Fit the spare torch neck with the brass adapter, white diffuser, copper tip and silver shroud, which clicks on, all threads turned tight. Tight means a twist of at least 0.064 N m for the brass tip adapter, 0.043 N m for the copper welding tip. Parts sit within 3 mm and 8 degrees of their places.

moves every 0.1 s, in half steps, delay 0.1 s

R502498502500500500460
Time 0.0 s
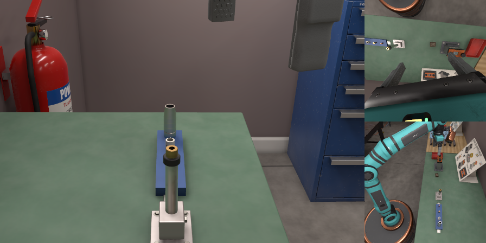C527 R512522324500600500534500406110

R501504512500502500460
R497512528500504500460
R491526557500508500460
R486538585500508500468
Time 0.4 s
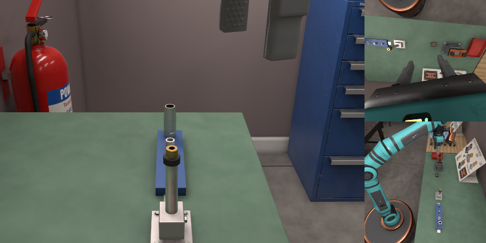C527 R512524326500600500533500406049

R481550609500510500500
R480556620500510502500
R477562626500510502500
R477562628500508502500
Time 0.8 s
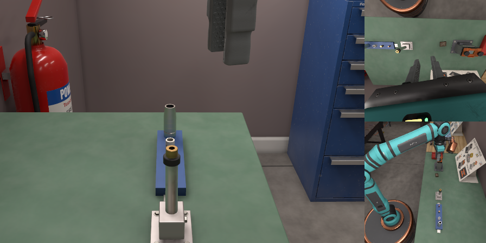C527 R509532343500600500528500404028

R477564628500508500500
R477562628502508500500
R477564628502510500500
R477562628502510502500
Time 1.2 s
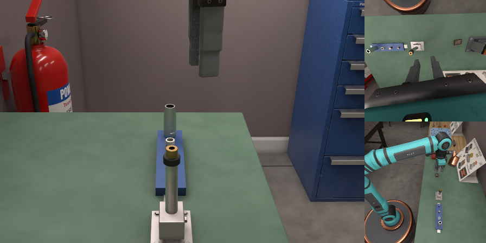C527 R505543364501600499523499403028

R477564628502510502500
R477566628502508502500
R479570624502508500500
R480574622502508500500
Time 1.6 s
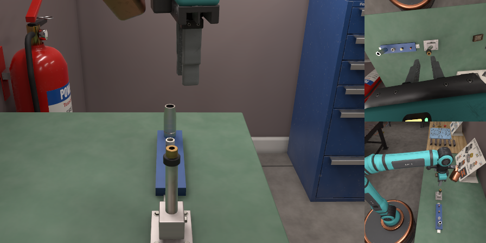C527 R501554385500600499518499402028

R480582617502510500500
R481590611502510500500
R482600599502510502500
R484608587502508502500
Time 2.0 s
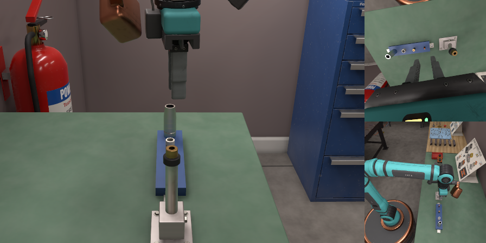C527 R497568403501600499512499401028

R488612565502508502500
R493608543502508500500
R497592524502510500500
R499570510502510500500
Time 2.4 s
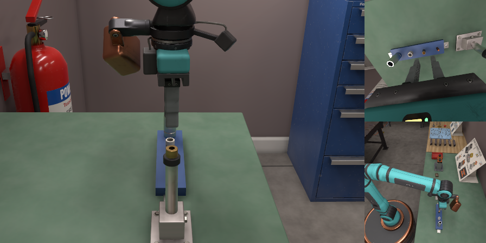C527 R495586414500600499507499400028

R502542504
R502520500
hold
hold
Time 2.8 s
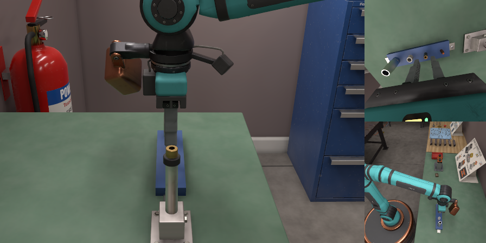C527 R495593415500600500504500400028

hold
hold
hold
R502496500
R504496500
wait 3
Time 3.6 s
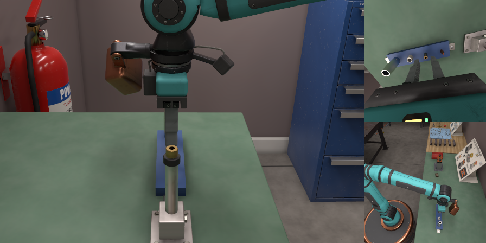C527 R495593415500600500504500400028

hold
R500512498
R500526498
R500542498500502500500
R502548498
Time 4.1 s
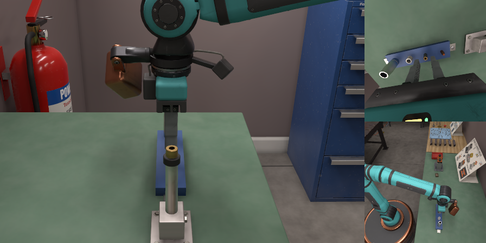C527 R495596414500600500504500400028

R502542498
R500532498
R502518498
hold
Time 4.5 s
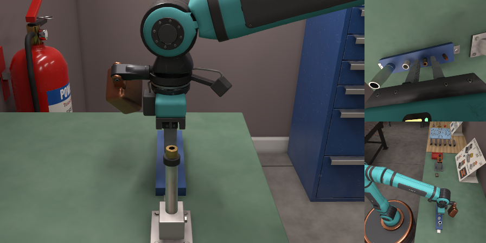C527 R495603414500600500503500400028

R502502500
R502498500500500500479
hold
hold
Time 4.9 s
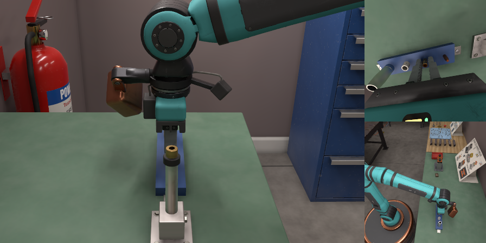C527 R495604414500600500503500400011

hold
hold
R502498500502500500496
hold
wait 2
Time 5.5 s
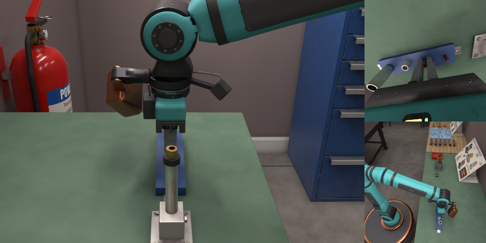C527 R495604414500600500503500400010

R502478500
R502456498
R502418496
R503392492500498500500
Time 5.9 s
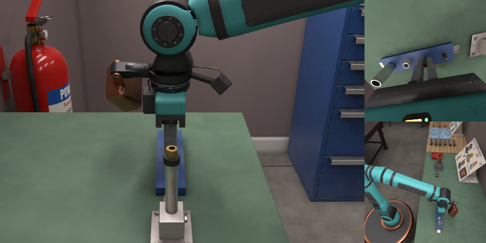C527 R495600414500600501503501400010

R502370482500484500500
R502366466498468500500
R503374442498454500500
R506390416498450500500
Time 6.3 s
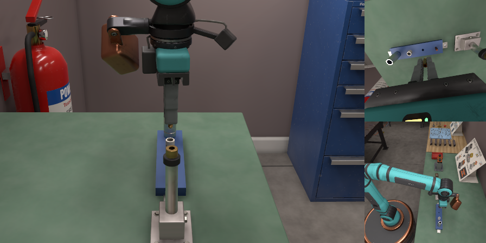C527 R495580411500600500513500401010

R507420392500448500500
R509450374500448500500
R509478374498448500500
R507494386498448500500
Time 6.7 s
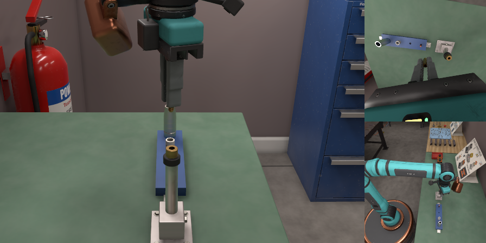C527 R496567394500600501541501409010

R506502412498448500500
R503504436498452500500
R502502462498466500500
hold
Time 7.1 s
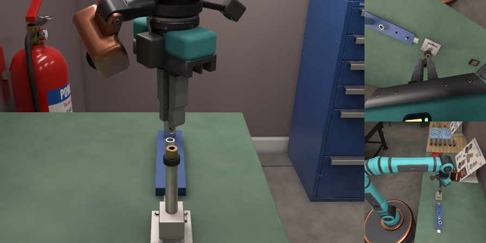C527 R496567379500600501565501424010

hold
R502498498498498500500
R502500500
hold
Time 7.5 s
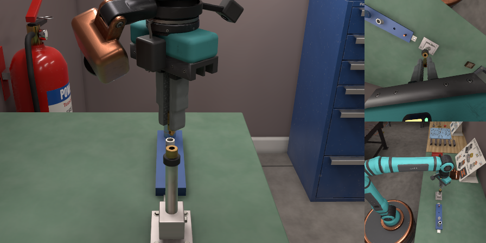C527 R496567378500600500569500428010

hold
R502500500
R502504500
R502506500
R502510500
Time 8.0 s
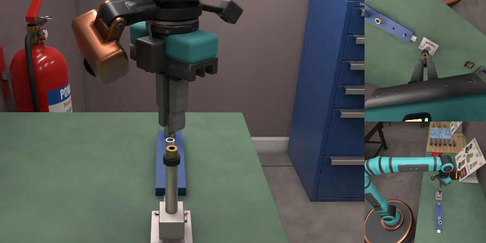C527 R496568378500600499569499428010

R502510500
R502512500
R504510500
R504510500
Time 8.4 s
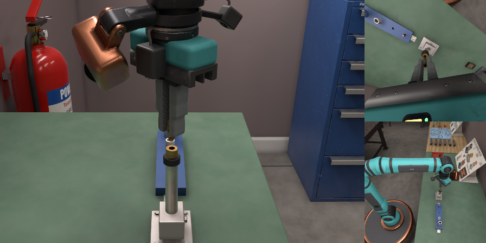C527 R496570378500600499569500428010

R504510500
R502510500
R502512500
R500512500
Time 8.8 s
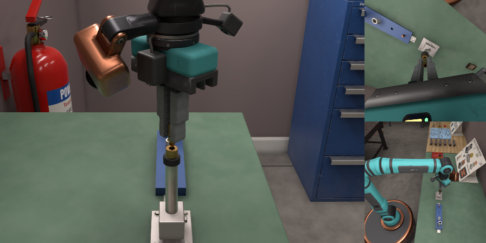C527 R497572378500600499569499428010

hold
R502504500
R502500500
hold
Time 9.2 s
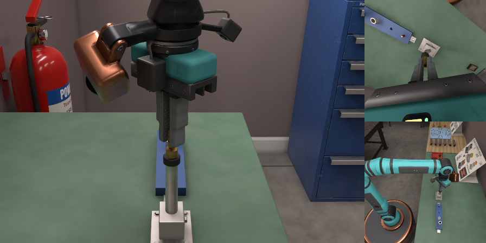C527 R496574378500600500569500428010

hold
R502500500500512500500
R502500500500528500500
R502500500500566500500
R502500500500600500500
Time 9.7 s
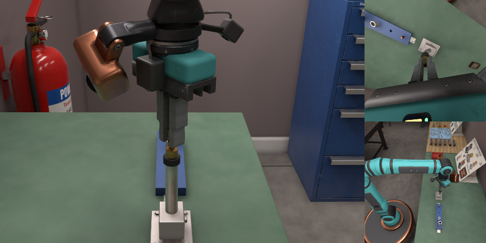C527 R496574378500600500563500422010

R502500498500626500500
R502500498500636500500
R502500498500640500500
R502500498500640500500
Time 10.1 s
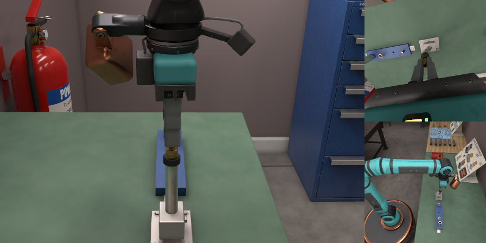C527 R496574378500600500499500400010

R502500498500640500500
R502500498500640500500
R502500498500640500500
R502500498500640500500
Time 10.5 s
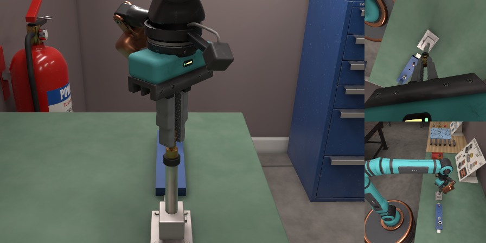C527 R496574378500600500428500430010

R502500498500640500500
R502498498500642500500
R502498498500642500500
R502498498500640500500
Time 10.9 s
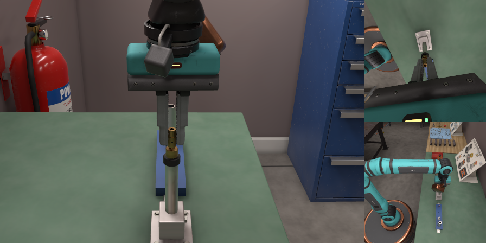C527 R496574378500600500400500503010

R502498498500640500500
R502498500500634500500
R502498500500608500500
R502498498500572500510
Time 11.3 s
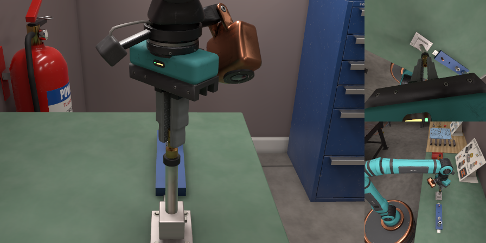C527 R496574378500600500431500572010

R502498498500528500500
R502498498500490500500
R502496500500440500500
R502496502500396500500
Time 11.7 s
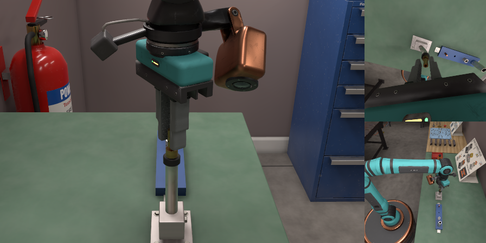C527 R496574378500600501443500582020

R502496502500368500500
R502498500500356500500
R502498500500354500500
R502498500500354500500
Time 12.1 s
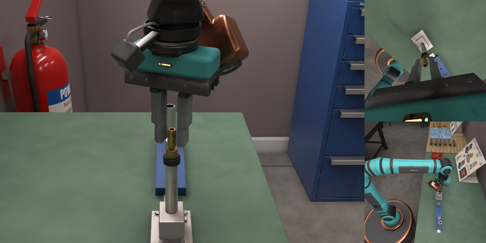C527 R496574378500600500403500525020

R502498500500354500500
R502498500500354500500
R502498500500354500500
R502498500500354500500
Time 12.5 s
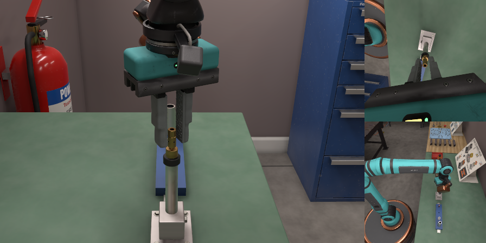C527 R496574378500600500417500445020

R502498500500354502500
R502498500500354502500
R502498500498352502500
R502498500500352500500
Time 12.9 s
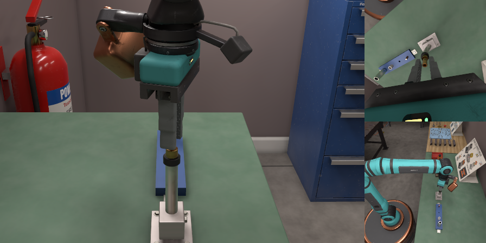C527 R496574378500600500484500401020

R502498500500354500500
R502498500500354500500
R502498500500354500500
R502498500498354500500
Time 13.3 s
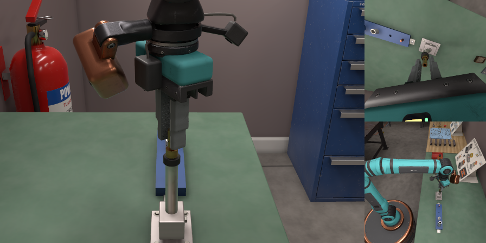C527 R496574378500600500563500422020

R502498500498354500500
R502498500498354500500
R502498500500354500500
R502498500500354500500
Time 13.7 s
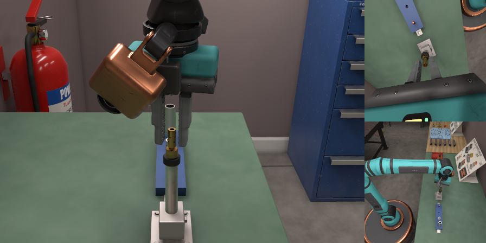C527 R496574378500600500600500494020

R502498500500354500500
R502498502500354500500
R502498502500354500500
R502498500500358500500
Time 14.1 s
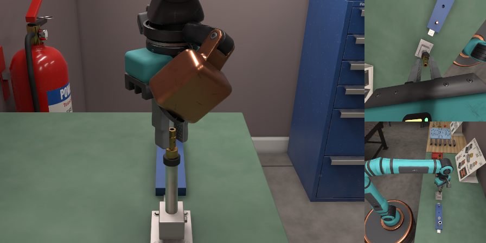C527 R496574378500600500571500570020

R502498500500388500500
R502498500500424500500
R502498500500460500500
hold
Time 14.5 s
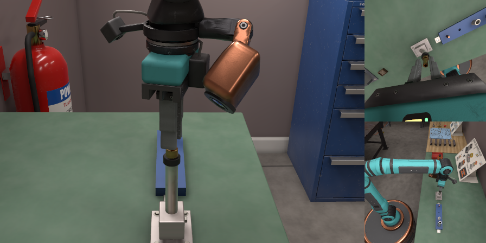C527 R496574378500600500518500598020

hold
hold
hold
R502496500500512500487
R502496500500530500500
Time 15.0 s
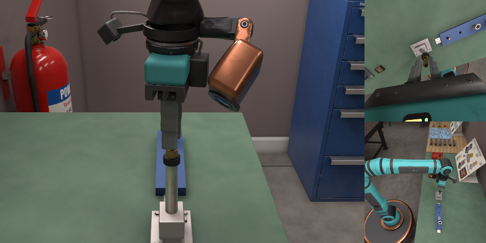C527 R496574378500600500514500599020

R502498500500568500500
R502498498500604500500
R502498498500632500500
R502498498500644500496
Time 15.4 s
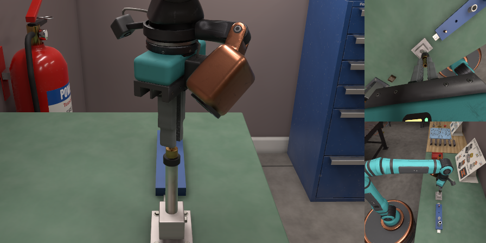C527 R496574378500600500551500586011

R502498498500646500500
R502498498500646500500
R502498498500648500500
R502498498500648500500
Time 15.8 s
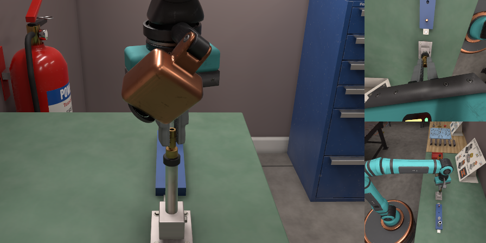C527 R496574378500600500598500521010

R502498498500648500500
R502498498500648500500
R502498498500648500500
R500498498500648500500
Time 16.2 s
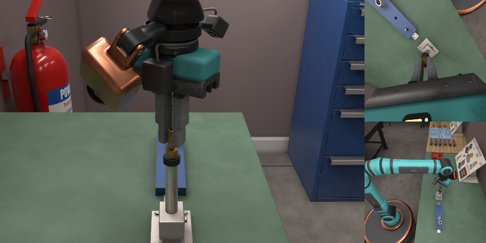C527 R496574378500600500581500442010

R500498498500648500500
R500498498500648500500
R500498498500648500500
R500498498500646500500
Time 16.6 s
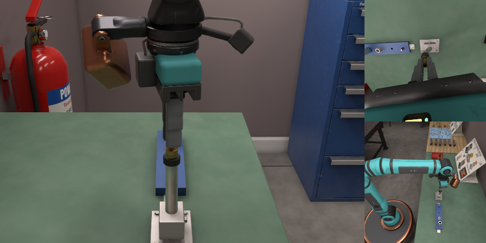C527 R496574378500600500511500401010

R500498498500646500500
R500498498500646500500
R500498500500648500500
R500498500500648500500
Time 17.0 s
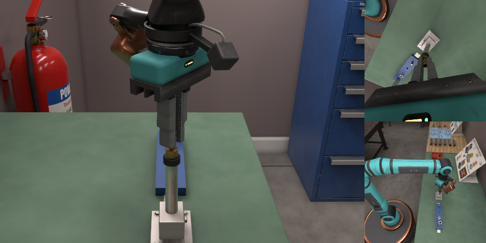C527 R496574378500600500434500425010

R502498500500648500500
R502498500500648500500
R502498500500648500500
R502498500500648500500
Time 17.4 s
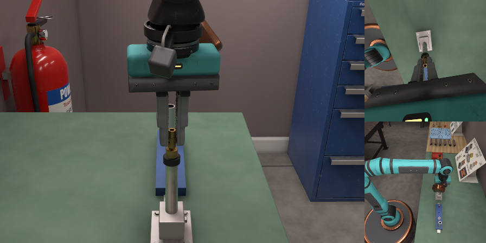C527 R496574378500600500400500499010

R502498500500646500500
R502498500500640500500
R502498500500612500500
R502498500500574500510
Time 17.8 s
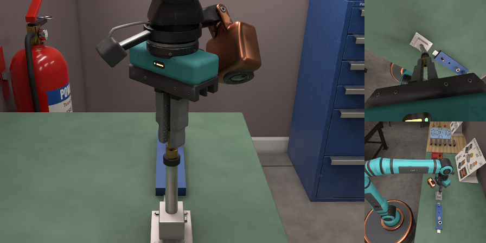C527 R496574378500600500431500572010

R502498500500528500500
R502498500500488500500
R502498500500438500500
R502498500498398500500
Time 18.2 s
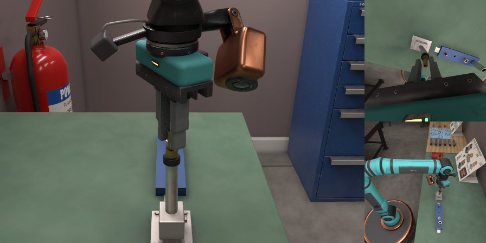C527 R496574378500600501443500582020

R502498500500368500500
R502498500500358500500
R502498500500354500500
R502498500500354500500
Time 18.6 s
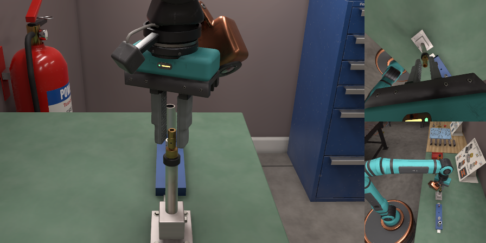C527 R496574378500600500403500525020

R502498500500352502500
R502496500500354502500
R502496500500354502500
R502498500500354500500
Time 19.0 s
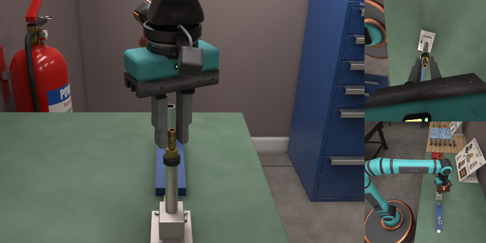C527 R496574378500600500417500445020

R502498500500354500500
R502498500500354500500
R502498500500354502500
R502498500498352502500
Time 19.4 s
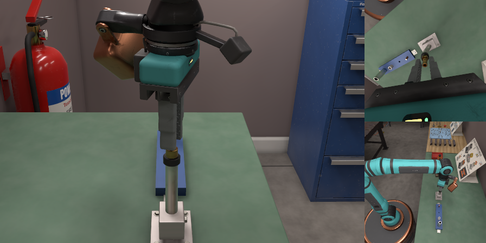C527 R496574378500600500485500401020

R502498500498352500500
R502498500500354500500
R502498500500354500500
R502498500500354500500
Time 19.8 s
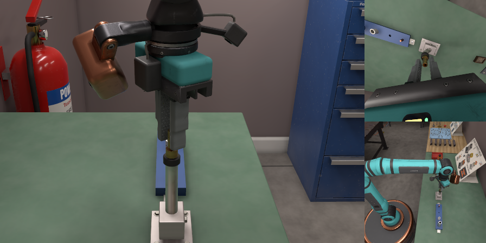C527 R496574378500600500563500422020

R504498500498354500500
R502498500498354500500
R502498500498354500500
R502498502500354500500
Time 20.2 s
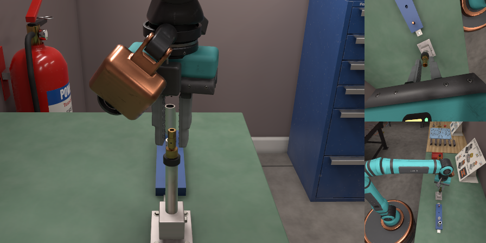C527 R496574378500600500600500494020

R502498502500354500500
R502498500500354500500
R502496500500354500500
R502498500500358500500
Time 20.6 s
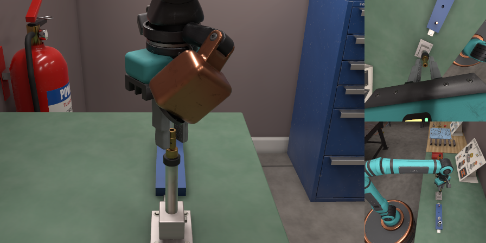C527 R496574378500600500571500570020

R502498500500388500500
R502498500500424500500
R502498500500460500500
hold
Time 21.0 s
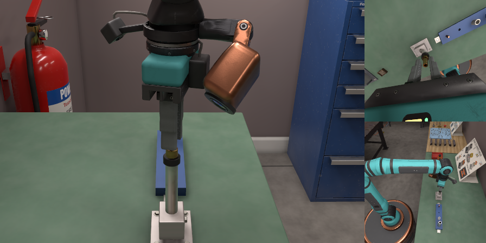C527 R496574378500600500518500598020

hold
hold
hold
R502498500500512500487
R502498500500530500500
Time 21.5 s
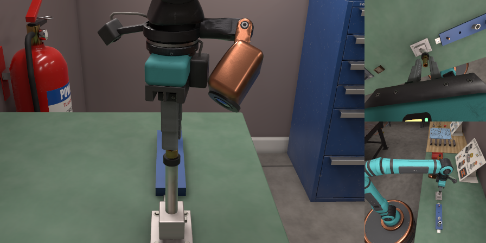C527 R496574378500600500514500599020

R502498500500568500500
R502498500500604500500
R502498500500632500500
R502498500500642500496
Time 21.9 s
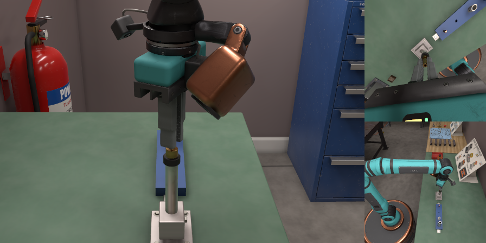C527 R496574378500600500551500586011

R502498500500646500500
R502498500500646500500
R502498500500646500500
R502498500500646500500
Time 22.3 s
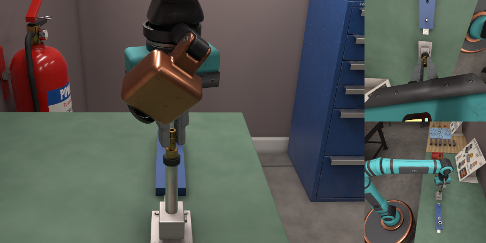C527 R496574378500600500599500510010

R502498500500646500500
R502498500500646500500
R502498500500646500500
R502498500500646500500
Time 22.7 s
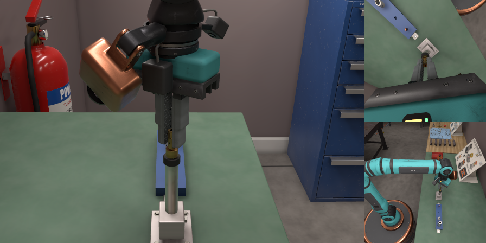C527 R496574378500600500581500442010

R502498500500648500500
R502498500500648500500
R502498500500648500500
R502498500500646500500
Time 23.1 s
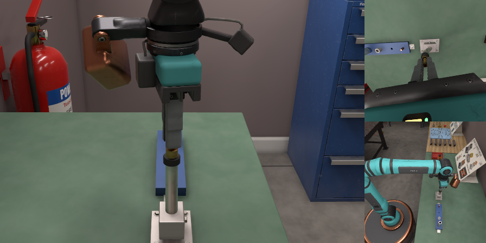C527 R496574378500600500511500401010

R502498500500646500500
R502498500500646498500
R502498500500646498500
R502498500500646500500
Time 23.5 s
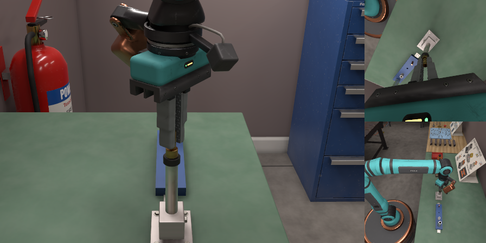C527 R496574378500600500434500425010

R502498500500646500500
R502498500500646500500
R502498500500646500500
R502498500500646500500
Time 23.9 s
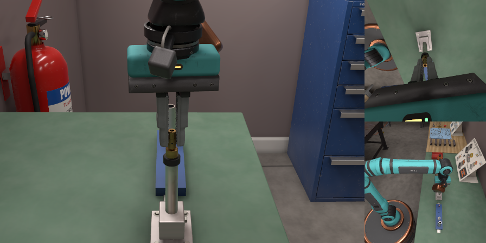C527 R496574378500600500400500499010

R502498500500646500500
R502498500500642500500
R502498500500612500500
R502498500500574500510
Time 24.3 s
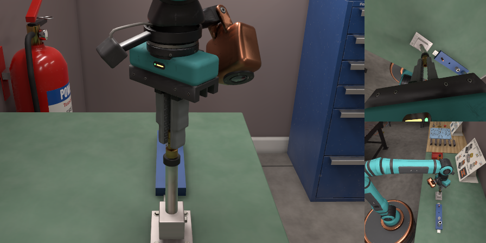C527 R496574378500600501431500572010

R502498500500528500500
R502498500500488500500
R502498500498438500500
R502498500498398500500
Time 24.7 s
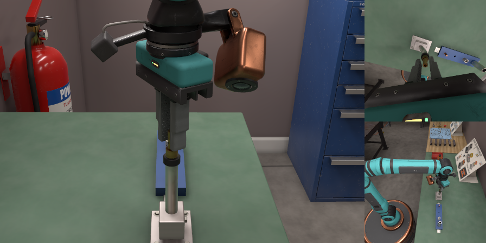C527 R496574378500600501443500582020

R502498500500368500500
R502498500500358500500
R502498500500354500500
R502498500500354500500
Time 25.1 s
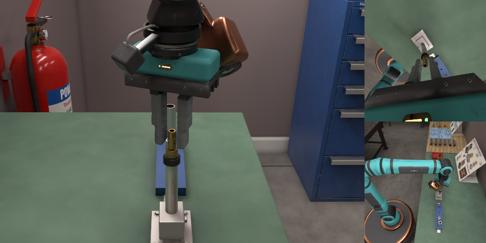C527 R496574378500600500403500525020

R502498500500354502500
R502496500500354502500
R502496500500354502500
R502498500500352500500
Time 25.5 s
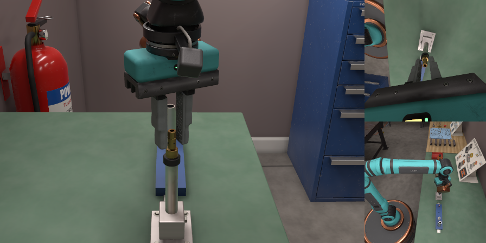C527 R496574378500600500416500445020

R502498500500352500500
R502498500500354500500
R502498500498354502500
R502498500498354502500
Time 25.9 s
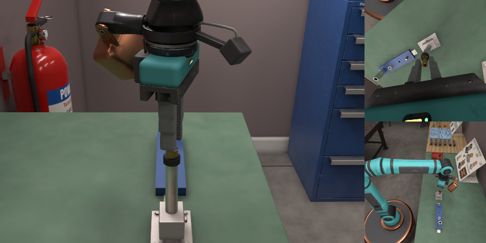C527 R496574378500600500485500401020

R502498500498354500500
R502498500500354500500
R502498500500354500500
R502498500500354502500
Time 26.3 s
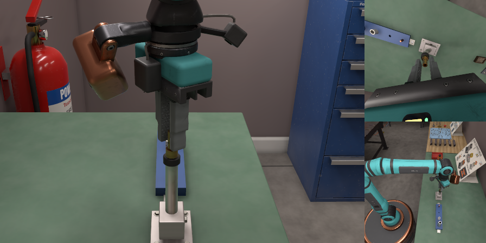C527 R496574378501600500563500422020

R502498500498354500500
R502498500498354500500
R502498500500354500500
R502498500500354500500
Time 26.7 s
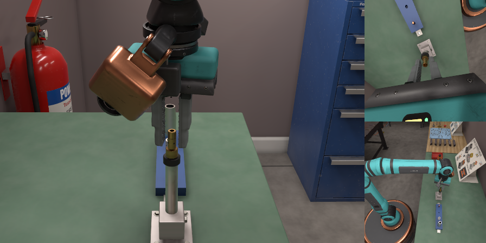C527 R496574378500600500600500494020

R502496500500352500500
R502498500500352500500
R502498502500354500500
R502498502500360500500
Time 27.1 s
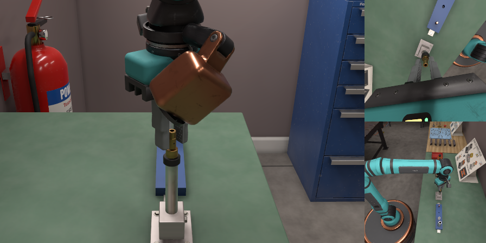C527 R496574378500600500571500570020

R502498500500388500500
R502498500500424500500
R502498500500460500500
hold
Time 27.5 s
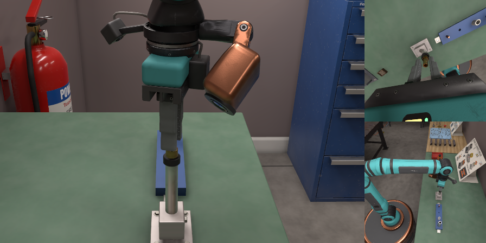C527 R496574378500600500518500598020

hold
hold
hold
R502498500500510500487
R502498500500522500500
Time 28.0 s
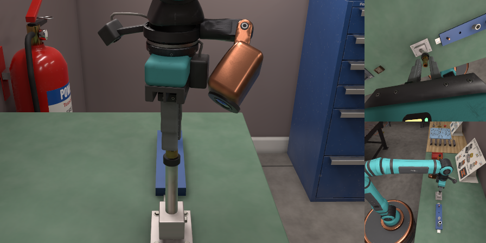C527 R496574378500600500514500599020

R502498500500540500500
R502498500500558500500
R502498500500580500500
R502498500500598500496
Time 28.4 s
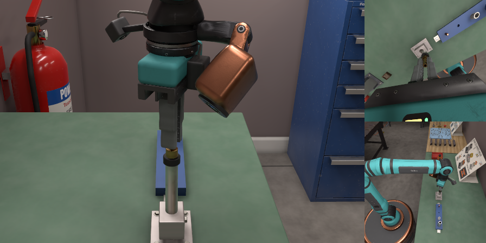C527 R496574378500600500537500593011

R502498500500614500500
R502498500500626500500
R502498498500632500500
R502498498500636500500
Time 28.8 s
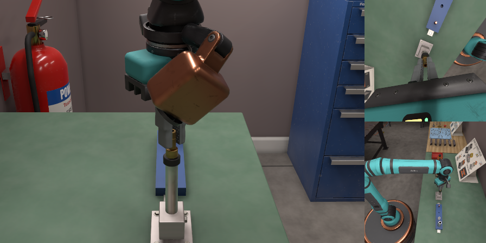C527 R496574378500600500585500552010

R502498498500636500500
R502498498500638500500
R502498498500638500500
R502498498500638500500
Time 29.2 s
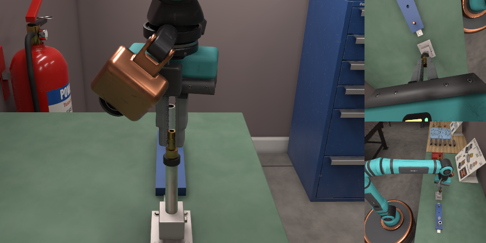C527 R496574378500600500597500477010

R502498500500638500500
R500498500500638500500
R500498500500638500500
R500498500500638500500
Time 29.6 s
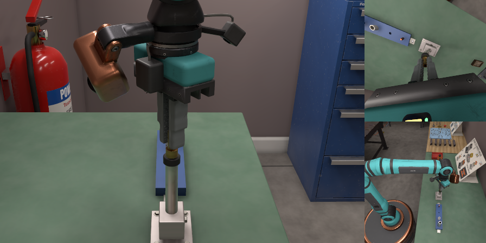C527 R496574378500600500552500415010

R500498500500636500500
R500498500500636500500
R500498500500638500500
R500498500500638500500
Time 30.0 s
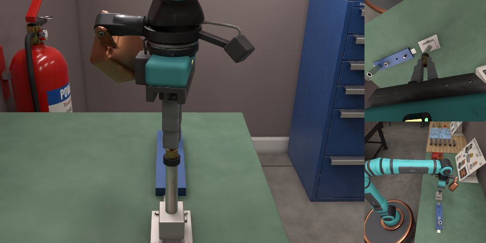C527 R496574378500600500478500403010

R500498500500638500500
R500498500500634500500
R500498500500620500500
R502498500500602500500
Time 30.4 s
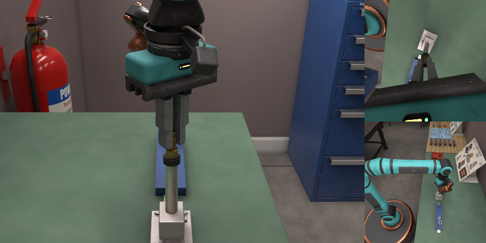C527 R496574378500600500416500446010

R502498500500588500500
R502498500500582500500
R502498500500498500500
hold
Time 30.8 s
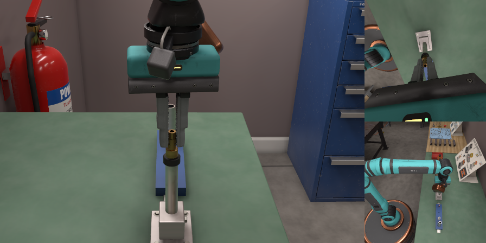C527 R496574378500600500400500494010

hold
hold
hold
R502498500500526500500
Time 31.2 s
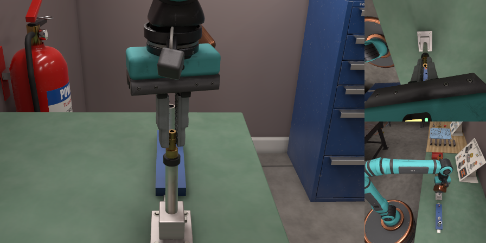C527 R496574378500600500403500478010

R502498500500550500500
R502498500500566500500
R502498500500562500500
R502498500500542500500
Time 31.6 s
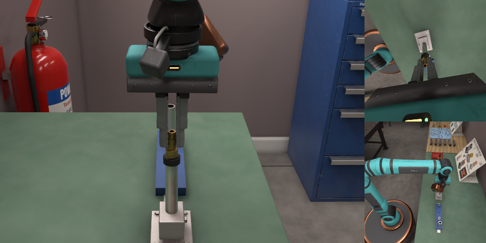C527 R496574378500600500400500503011

hold
hold
R502498500500504500500
hold
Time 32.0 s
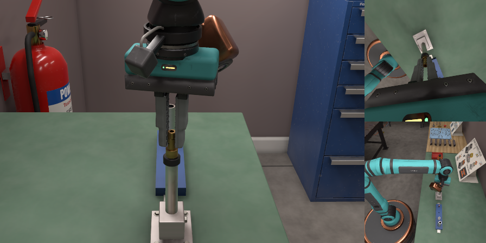C527 R496574378500600500401500516010

hold
hold
R502498500500500500519
hold
hold
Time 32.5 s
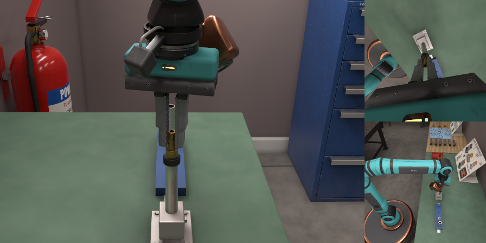C527 R496574378500600500401500517017

hold
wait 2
R502480500500484500500
R503462506500468500500
R502452534500454502500
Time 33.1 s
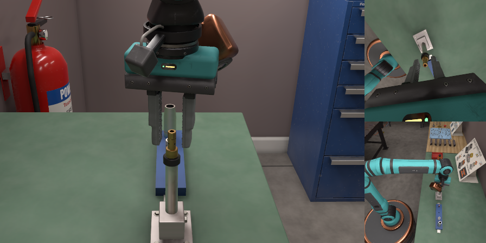C527 R496573378500600500401500513029

R500454568500448502500
R498474604500448500500
R496494624500448500500
R494510636500448500500
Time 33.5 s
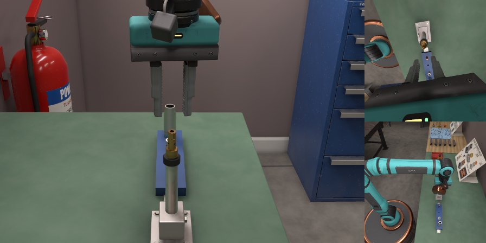C527 R496567389500600500401500484029

R496520638500448500500
R496534634502448500500
R497552629502448500500
R497576610502448500500
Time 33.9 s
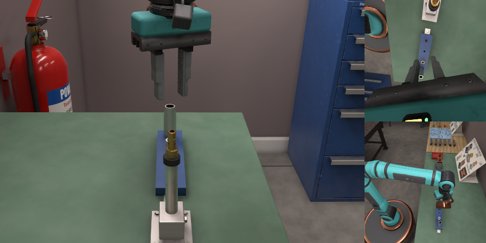C527 R495571411500600499410500456029

R498594590502448502500
R499602562502448502500
R502596538502448502500
R504578519502448500500
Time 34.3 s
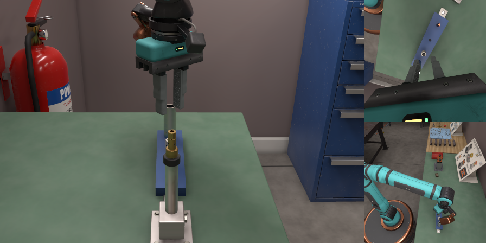C527 R495586425500600499427499431029

R503558508502452500500
R502532502502466500500
hold
hold
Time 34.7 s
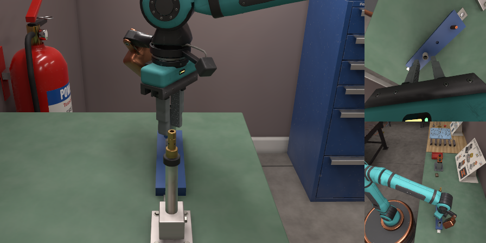C527 R495595427501600499447500415029

R502498500500498502500
hold
hold
R502498498
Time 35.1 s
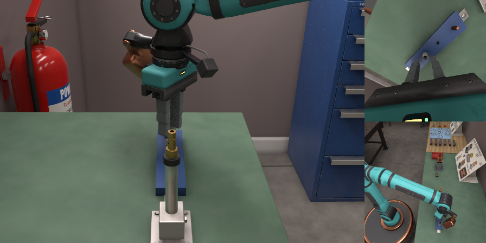C527 R495595427500600499448499414029

hold
hold
R502498498
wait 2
R502510498
R502522498
R502534500
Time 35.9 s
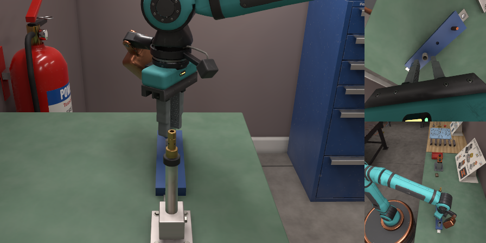C527 R495596427500600499448499415029

R502536500
R502532500
R502524498
R502514498
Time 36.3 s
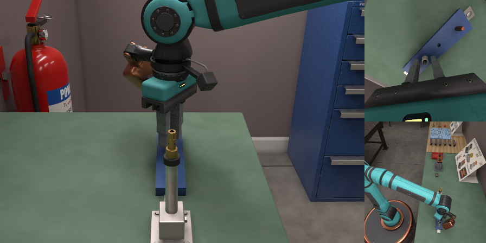C527 R495602427500600499448499415029

hold
hold
R502498500500500500482
hold
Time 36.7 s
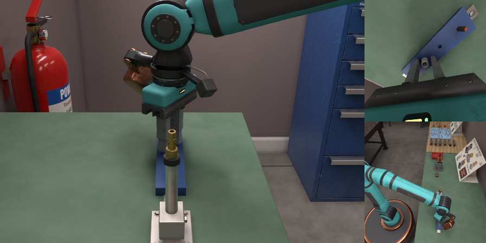C527 R495604427500600499448499415029

hold
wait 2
R504498500502500500495
hold
hold
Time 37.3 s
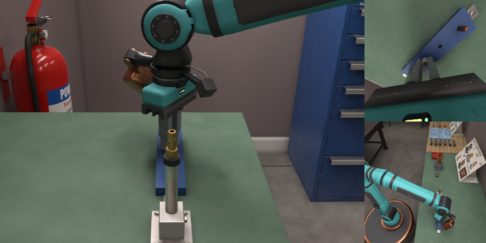C527 R495604427500600500448500415016

R502498498500500500500
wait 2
R502482500
R502462500500498500500
R502430500500492500500
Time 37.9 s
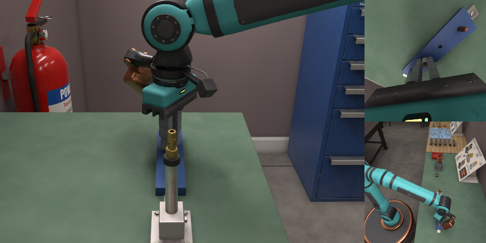C527 R495604427500600500448500415016

R502404498500484500500
R501384490500478500500
R502374482500476500500
R504376462500474500500
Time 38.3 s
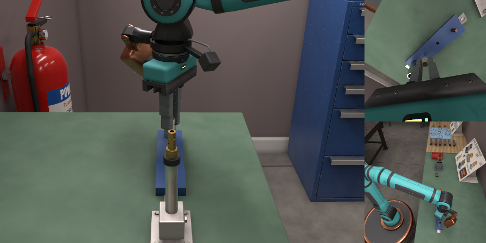C527 R495590426500600500454500411016

R504384444500474500500
R506402418500474500500
R506420400498474500500
R507444384498474500500
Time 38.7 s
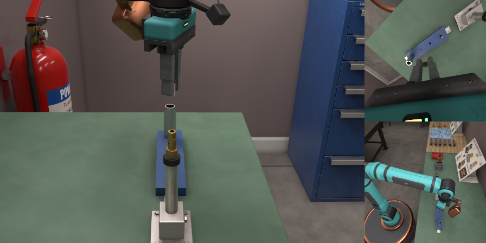C527 R495571419500600501468501405016

R509464374498474500500
R509484370498476500500
R507496372498476500500
R507502384498476500500
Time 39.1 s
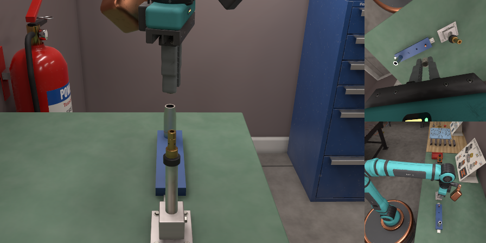C527 R496564399500600501482501402016

R506504398498474500500
R505504422498474500500
R504504444498476500500
R504502468498482500500
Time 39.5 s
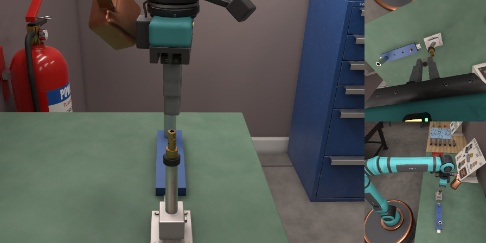C527 R497564382500600501496501400016

hold
hold
R502500500500500500500
hold
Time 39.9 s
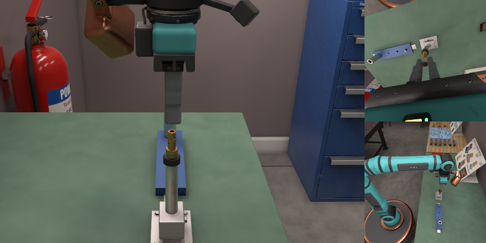C527 R497565378500600500504500400016

hold
R502500500
R502504500
R502508500
R502510500
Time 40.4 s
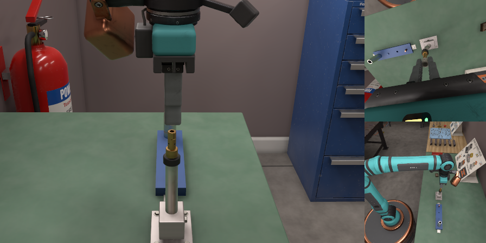C527 R497565378500600500504500400016

R502512500
R502512500
R502512500
R502510500
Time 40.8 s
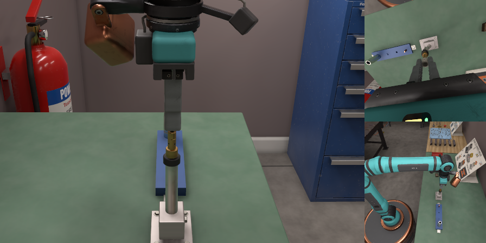C527 R497567378500600500504500400016

R502510500
R502514500
R502498500
hold
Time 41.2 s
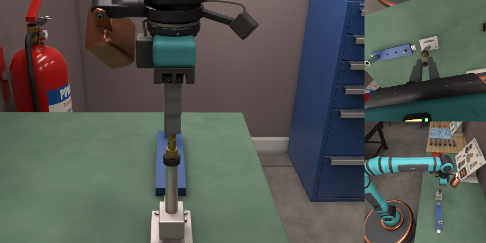C527 R497568378500600500504500400016

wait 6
R502496500
R502500500
R502504500
R502510500
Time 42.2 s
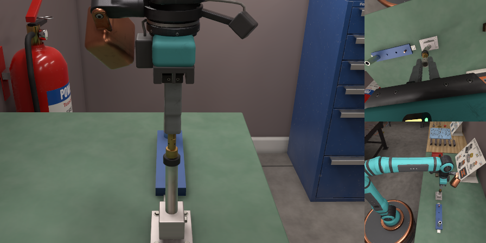C527 R497568378500600500504500400016

R502514500
R502498500
hold
hold
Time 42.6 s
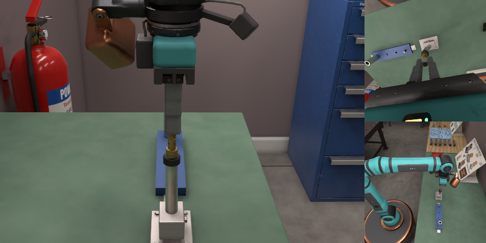C527 R497568378500600500504500400016

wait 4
R502496502
hold
R502500502
R502506500
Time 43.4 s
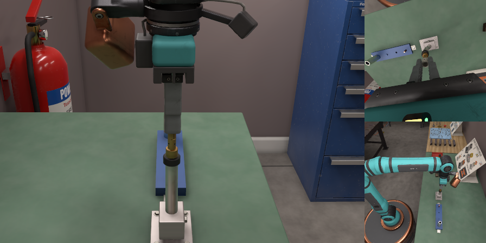C527 R497568378500600500504500400016

R502510500
R502512500
R502512500
R502512500
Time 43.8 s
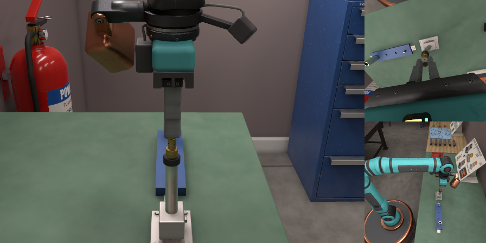C527 R497570378500600500504500400016

R502512500
R502512500
R502512500
R502510500
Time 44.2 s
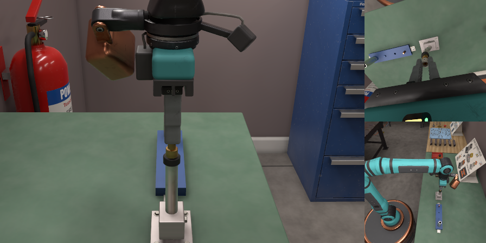C527 R497572378500600500504500400016

R502512500
R502510500
R502508500
hold
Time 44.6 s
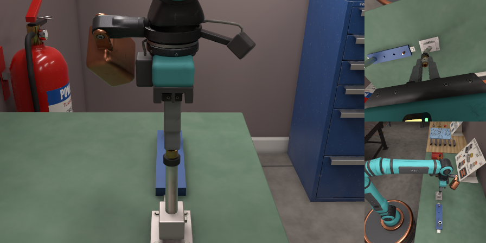C527 R497575378500600500504500400016

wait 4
R502500502
hold
R502500504
hold
R502500502
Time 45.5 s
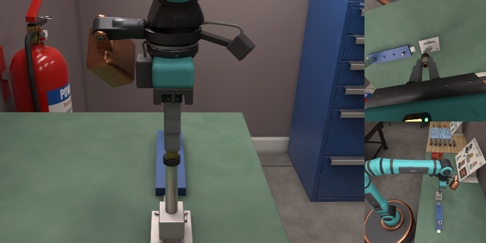C527 R497575378500600500504500400016

hold
hold
R502498500500500500500
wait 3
R502498502500500500512
hold
hold
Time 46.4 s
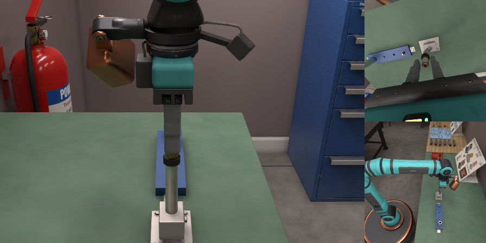C527 R497575378500600500504500400028

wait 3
R502480500
R501462506
R500450536
R498456570
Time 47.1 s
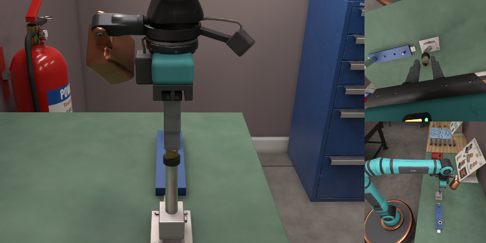C527 R497573379501600500504500400028

R498488602
R498520623
R498570602
R498602572
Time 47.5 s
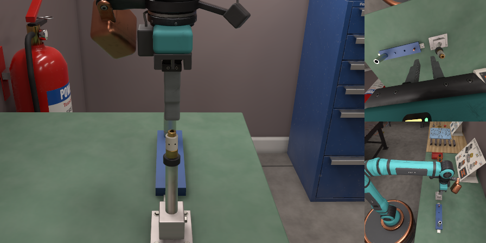C527 R496569392500600499504499400028

R499614542
R501608522
R503584510
R502560504
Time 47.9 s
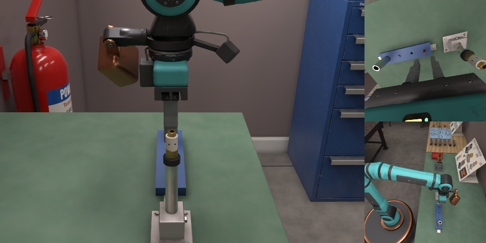C527 R496586401501600499504499400028

R502532502
R502516500
hold
hold
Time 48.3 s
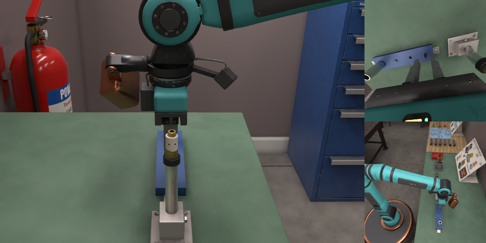C527 R496594402501600500504500400028

hold
R502510500
R502524500
R502538500
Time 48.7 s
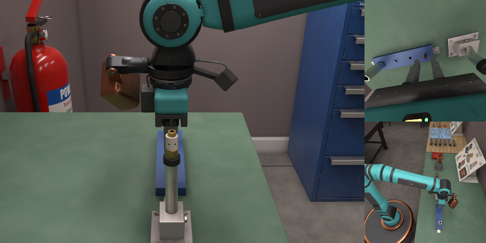C527 R496595402500600500504500400028

R502544498
R502538498
R502530498502500502500
R502518500
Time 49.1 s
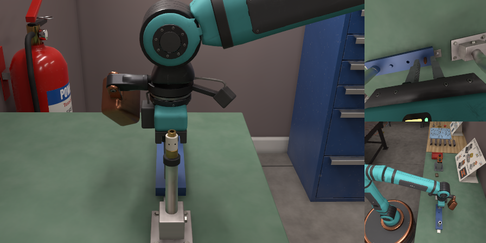C527 R496602402501600500504500400028

hold
hold
R502498500500500500472
hold
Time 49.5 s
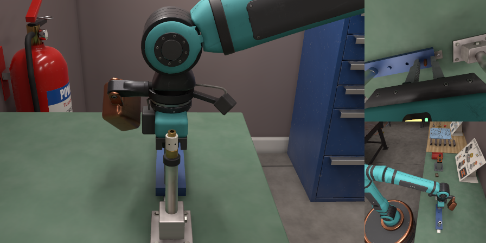C527 R496604402500600500504500400028

hold
hold
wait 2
R502480500
R502458500
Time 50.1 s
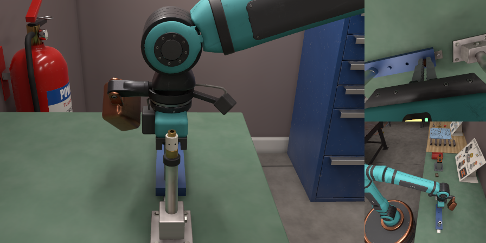C527 R496604402500600500504500400007

R502424500
R502396500500498500500
R502376498500484500500
R503364494500468500500
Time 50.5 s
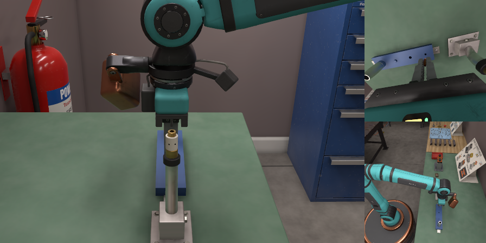C527 R496592402500600500504500400007

R502364484500456500500
R503368470500450500500
R505386442500448498500
R506410416498448498500
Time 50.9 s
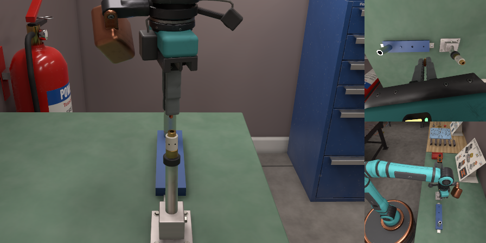C527 R496570399499600501528501404007

R505446402498448498500
R505476402498450500500
R505496420498448500500
R505504440498452500500
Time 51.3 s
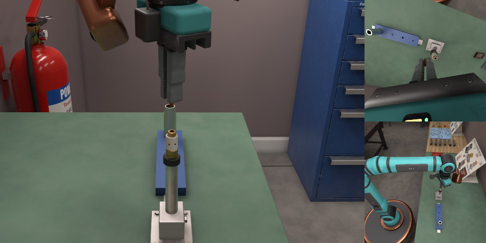C527 R496561384500600501554500416007

R504504464498464500500
hold
hold
hold
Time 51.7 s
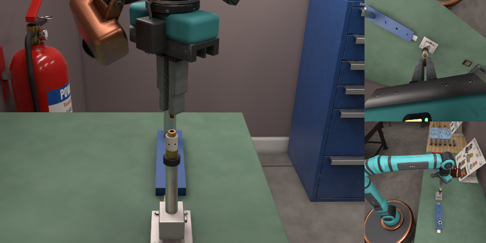C527 R496562378500600500569500428007

hold
R502500500
R502506500
R502510500
R502512500
R502512500
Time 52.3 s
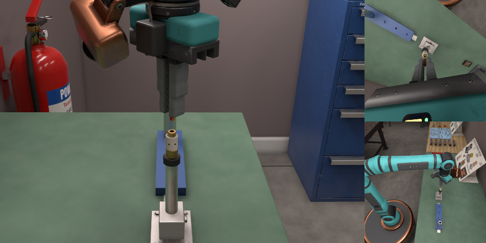C527 R496563378500600500570500428007

R502512500
R502512500
R502512500
R502512500
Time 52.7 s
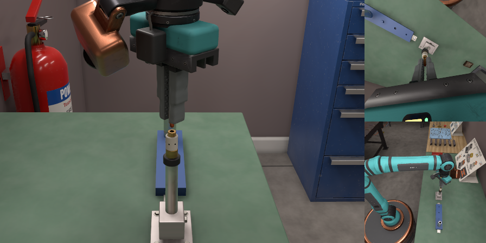C527 R496565378500600500570500428007

R502512500
R502510500
hold
R502502500
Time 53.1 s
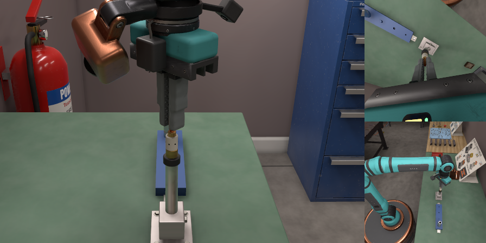C527 R496568378500600500570500428007

hold
hold
R502502500500512500500
R502502500500528500500
R502502500500566500500
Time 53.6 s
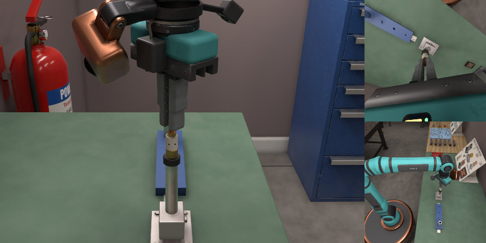C527 R496568378500600500567500426007

R502502500500600500500
R502502500500626500500
R502502500500638500500
R502502500500640500500
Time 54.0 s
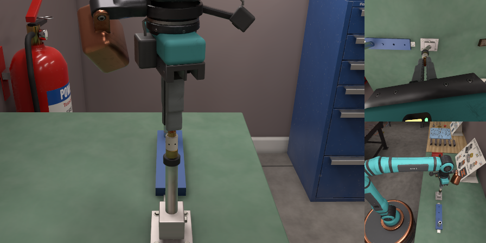C527 R496568378500600500520500402007

R502502500500642500500
R502502500500642500500
R502502500500642498500
R502500500500640498500
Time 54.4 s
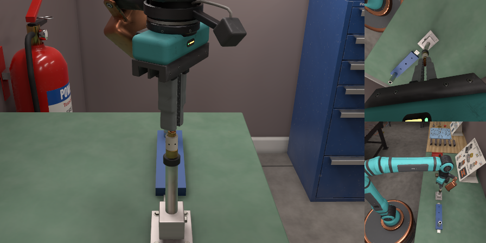C527 R496568378499600500443500418007

R502500500500640498500
R502500500500640500500
R502500498500642500500
R502500500500642500500
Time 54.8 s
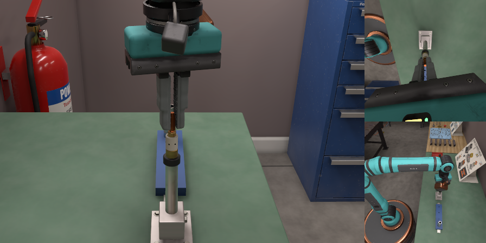C527 R496568378500600500402500483007

R500498500500642500500
R500498500500642500500
R500498500500636500500
R500498500500608500500
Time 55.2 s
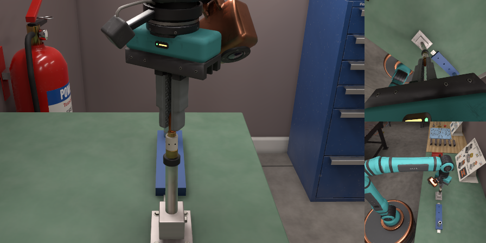C527 R496568378500600501425500566007

R500498500500572500510
R500498500500528500500
R500498500500488502500
R502496500498438502500
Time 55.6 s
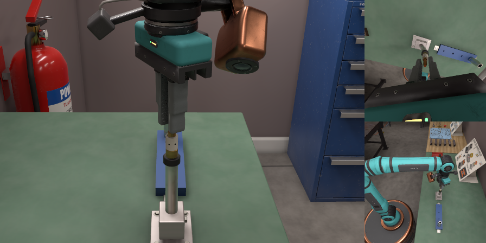C527 R496568378501600501448500585017

R504496500498398500500
R504496500500370500500
R502498500500358500500
R502498500500354500500
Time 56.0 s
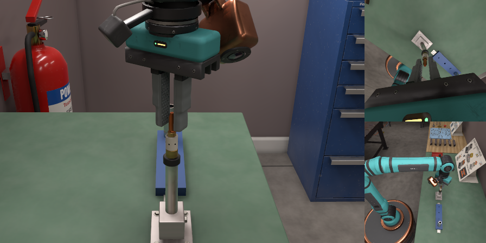C527 R496568378500600500411500545017

R502498500500352500500
R502498500500352502500
R502498500500354502500
R502498500500354502500
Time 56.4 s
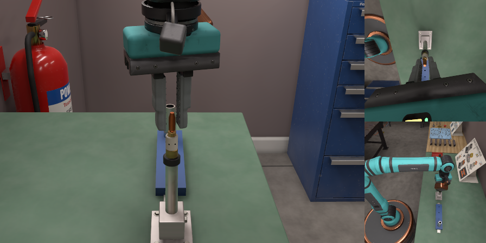C527 R496568378500600500407500463017

R502498500500354500500
R502498500500354500500
R502498500500354500500
R502498500500354502500
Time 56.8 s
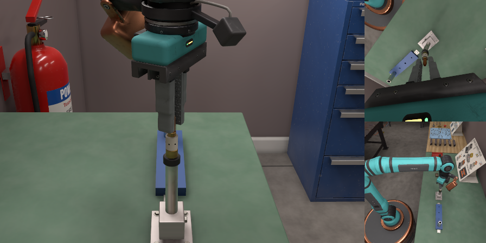C527 R496568378500600500464500407017

R502498500500354502500
R504498500500354500500
R504498500500354500500
R502498500498352500500
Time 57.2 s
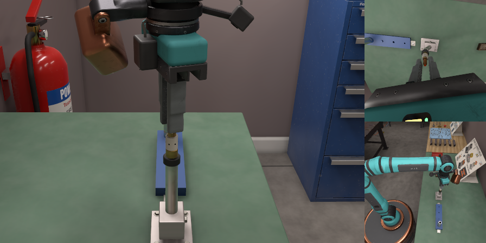C527 R496568378500600501545500411017

R502498500498352500500
R502496500498354500500
R502498500500354500500
R502498500500354500500
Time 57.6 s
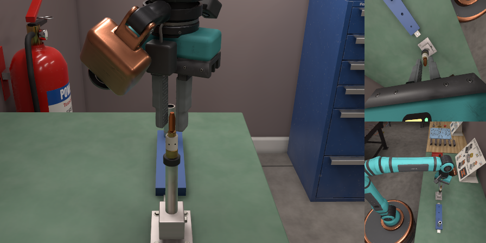C527 R496568378500600500597500474017

R502498502500354500500
R502498500500354500500
R502498500500354500500
R502498500500354500500
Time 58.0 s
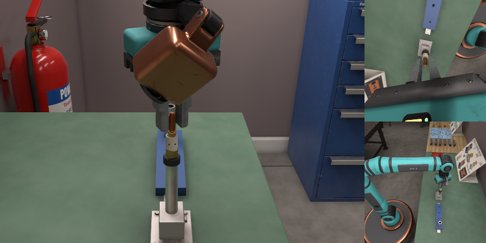C527 R496568378500600500584500554017

R502498500500358500500
R502498500500388500500
R502498500500424500500
R502498500500460498500
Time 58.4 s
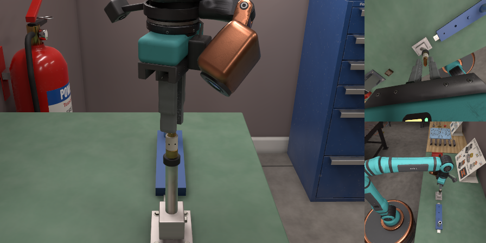C527 R496568378500600500525500597017

hold
hold
hold
hold
R502496500500512502483
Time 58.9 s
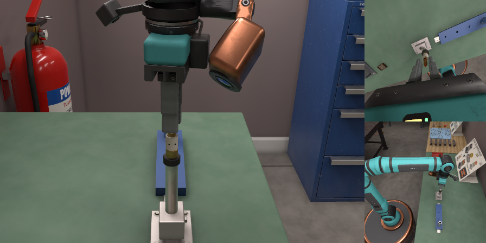C527 R496568378501600500514500599017

R502498500500530502500
R502498500500568500500
R502498500500604500500
R502498500500632500500
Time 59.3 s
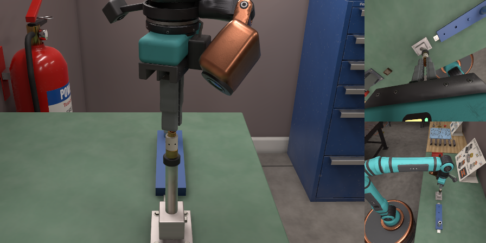C527 R496568378500600500535500594008

R502498500502642500500
R502498500500646500500
R502498500500646500500
R502498500500646500500
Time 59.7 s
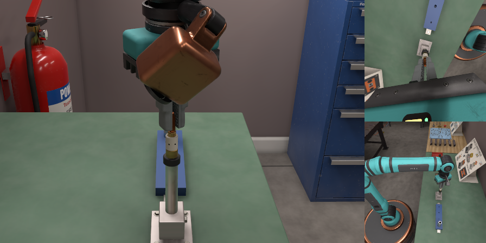C527 R496568378501600500591499540008

R502498500502646500500
R502498500502646500500
R502498500502648500500
R502498500500648500500
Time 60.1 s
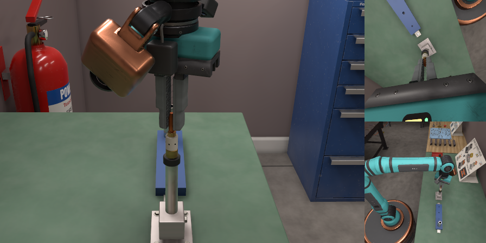C527 R496568378501600500591499460008

R502498500500646500500
R502498500500646500500
R502498500502646500500
R502498500502646500500
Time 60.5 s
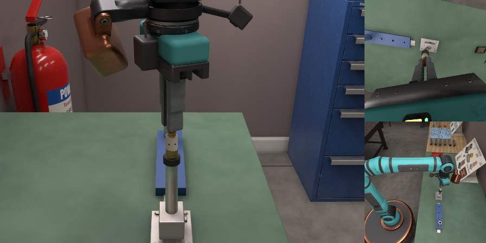C527 R496568378500600499531499405008

R502498500502646500500
R502498500500646500500
R500498500500646500500
R500498500500646500500
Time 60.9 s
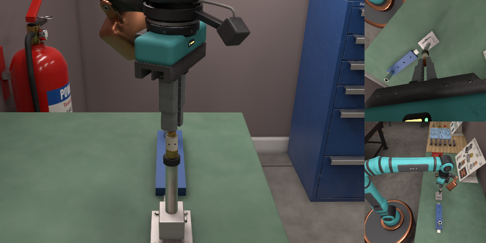C527 R496568378500600500451500413008

R500498500500646498500
R502498500500648500500
R502498500500648500500
R502498500500646500500
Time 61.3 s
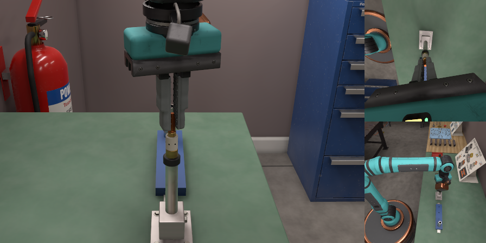C527 R496568378500600500402500478008

R502498500500646500500
R502498500500646500500
R502498500500642500500
R502498500498612500500
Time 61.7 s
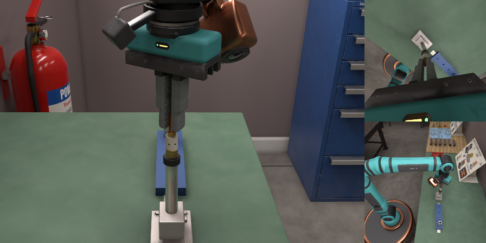C527 R496568378500600500418500558008

R502498500498574500510
R502498500498528500500
R502498500500488500500
R502498500500438500500
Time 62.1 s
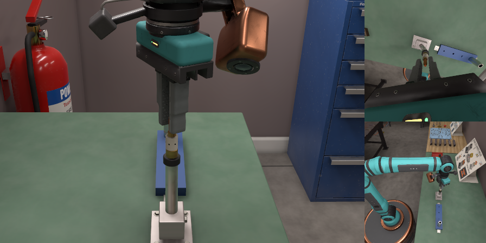C527 R496568378500600500448500585018

R502498500500396500500
R502498500500368500500
R502498500500358500500
R502496500500354500500
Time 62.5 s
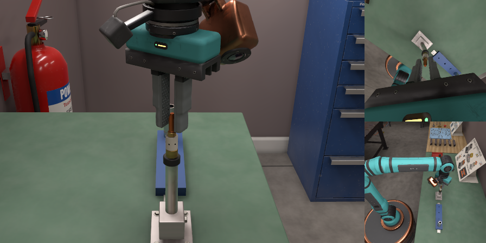C527 R496568378500600500410500544018

R502496500500354500500
R502498500500354502500
R502498500500354502500
R502498500500354502500
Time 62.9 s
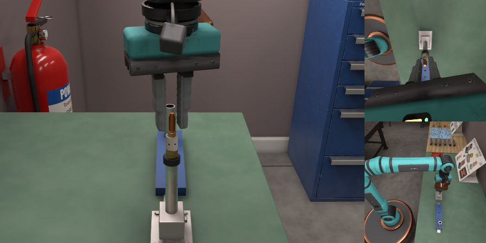C527 R496568378500600500407500464018

R502498500500354500500
R502498500500354500500
R502498500498352500500
R502498500498352500500
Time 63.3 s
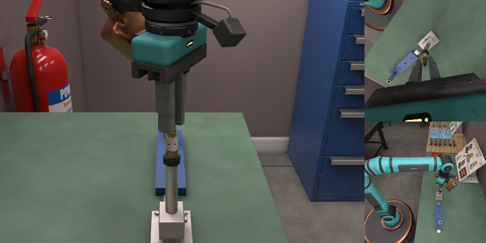C527 R496568378501600500464500407018

R502498502498354500500
R502498502500354502500
R502498500500354502500
R504496500498354502500
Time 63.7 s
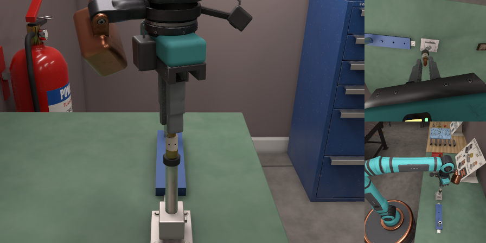C527 R496568378501600500545500411018

R502498500498354500500
R502498500500354500500
R502498500500354500500
R502498500500354500500
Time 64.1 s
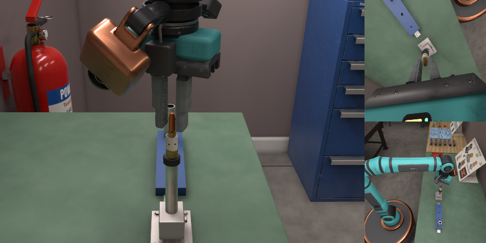C527 R496568378500600500596500474018

R502498500500354500500
R502498500500354500500
R502498500500352500500
R502498500500352500500
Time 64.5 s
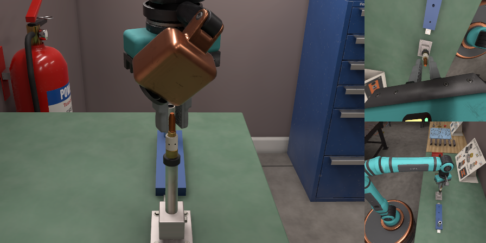C527 R496568378500600500584500554018

R502498500500358498500
R502498500500388498500
R502498500500424498500
R502498500500462500500
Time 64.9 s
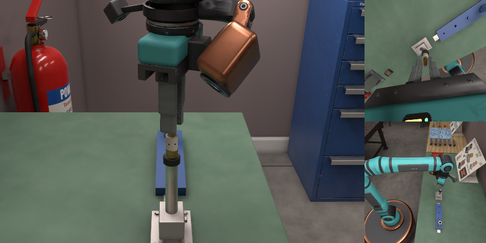C527 R496568378500600500525500597018

R502498500500484500500
hold
hold
hold
R502496502500512500482
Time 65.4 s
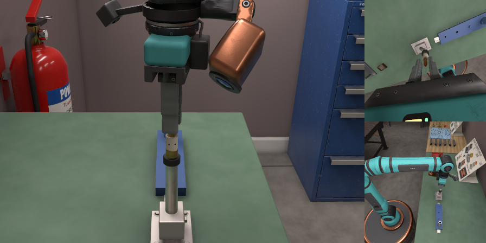C527 R496568378500600500514500599018

R502496502500530500500
R502498500500568500500
R502498500500604500500
R502498500500630502500
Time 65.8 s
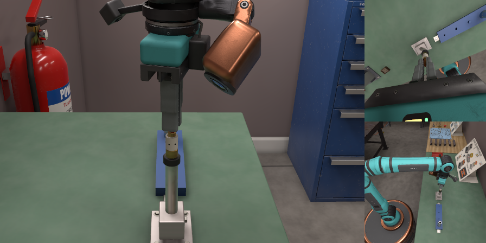C527 R496568378501600500528500596007

R502498500500642502500
R502498500500646502500
R502498500500646500500
R502498500500646500500
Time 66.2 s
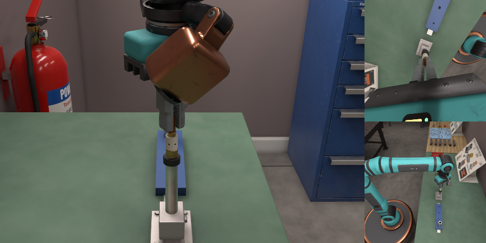C527 R496568378500600500587500550007

R502498500500646500500
R502498500502646500500
R502498500502646500500
R502498500502646500500
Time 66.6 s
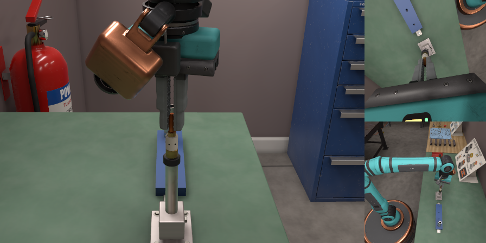C527 R496568378501600500595499469007

R502498500500646500500
R502498500500648500500
R502498500502648500500
R502498500502646500500
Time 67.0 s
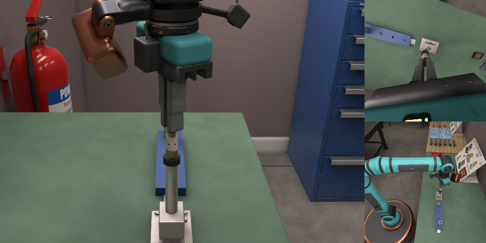C527 R496568378501600500541499409007

R502498500502646500500
R502498500500646500500
R502498500500646500500
R502498500500646500500
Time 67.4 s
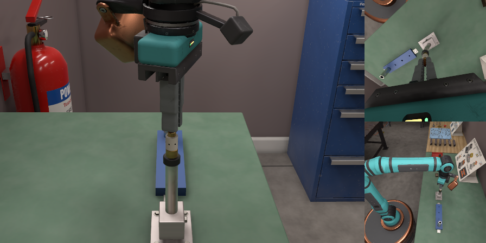C527 R496568378500600500460500408007

R502498500500646500500
R502498500500646500500
R502498500500646498500
R502498500500646498500
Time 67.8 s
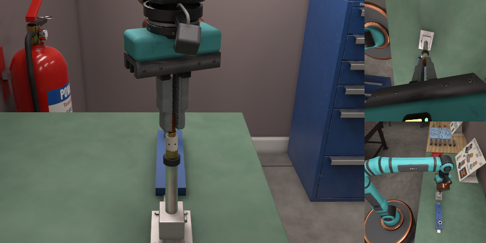C527 R496568378500600500405500468007

R502498500500646498500
R502498500500646500500
R502498500500642500500
R502498500500612500500
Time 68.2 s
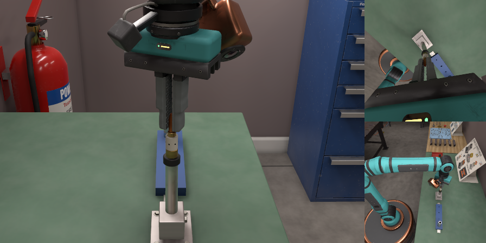C527 R496568378500600500412500548007

R502498500500574500510
R502498500500528500500
R502498500500490500500
R502498500500440500500
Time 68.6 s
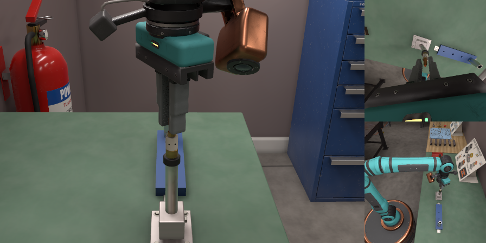C527 R496568378500600500447500585017

R502498500500396500500
R502498500500368500500
R502498500500356500500
R502498500500354500500
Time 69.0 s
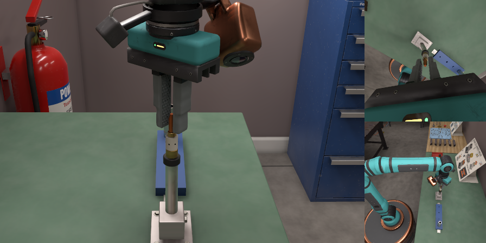C527 R496568378500600500415500553017

R502496500500354500500
R502496500500354500500
R502498500500354500500
R502498500500354500500
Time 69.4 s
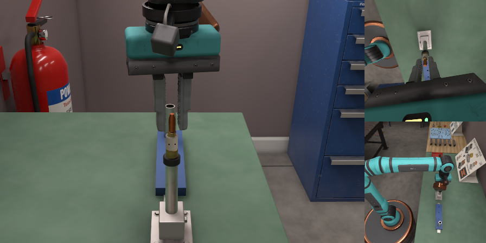C527 R496568378500600500404500473017

R502498500500354500500
R502498500498354500500
R502498502498352500500
R502498502498352500500
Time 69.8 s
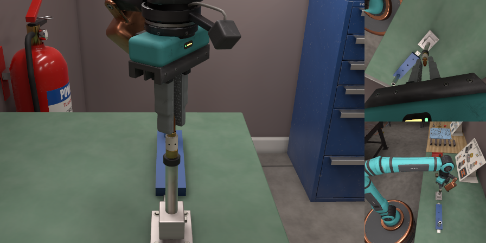C527 R496568378501600500455501411017

R502498500500354502500
R502498500500354502500
R504498500498354502500
R502498500498354500500
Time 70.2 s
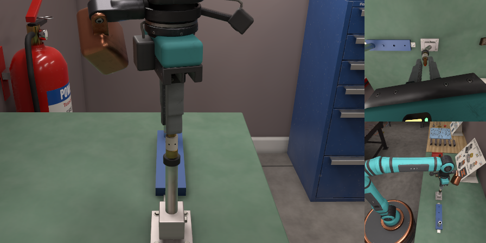C527 R496568378500600501536500407017

R502498500498354500500
R502498500500354500500
R502498500500354500500
R502496500500354500500
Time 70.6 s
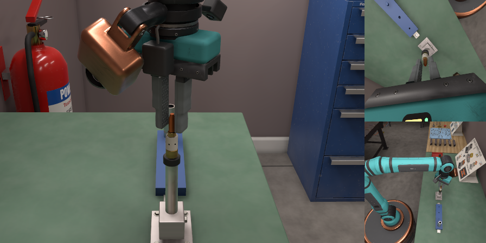C527 R496568378500600500593500464017

R502498500500354500500
R502498500500352500500
R502498500500352500500
R502498500500354498500
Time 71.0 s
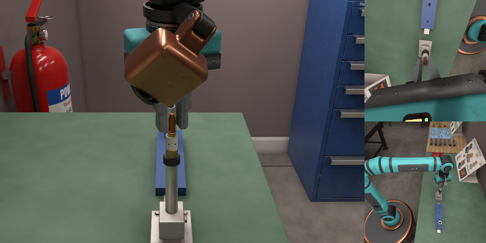C527 R496568378500600500589500545017

R502498500500360498500
R502498502500388498500
R502498502500424500500
R502498500500460500500
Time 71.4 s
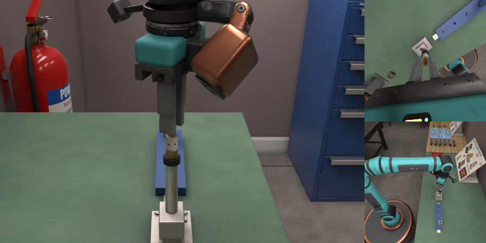C527 R496568378500600500531500595017

hold
hold
hold
hold
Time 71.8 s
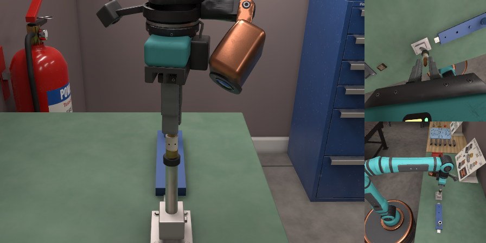C527 R496568378500600500513500599017

R502496500500510500483
R502496500500522500500
R502498500500542500500
R502498500500558500500
R502498500500580500500
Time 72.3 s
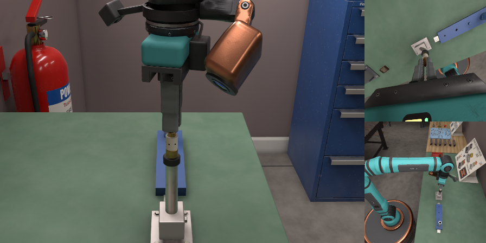C527 R496568378500600500523500597007

R502498500500596502500
R502498500500614502500
R502498500500626502500
R502498500500632500500
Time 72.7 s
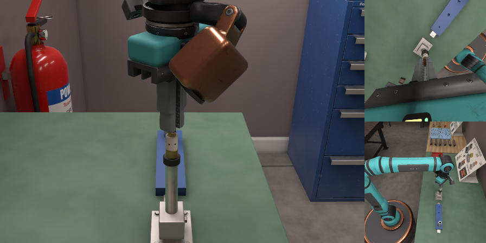C527 R496568378500600500568500574007

R502498500500636500500
R502498500500636500500
R502498500500638502500
R502498500502638502500
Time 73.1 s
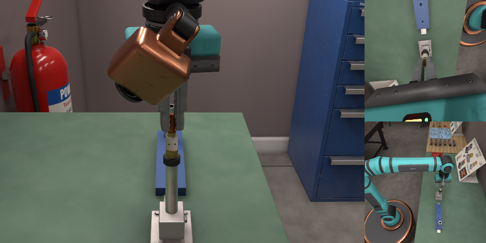C527 R496568378501600500600499507007

R502498500502638500500
R502498500502638500500
R502498500500638500500
R502498500500638500500
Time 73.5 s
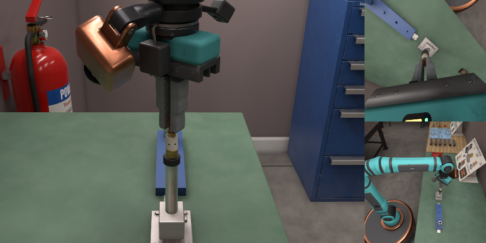C527 R496568378501600500575500434008

R502498500500636500500
R502498500502636500500
R502498500502638500500
R502498500502638500500
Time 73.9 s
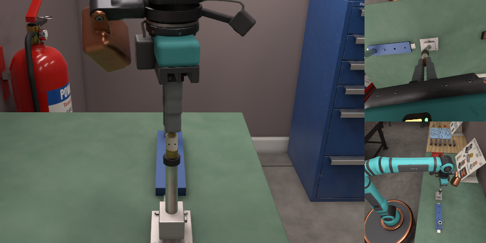C527 R496568378500600500507500400008

R502498500500638500500
R502498500500638500500
R502498500500634500500
R502498500500618500500
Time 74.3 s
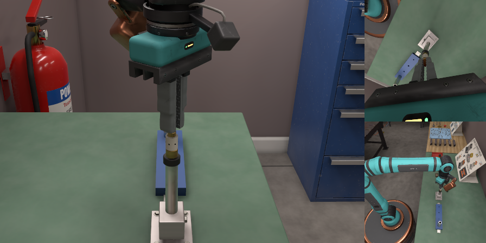C527 R496568378500600500434500425008

R502498500500600500500
R502498500500588498500
R502498500500582498500
R502498500500580500500
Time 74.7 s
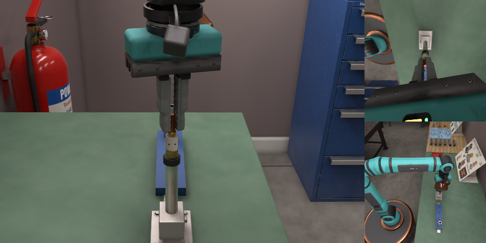C527 R496568378500600500403500477008

R502498500500576500500
R502498500500480500500
hold
hold
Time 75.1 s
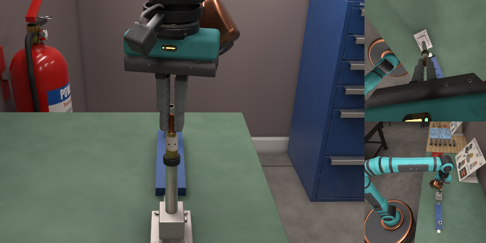C527 R496568378500600500401500514007

hold
hold
R502498500500524500500
R502498500500550500500
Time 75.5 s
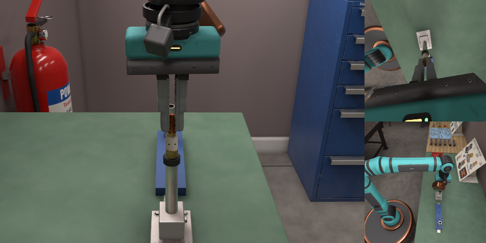C527 R496568378500600500400500492007

R502498500500566500500
R502498500500562500500
R502498500500542500500
R502498500500524500500
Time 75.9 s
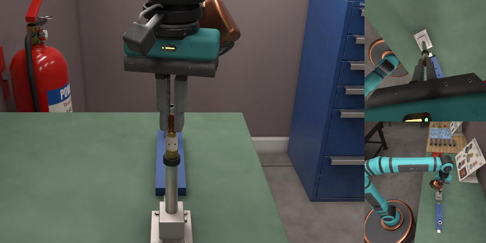C527 R496568378500600500402500521007

hold
hold
hold
hold
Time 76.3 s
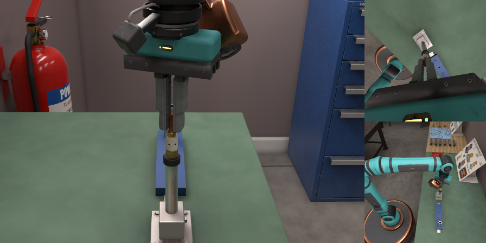C527 R496568378500600500405500531008

R502498500500500500534
hold
hold
hold
hold
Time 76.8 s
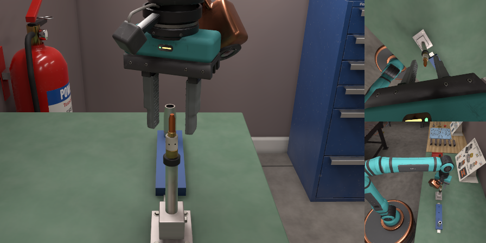C527 R496568378500600500405500531042

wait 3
R502480500500484500500
R501464506500466500500
R501452530500452500500
R501452561500448500500
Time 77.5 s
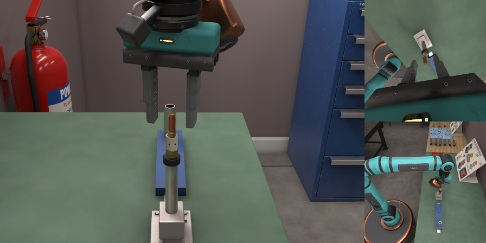C527 R496565378500600500402500521042

R499470593500448500500
R499488615500448500500
R497506627500448500500
R497514633500448500500
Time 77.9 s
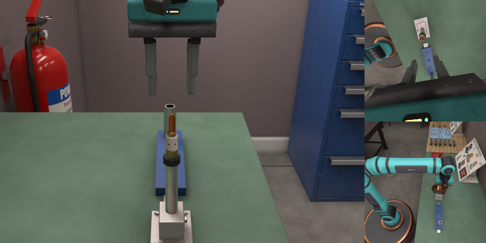C527 R496561393501600500400500491042

R497516633502448500500
R496520634502448502500
R497526631502448502500
R497536629502450500500
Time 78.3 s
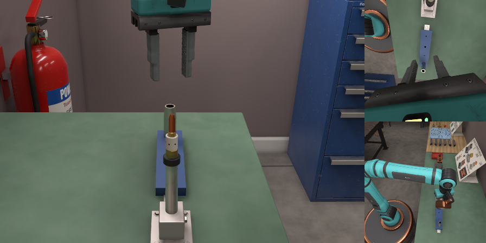C527 R495564414500600499408500462042

R496552618502450500500
R497566608502448500500
R498576582502448500500
R501576559502448500500
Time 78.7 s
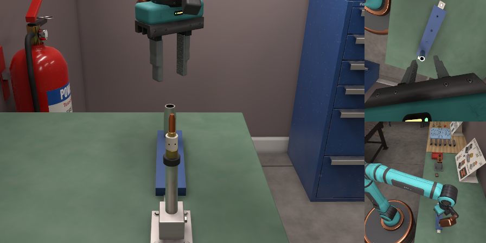C527 R494572434500600499423500437042

R502566532502448500500
R502550514502450502500
R504528504500464502500
R502512500
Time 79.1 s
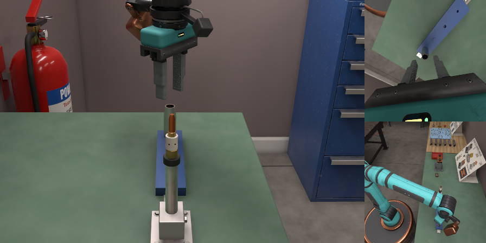C527 R494583439500600500444500417042

R502502500
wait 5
R502496498
hold
hold
R502510498
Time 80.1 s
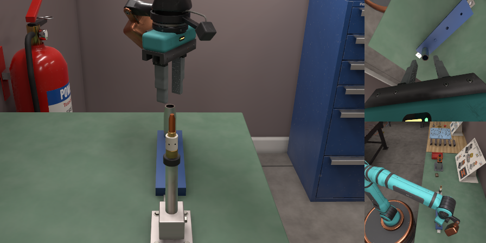C527 R494584439500600499449500414042

R502526498
R502548498
R502562498
R504564498
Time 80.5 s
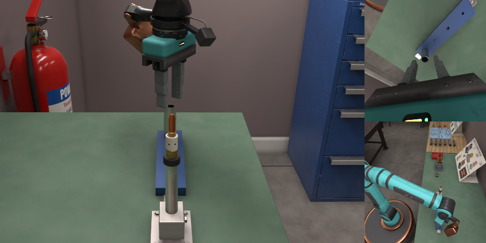C527 R494588439500600499449500414042

R502558498
R504544498
R502532498
R502518500
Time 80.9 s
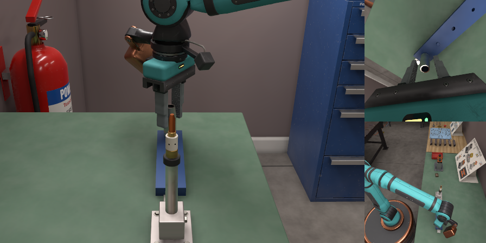C527 R494598439500600499449500414042

hold
hold
R502498498502500500476
hold
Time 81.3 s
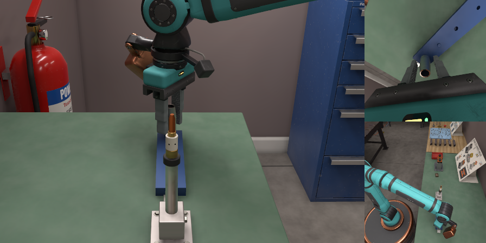C527 R494600439500600499449500414042

hold
hold
hold
R502498500500500500492
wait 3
R502480500
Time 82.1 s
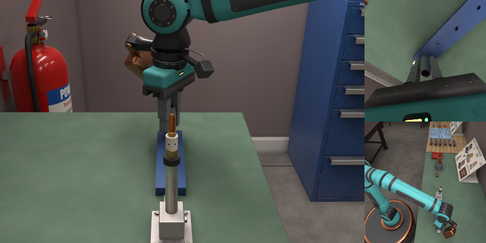C527 R494600439500600500449500414024

R502458498
R502422498
R502394496
R503374490
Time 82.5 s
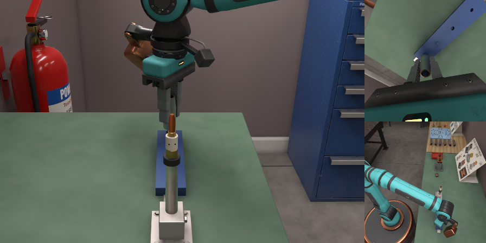C527 R494593439500600500449500414024

R504366482
R504366464
R504372446
R505386424
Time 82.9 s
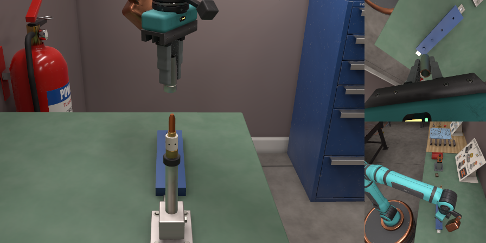C527 R494572436500600500449500414024

R507402404
R509424386
R509442374
R510462366
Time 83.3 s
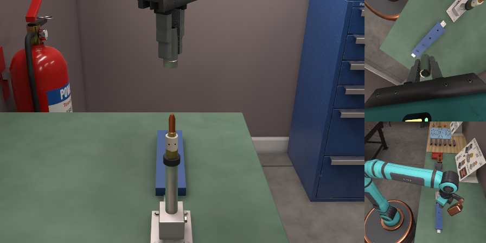C527 R495557420500600501449501414024

R508476364
R508490362
R508498364
R509502374
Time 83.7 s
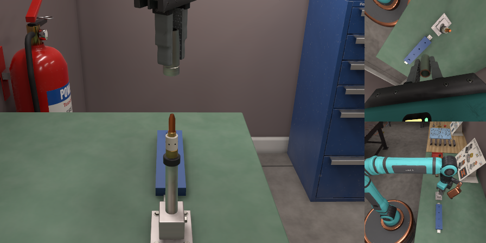C527 R496553398500600501449501414024

R507504390
R506504416
R505502440
R504500466
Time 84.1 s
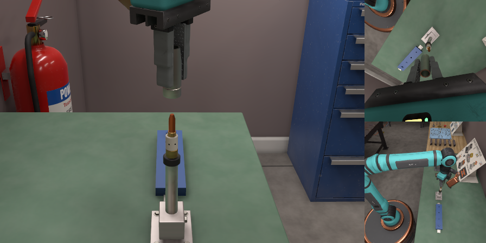C527 R496553381500600501449501414024

R504500484
hold
hold
hold
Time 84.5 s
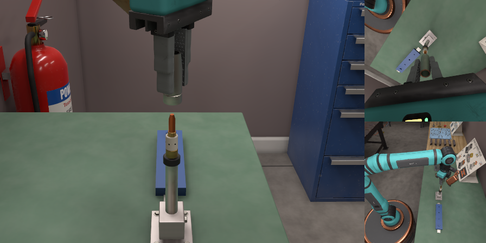C527 R497554378500600500449500414024

hold
hold
hold
hold
R502498502
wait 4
R502502500
R502506500
R502510500
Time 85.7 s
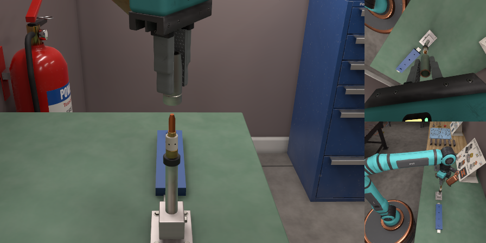C527 R497554378500600500449500414024

R502510500
R502510500
R502512500
R502512500
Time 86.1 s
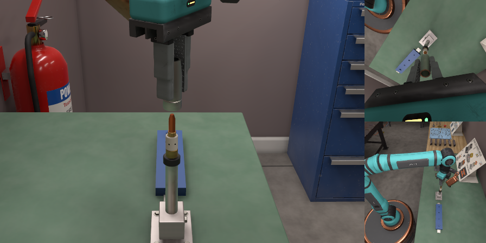C527 R497556378500600500449500414024

R502512500
R502512500
R502512500
R502512500
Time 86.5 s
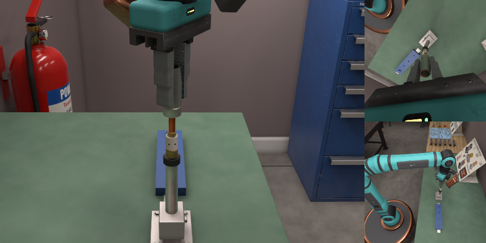C527 R496559378500600500449500414024

R502510500
R502510500
R502512500
R504512500
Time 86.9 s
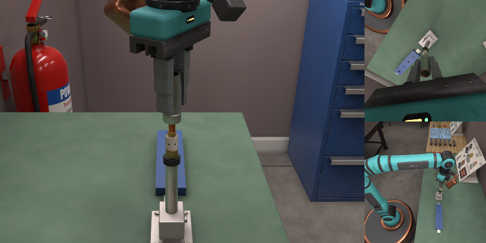C527 R496561378500600500449500414024

R504512500
R502512500
R502512500
R502512500
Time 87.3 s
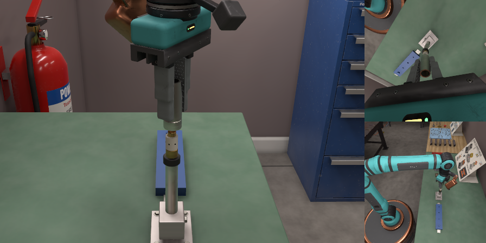C527 R497563378500600500449500414024

R502512500
R502512500
R502512500
R502512500
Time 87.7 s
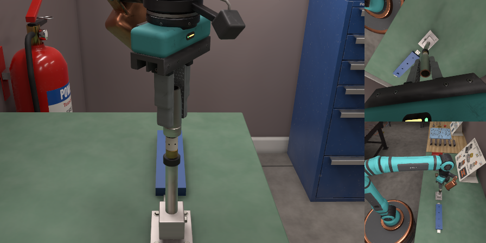C527 R497566378500600500449500414024

R502510500
R502510500
R502510500
R502512500
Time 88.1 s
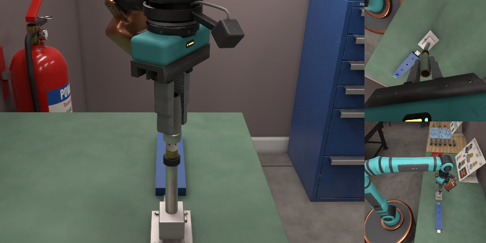C527 R497568378500600500449500414024

R502512500
R502512500
R502512500
R502512500
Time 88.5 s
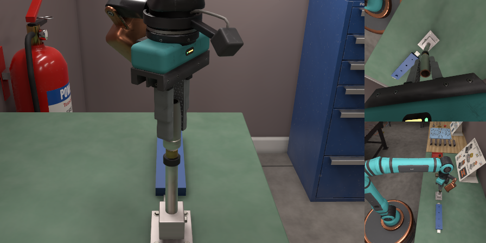C527 R496570378500600500449500414024

R502512500
R502512500
R502510500
R502506500
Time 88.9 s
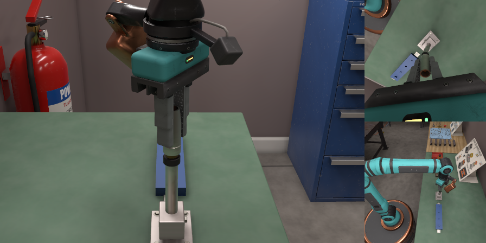C527 R497573378500600500449500414024

hold
R502500500
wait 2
R502506500
R502512500
R502516500
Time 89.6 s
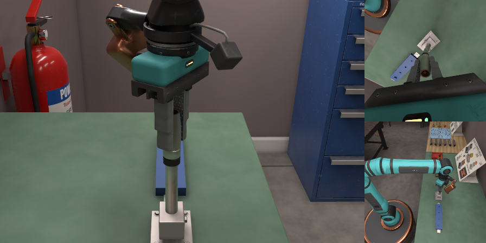C527 R496574378500600500449500414024

R502522500
hold
R502518500
R502510500
R502502500
R502496500
R502490500
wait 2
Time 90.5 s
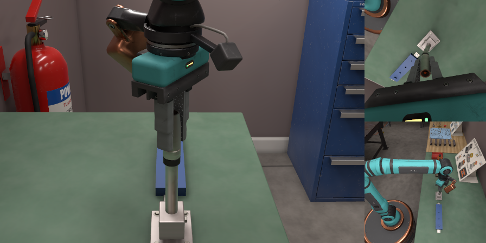C527 R496574378500600500449500414024

hold
R502494500500500500526
hold
R502480500
R502464500
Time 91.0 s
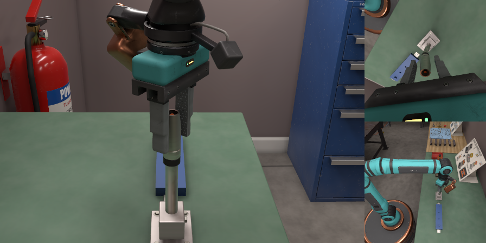C527 R496574378500600500449500414050

R502434500
R502408500
R504400500
R502404500
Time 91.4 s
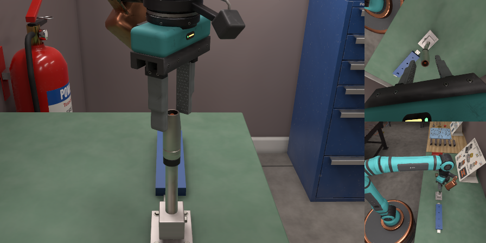C527 R496563378500600500449500414050

R502424500
R502444500
R502466500
hold
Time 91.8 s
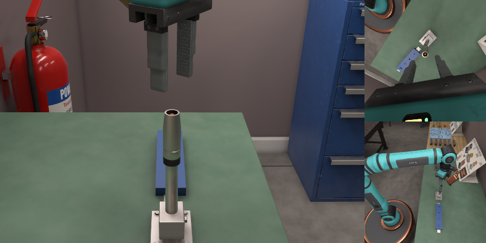C527 R497551378500600500449500414050

hold
hold
hold
hold
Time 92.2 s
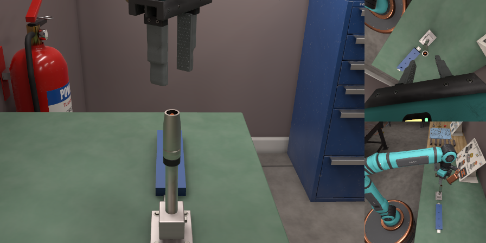C527 R496550378500600500449500414050

hold
hold
hold
hold
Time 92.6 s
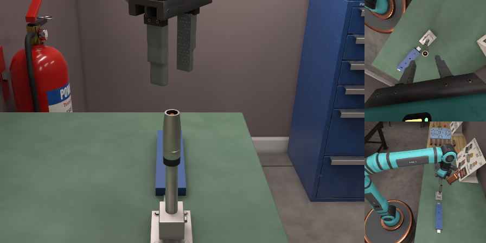C527 R496550378500600500449500414050

hold
hold
hold
hold
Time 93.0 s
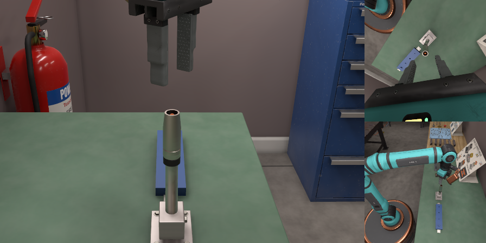C527 R496550378500600500449500414050

done
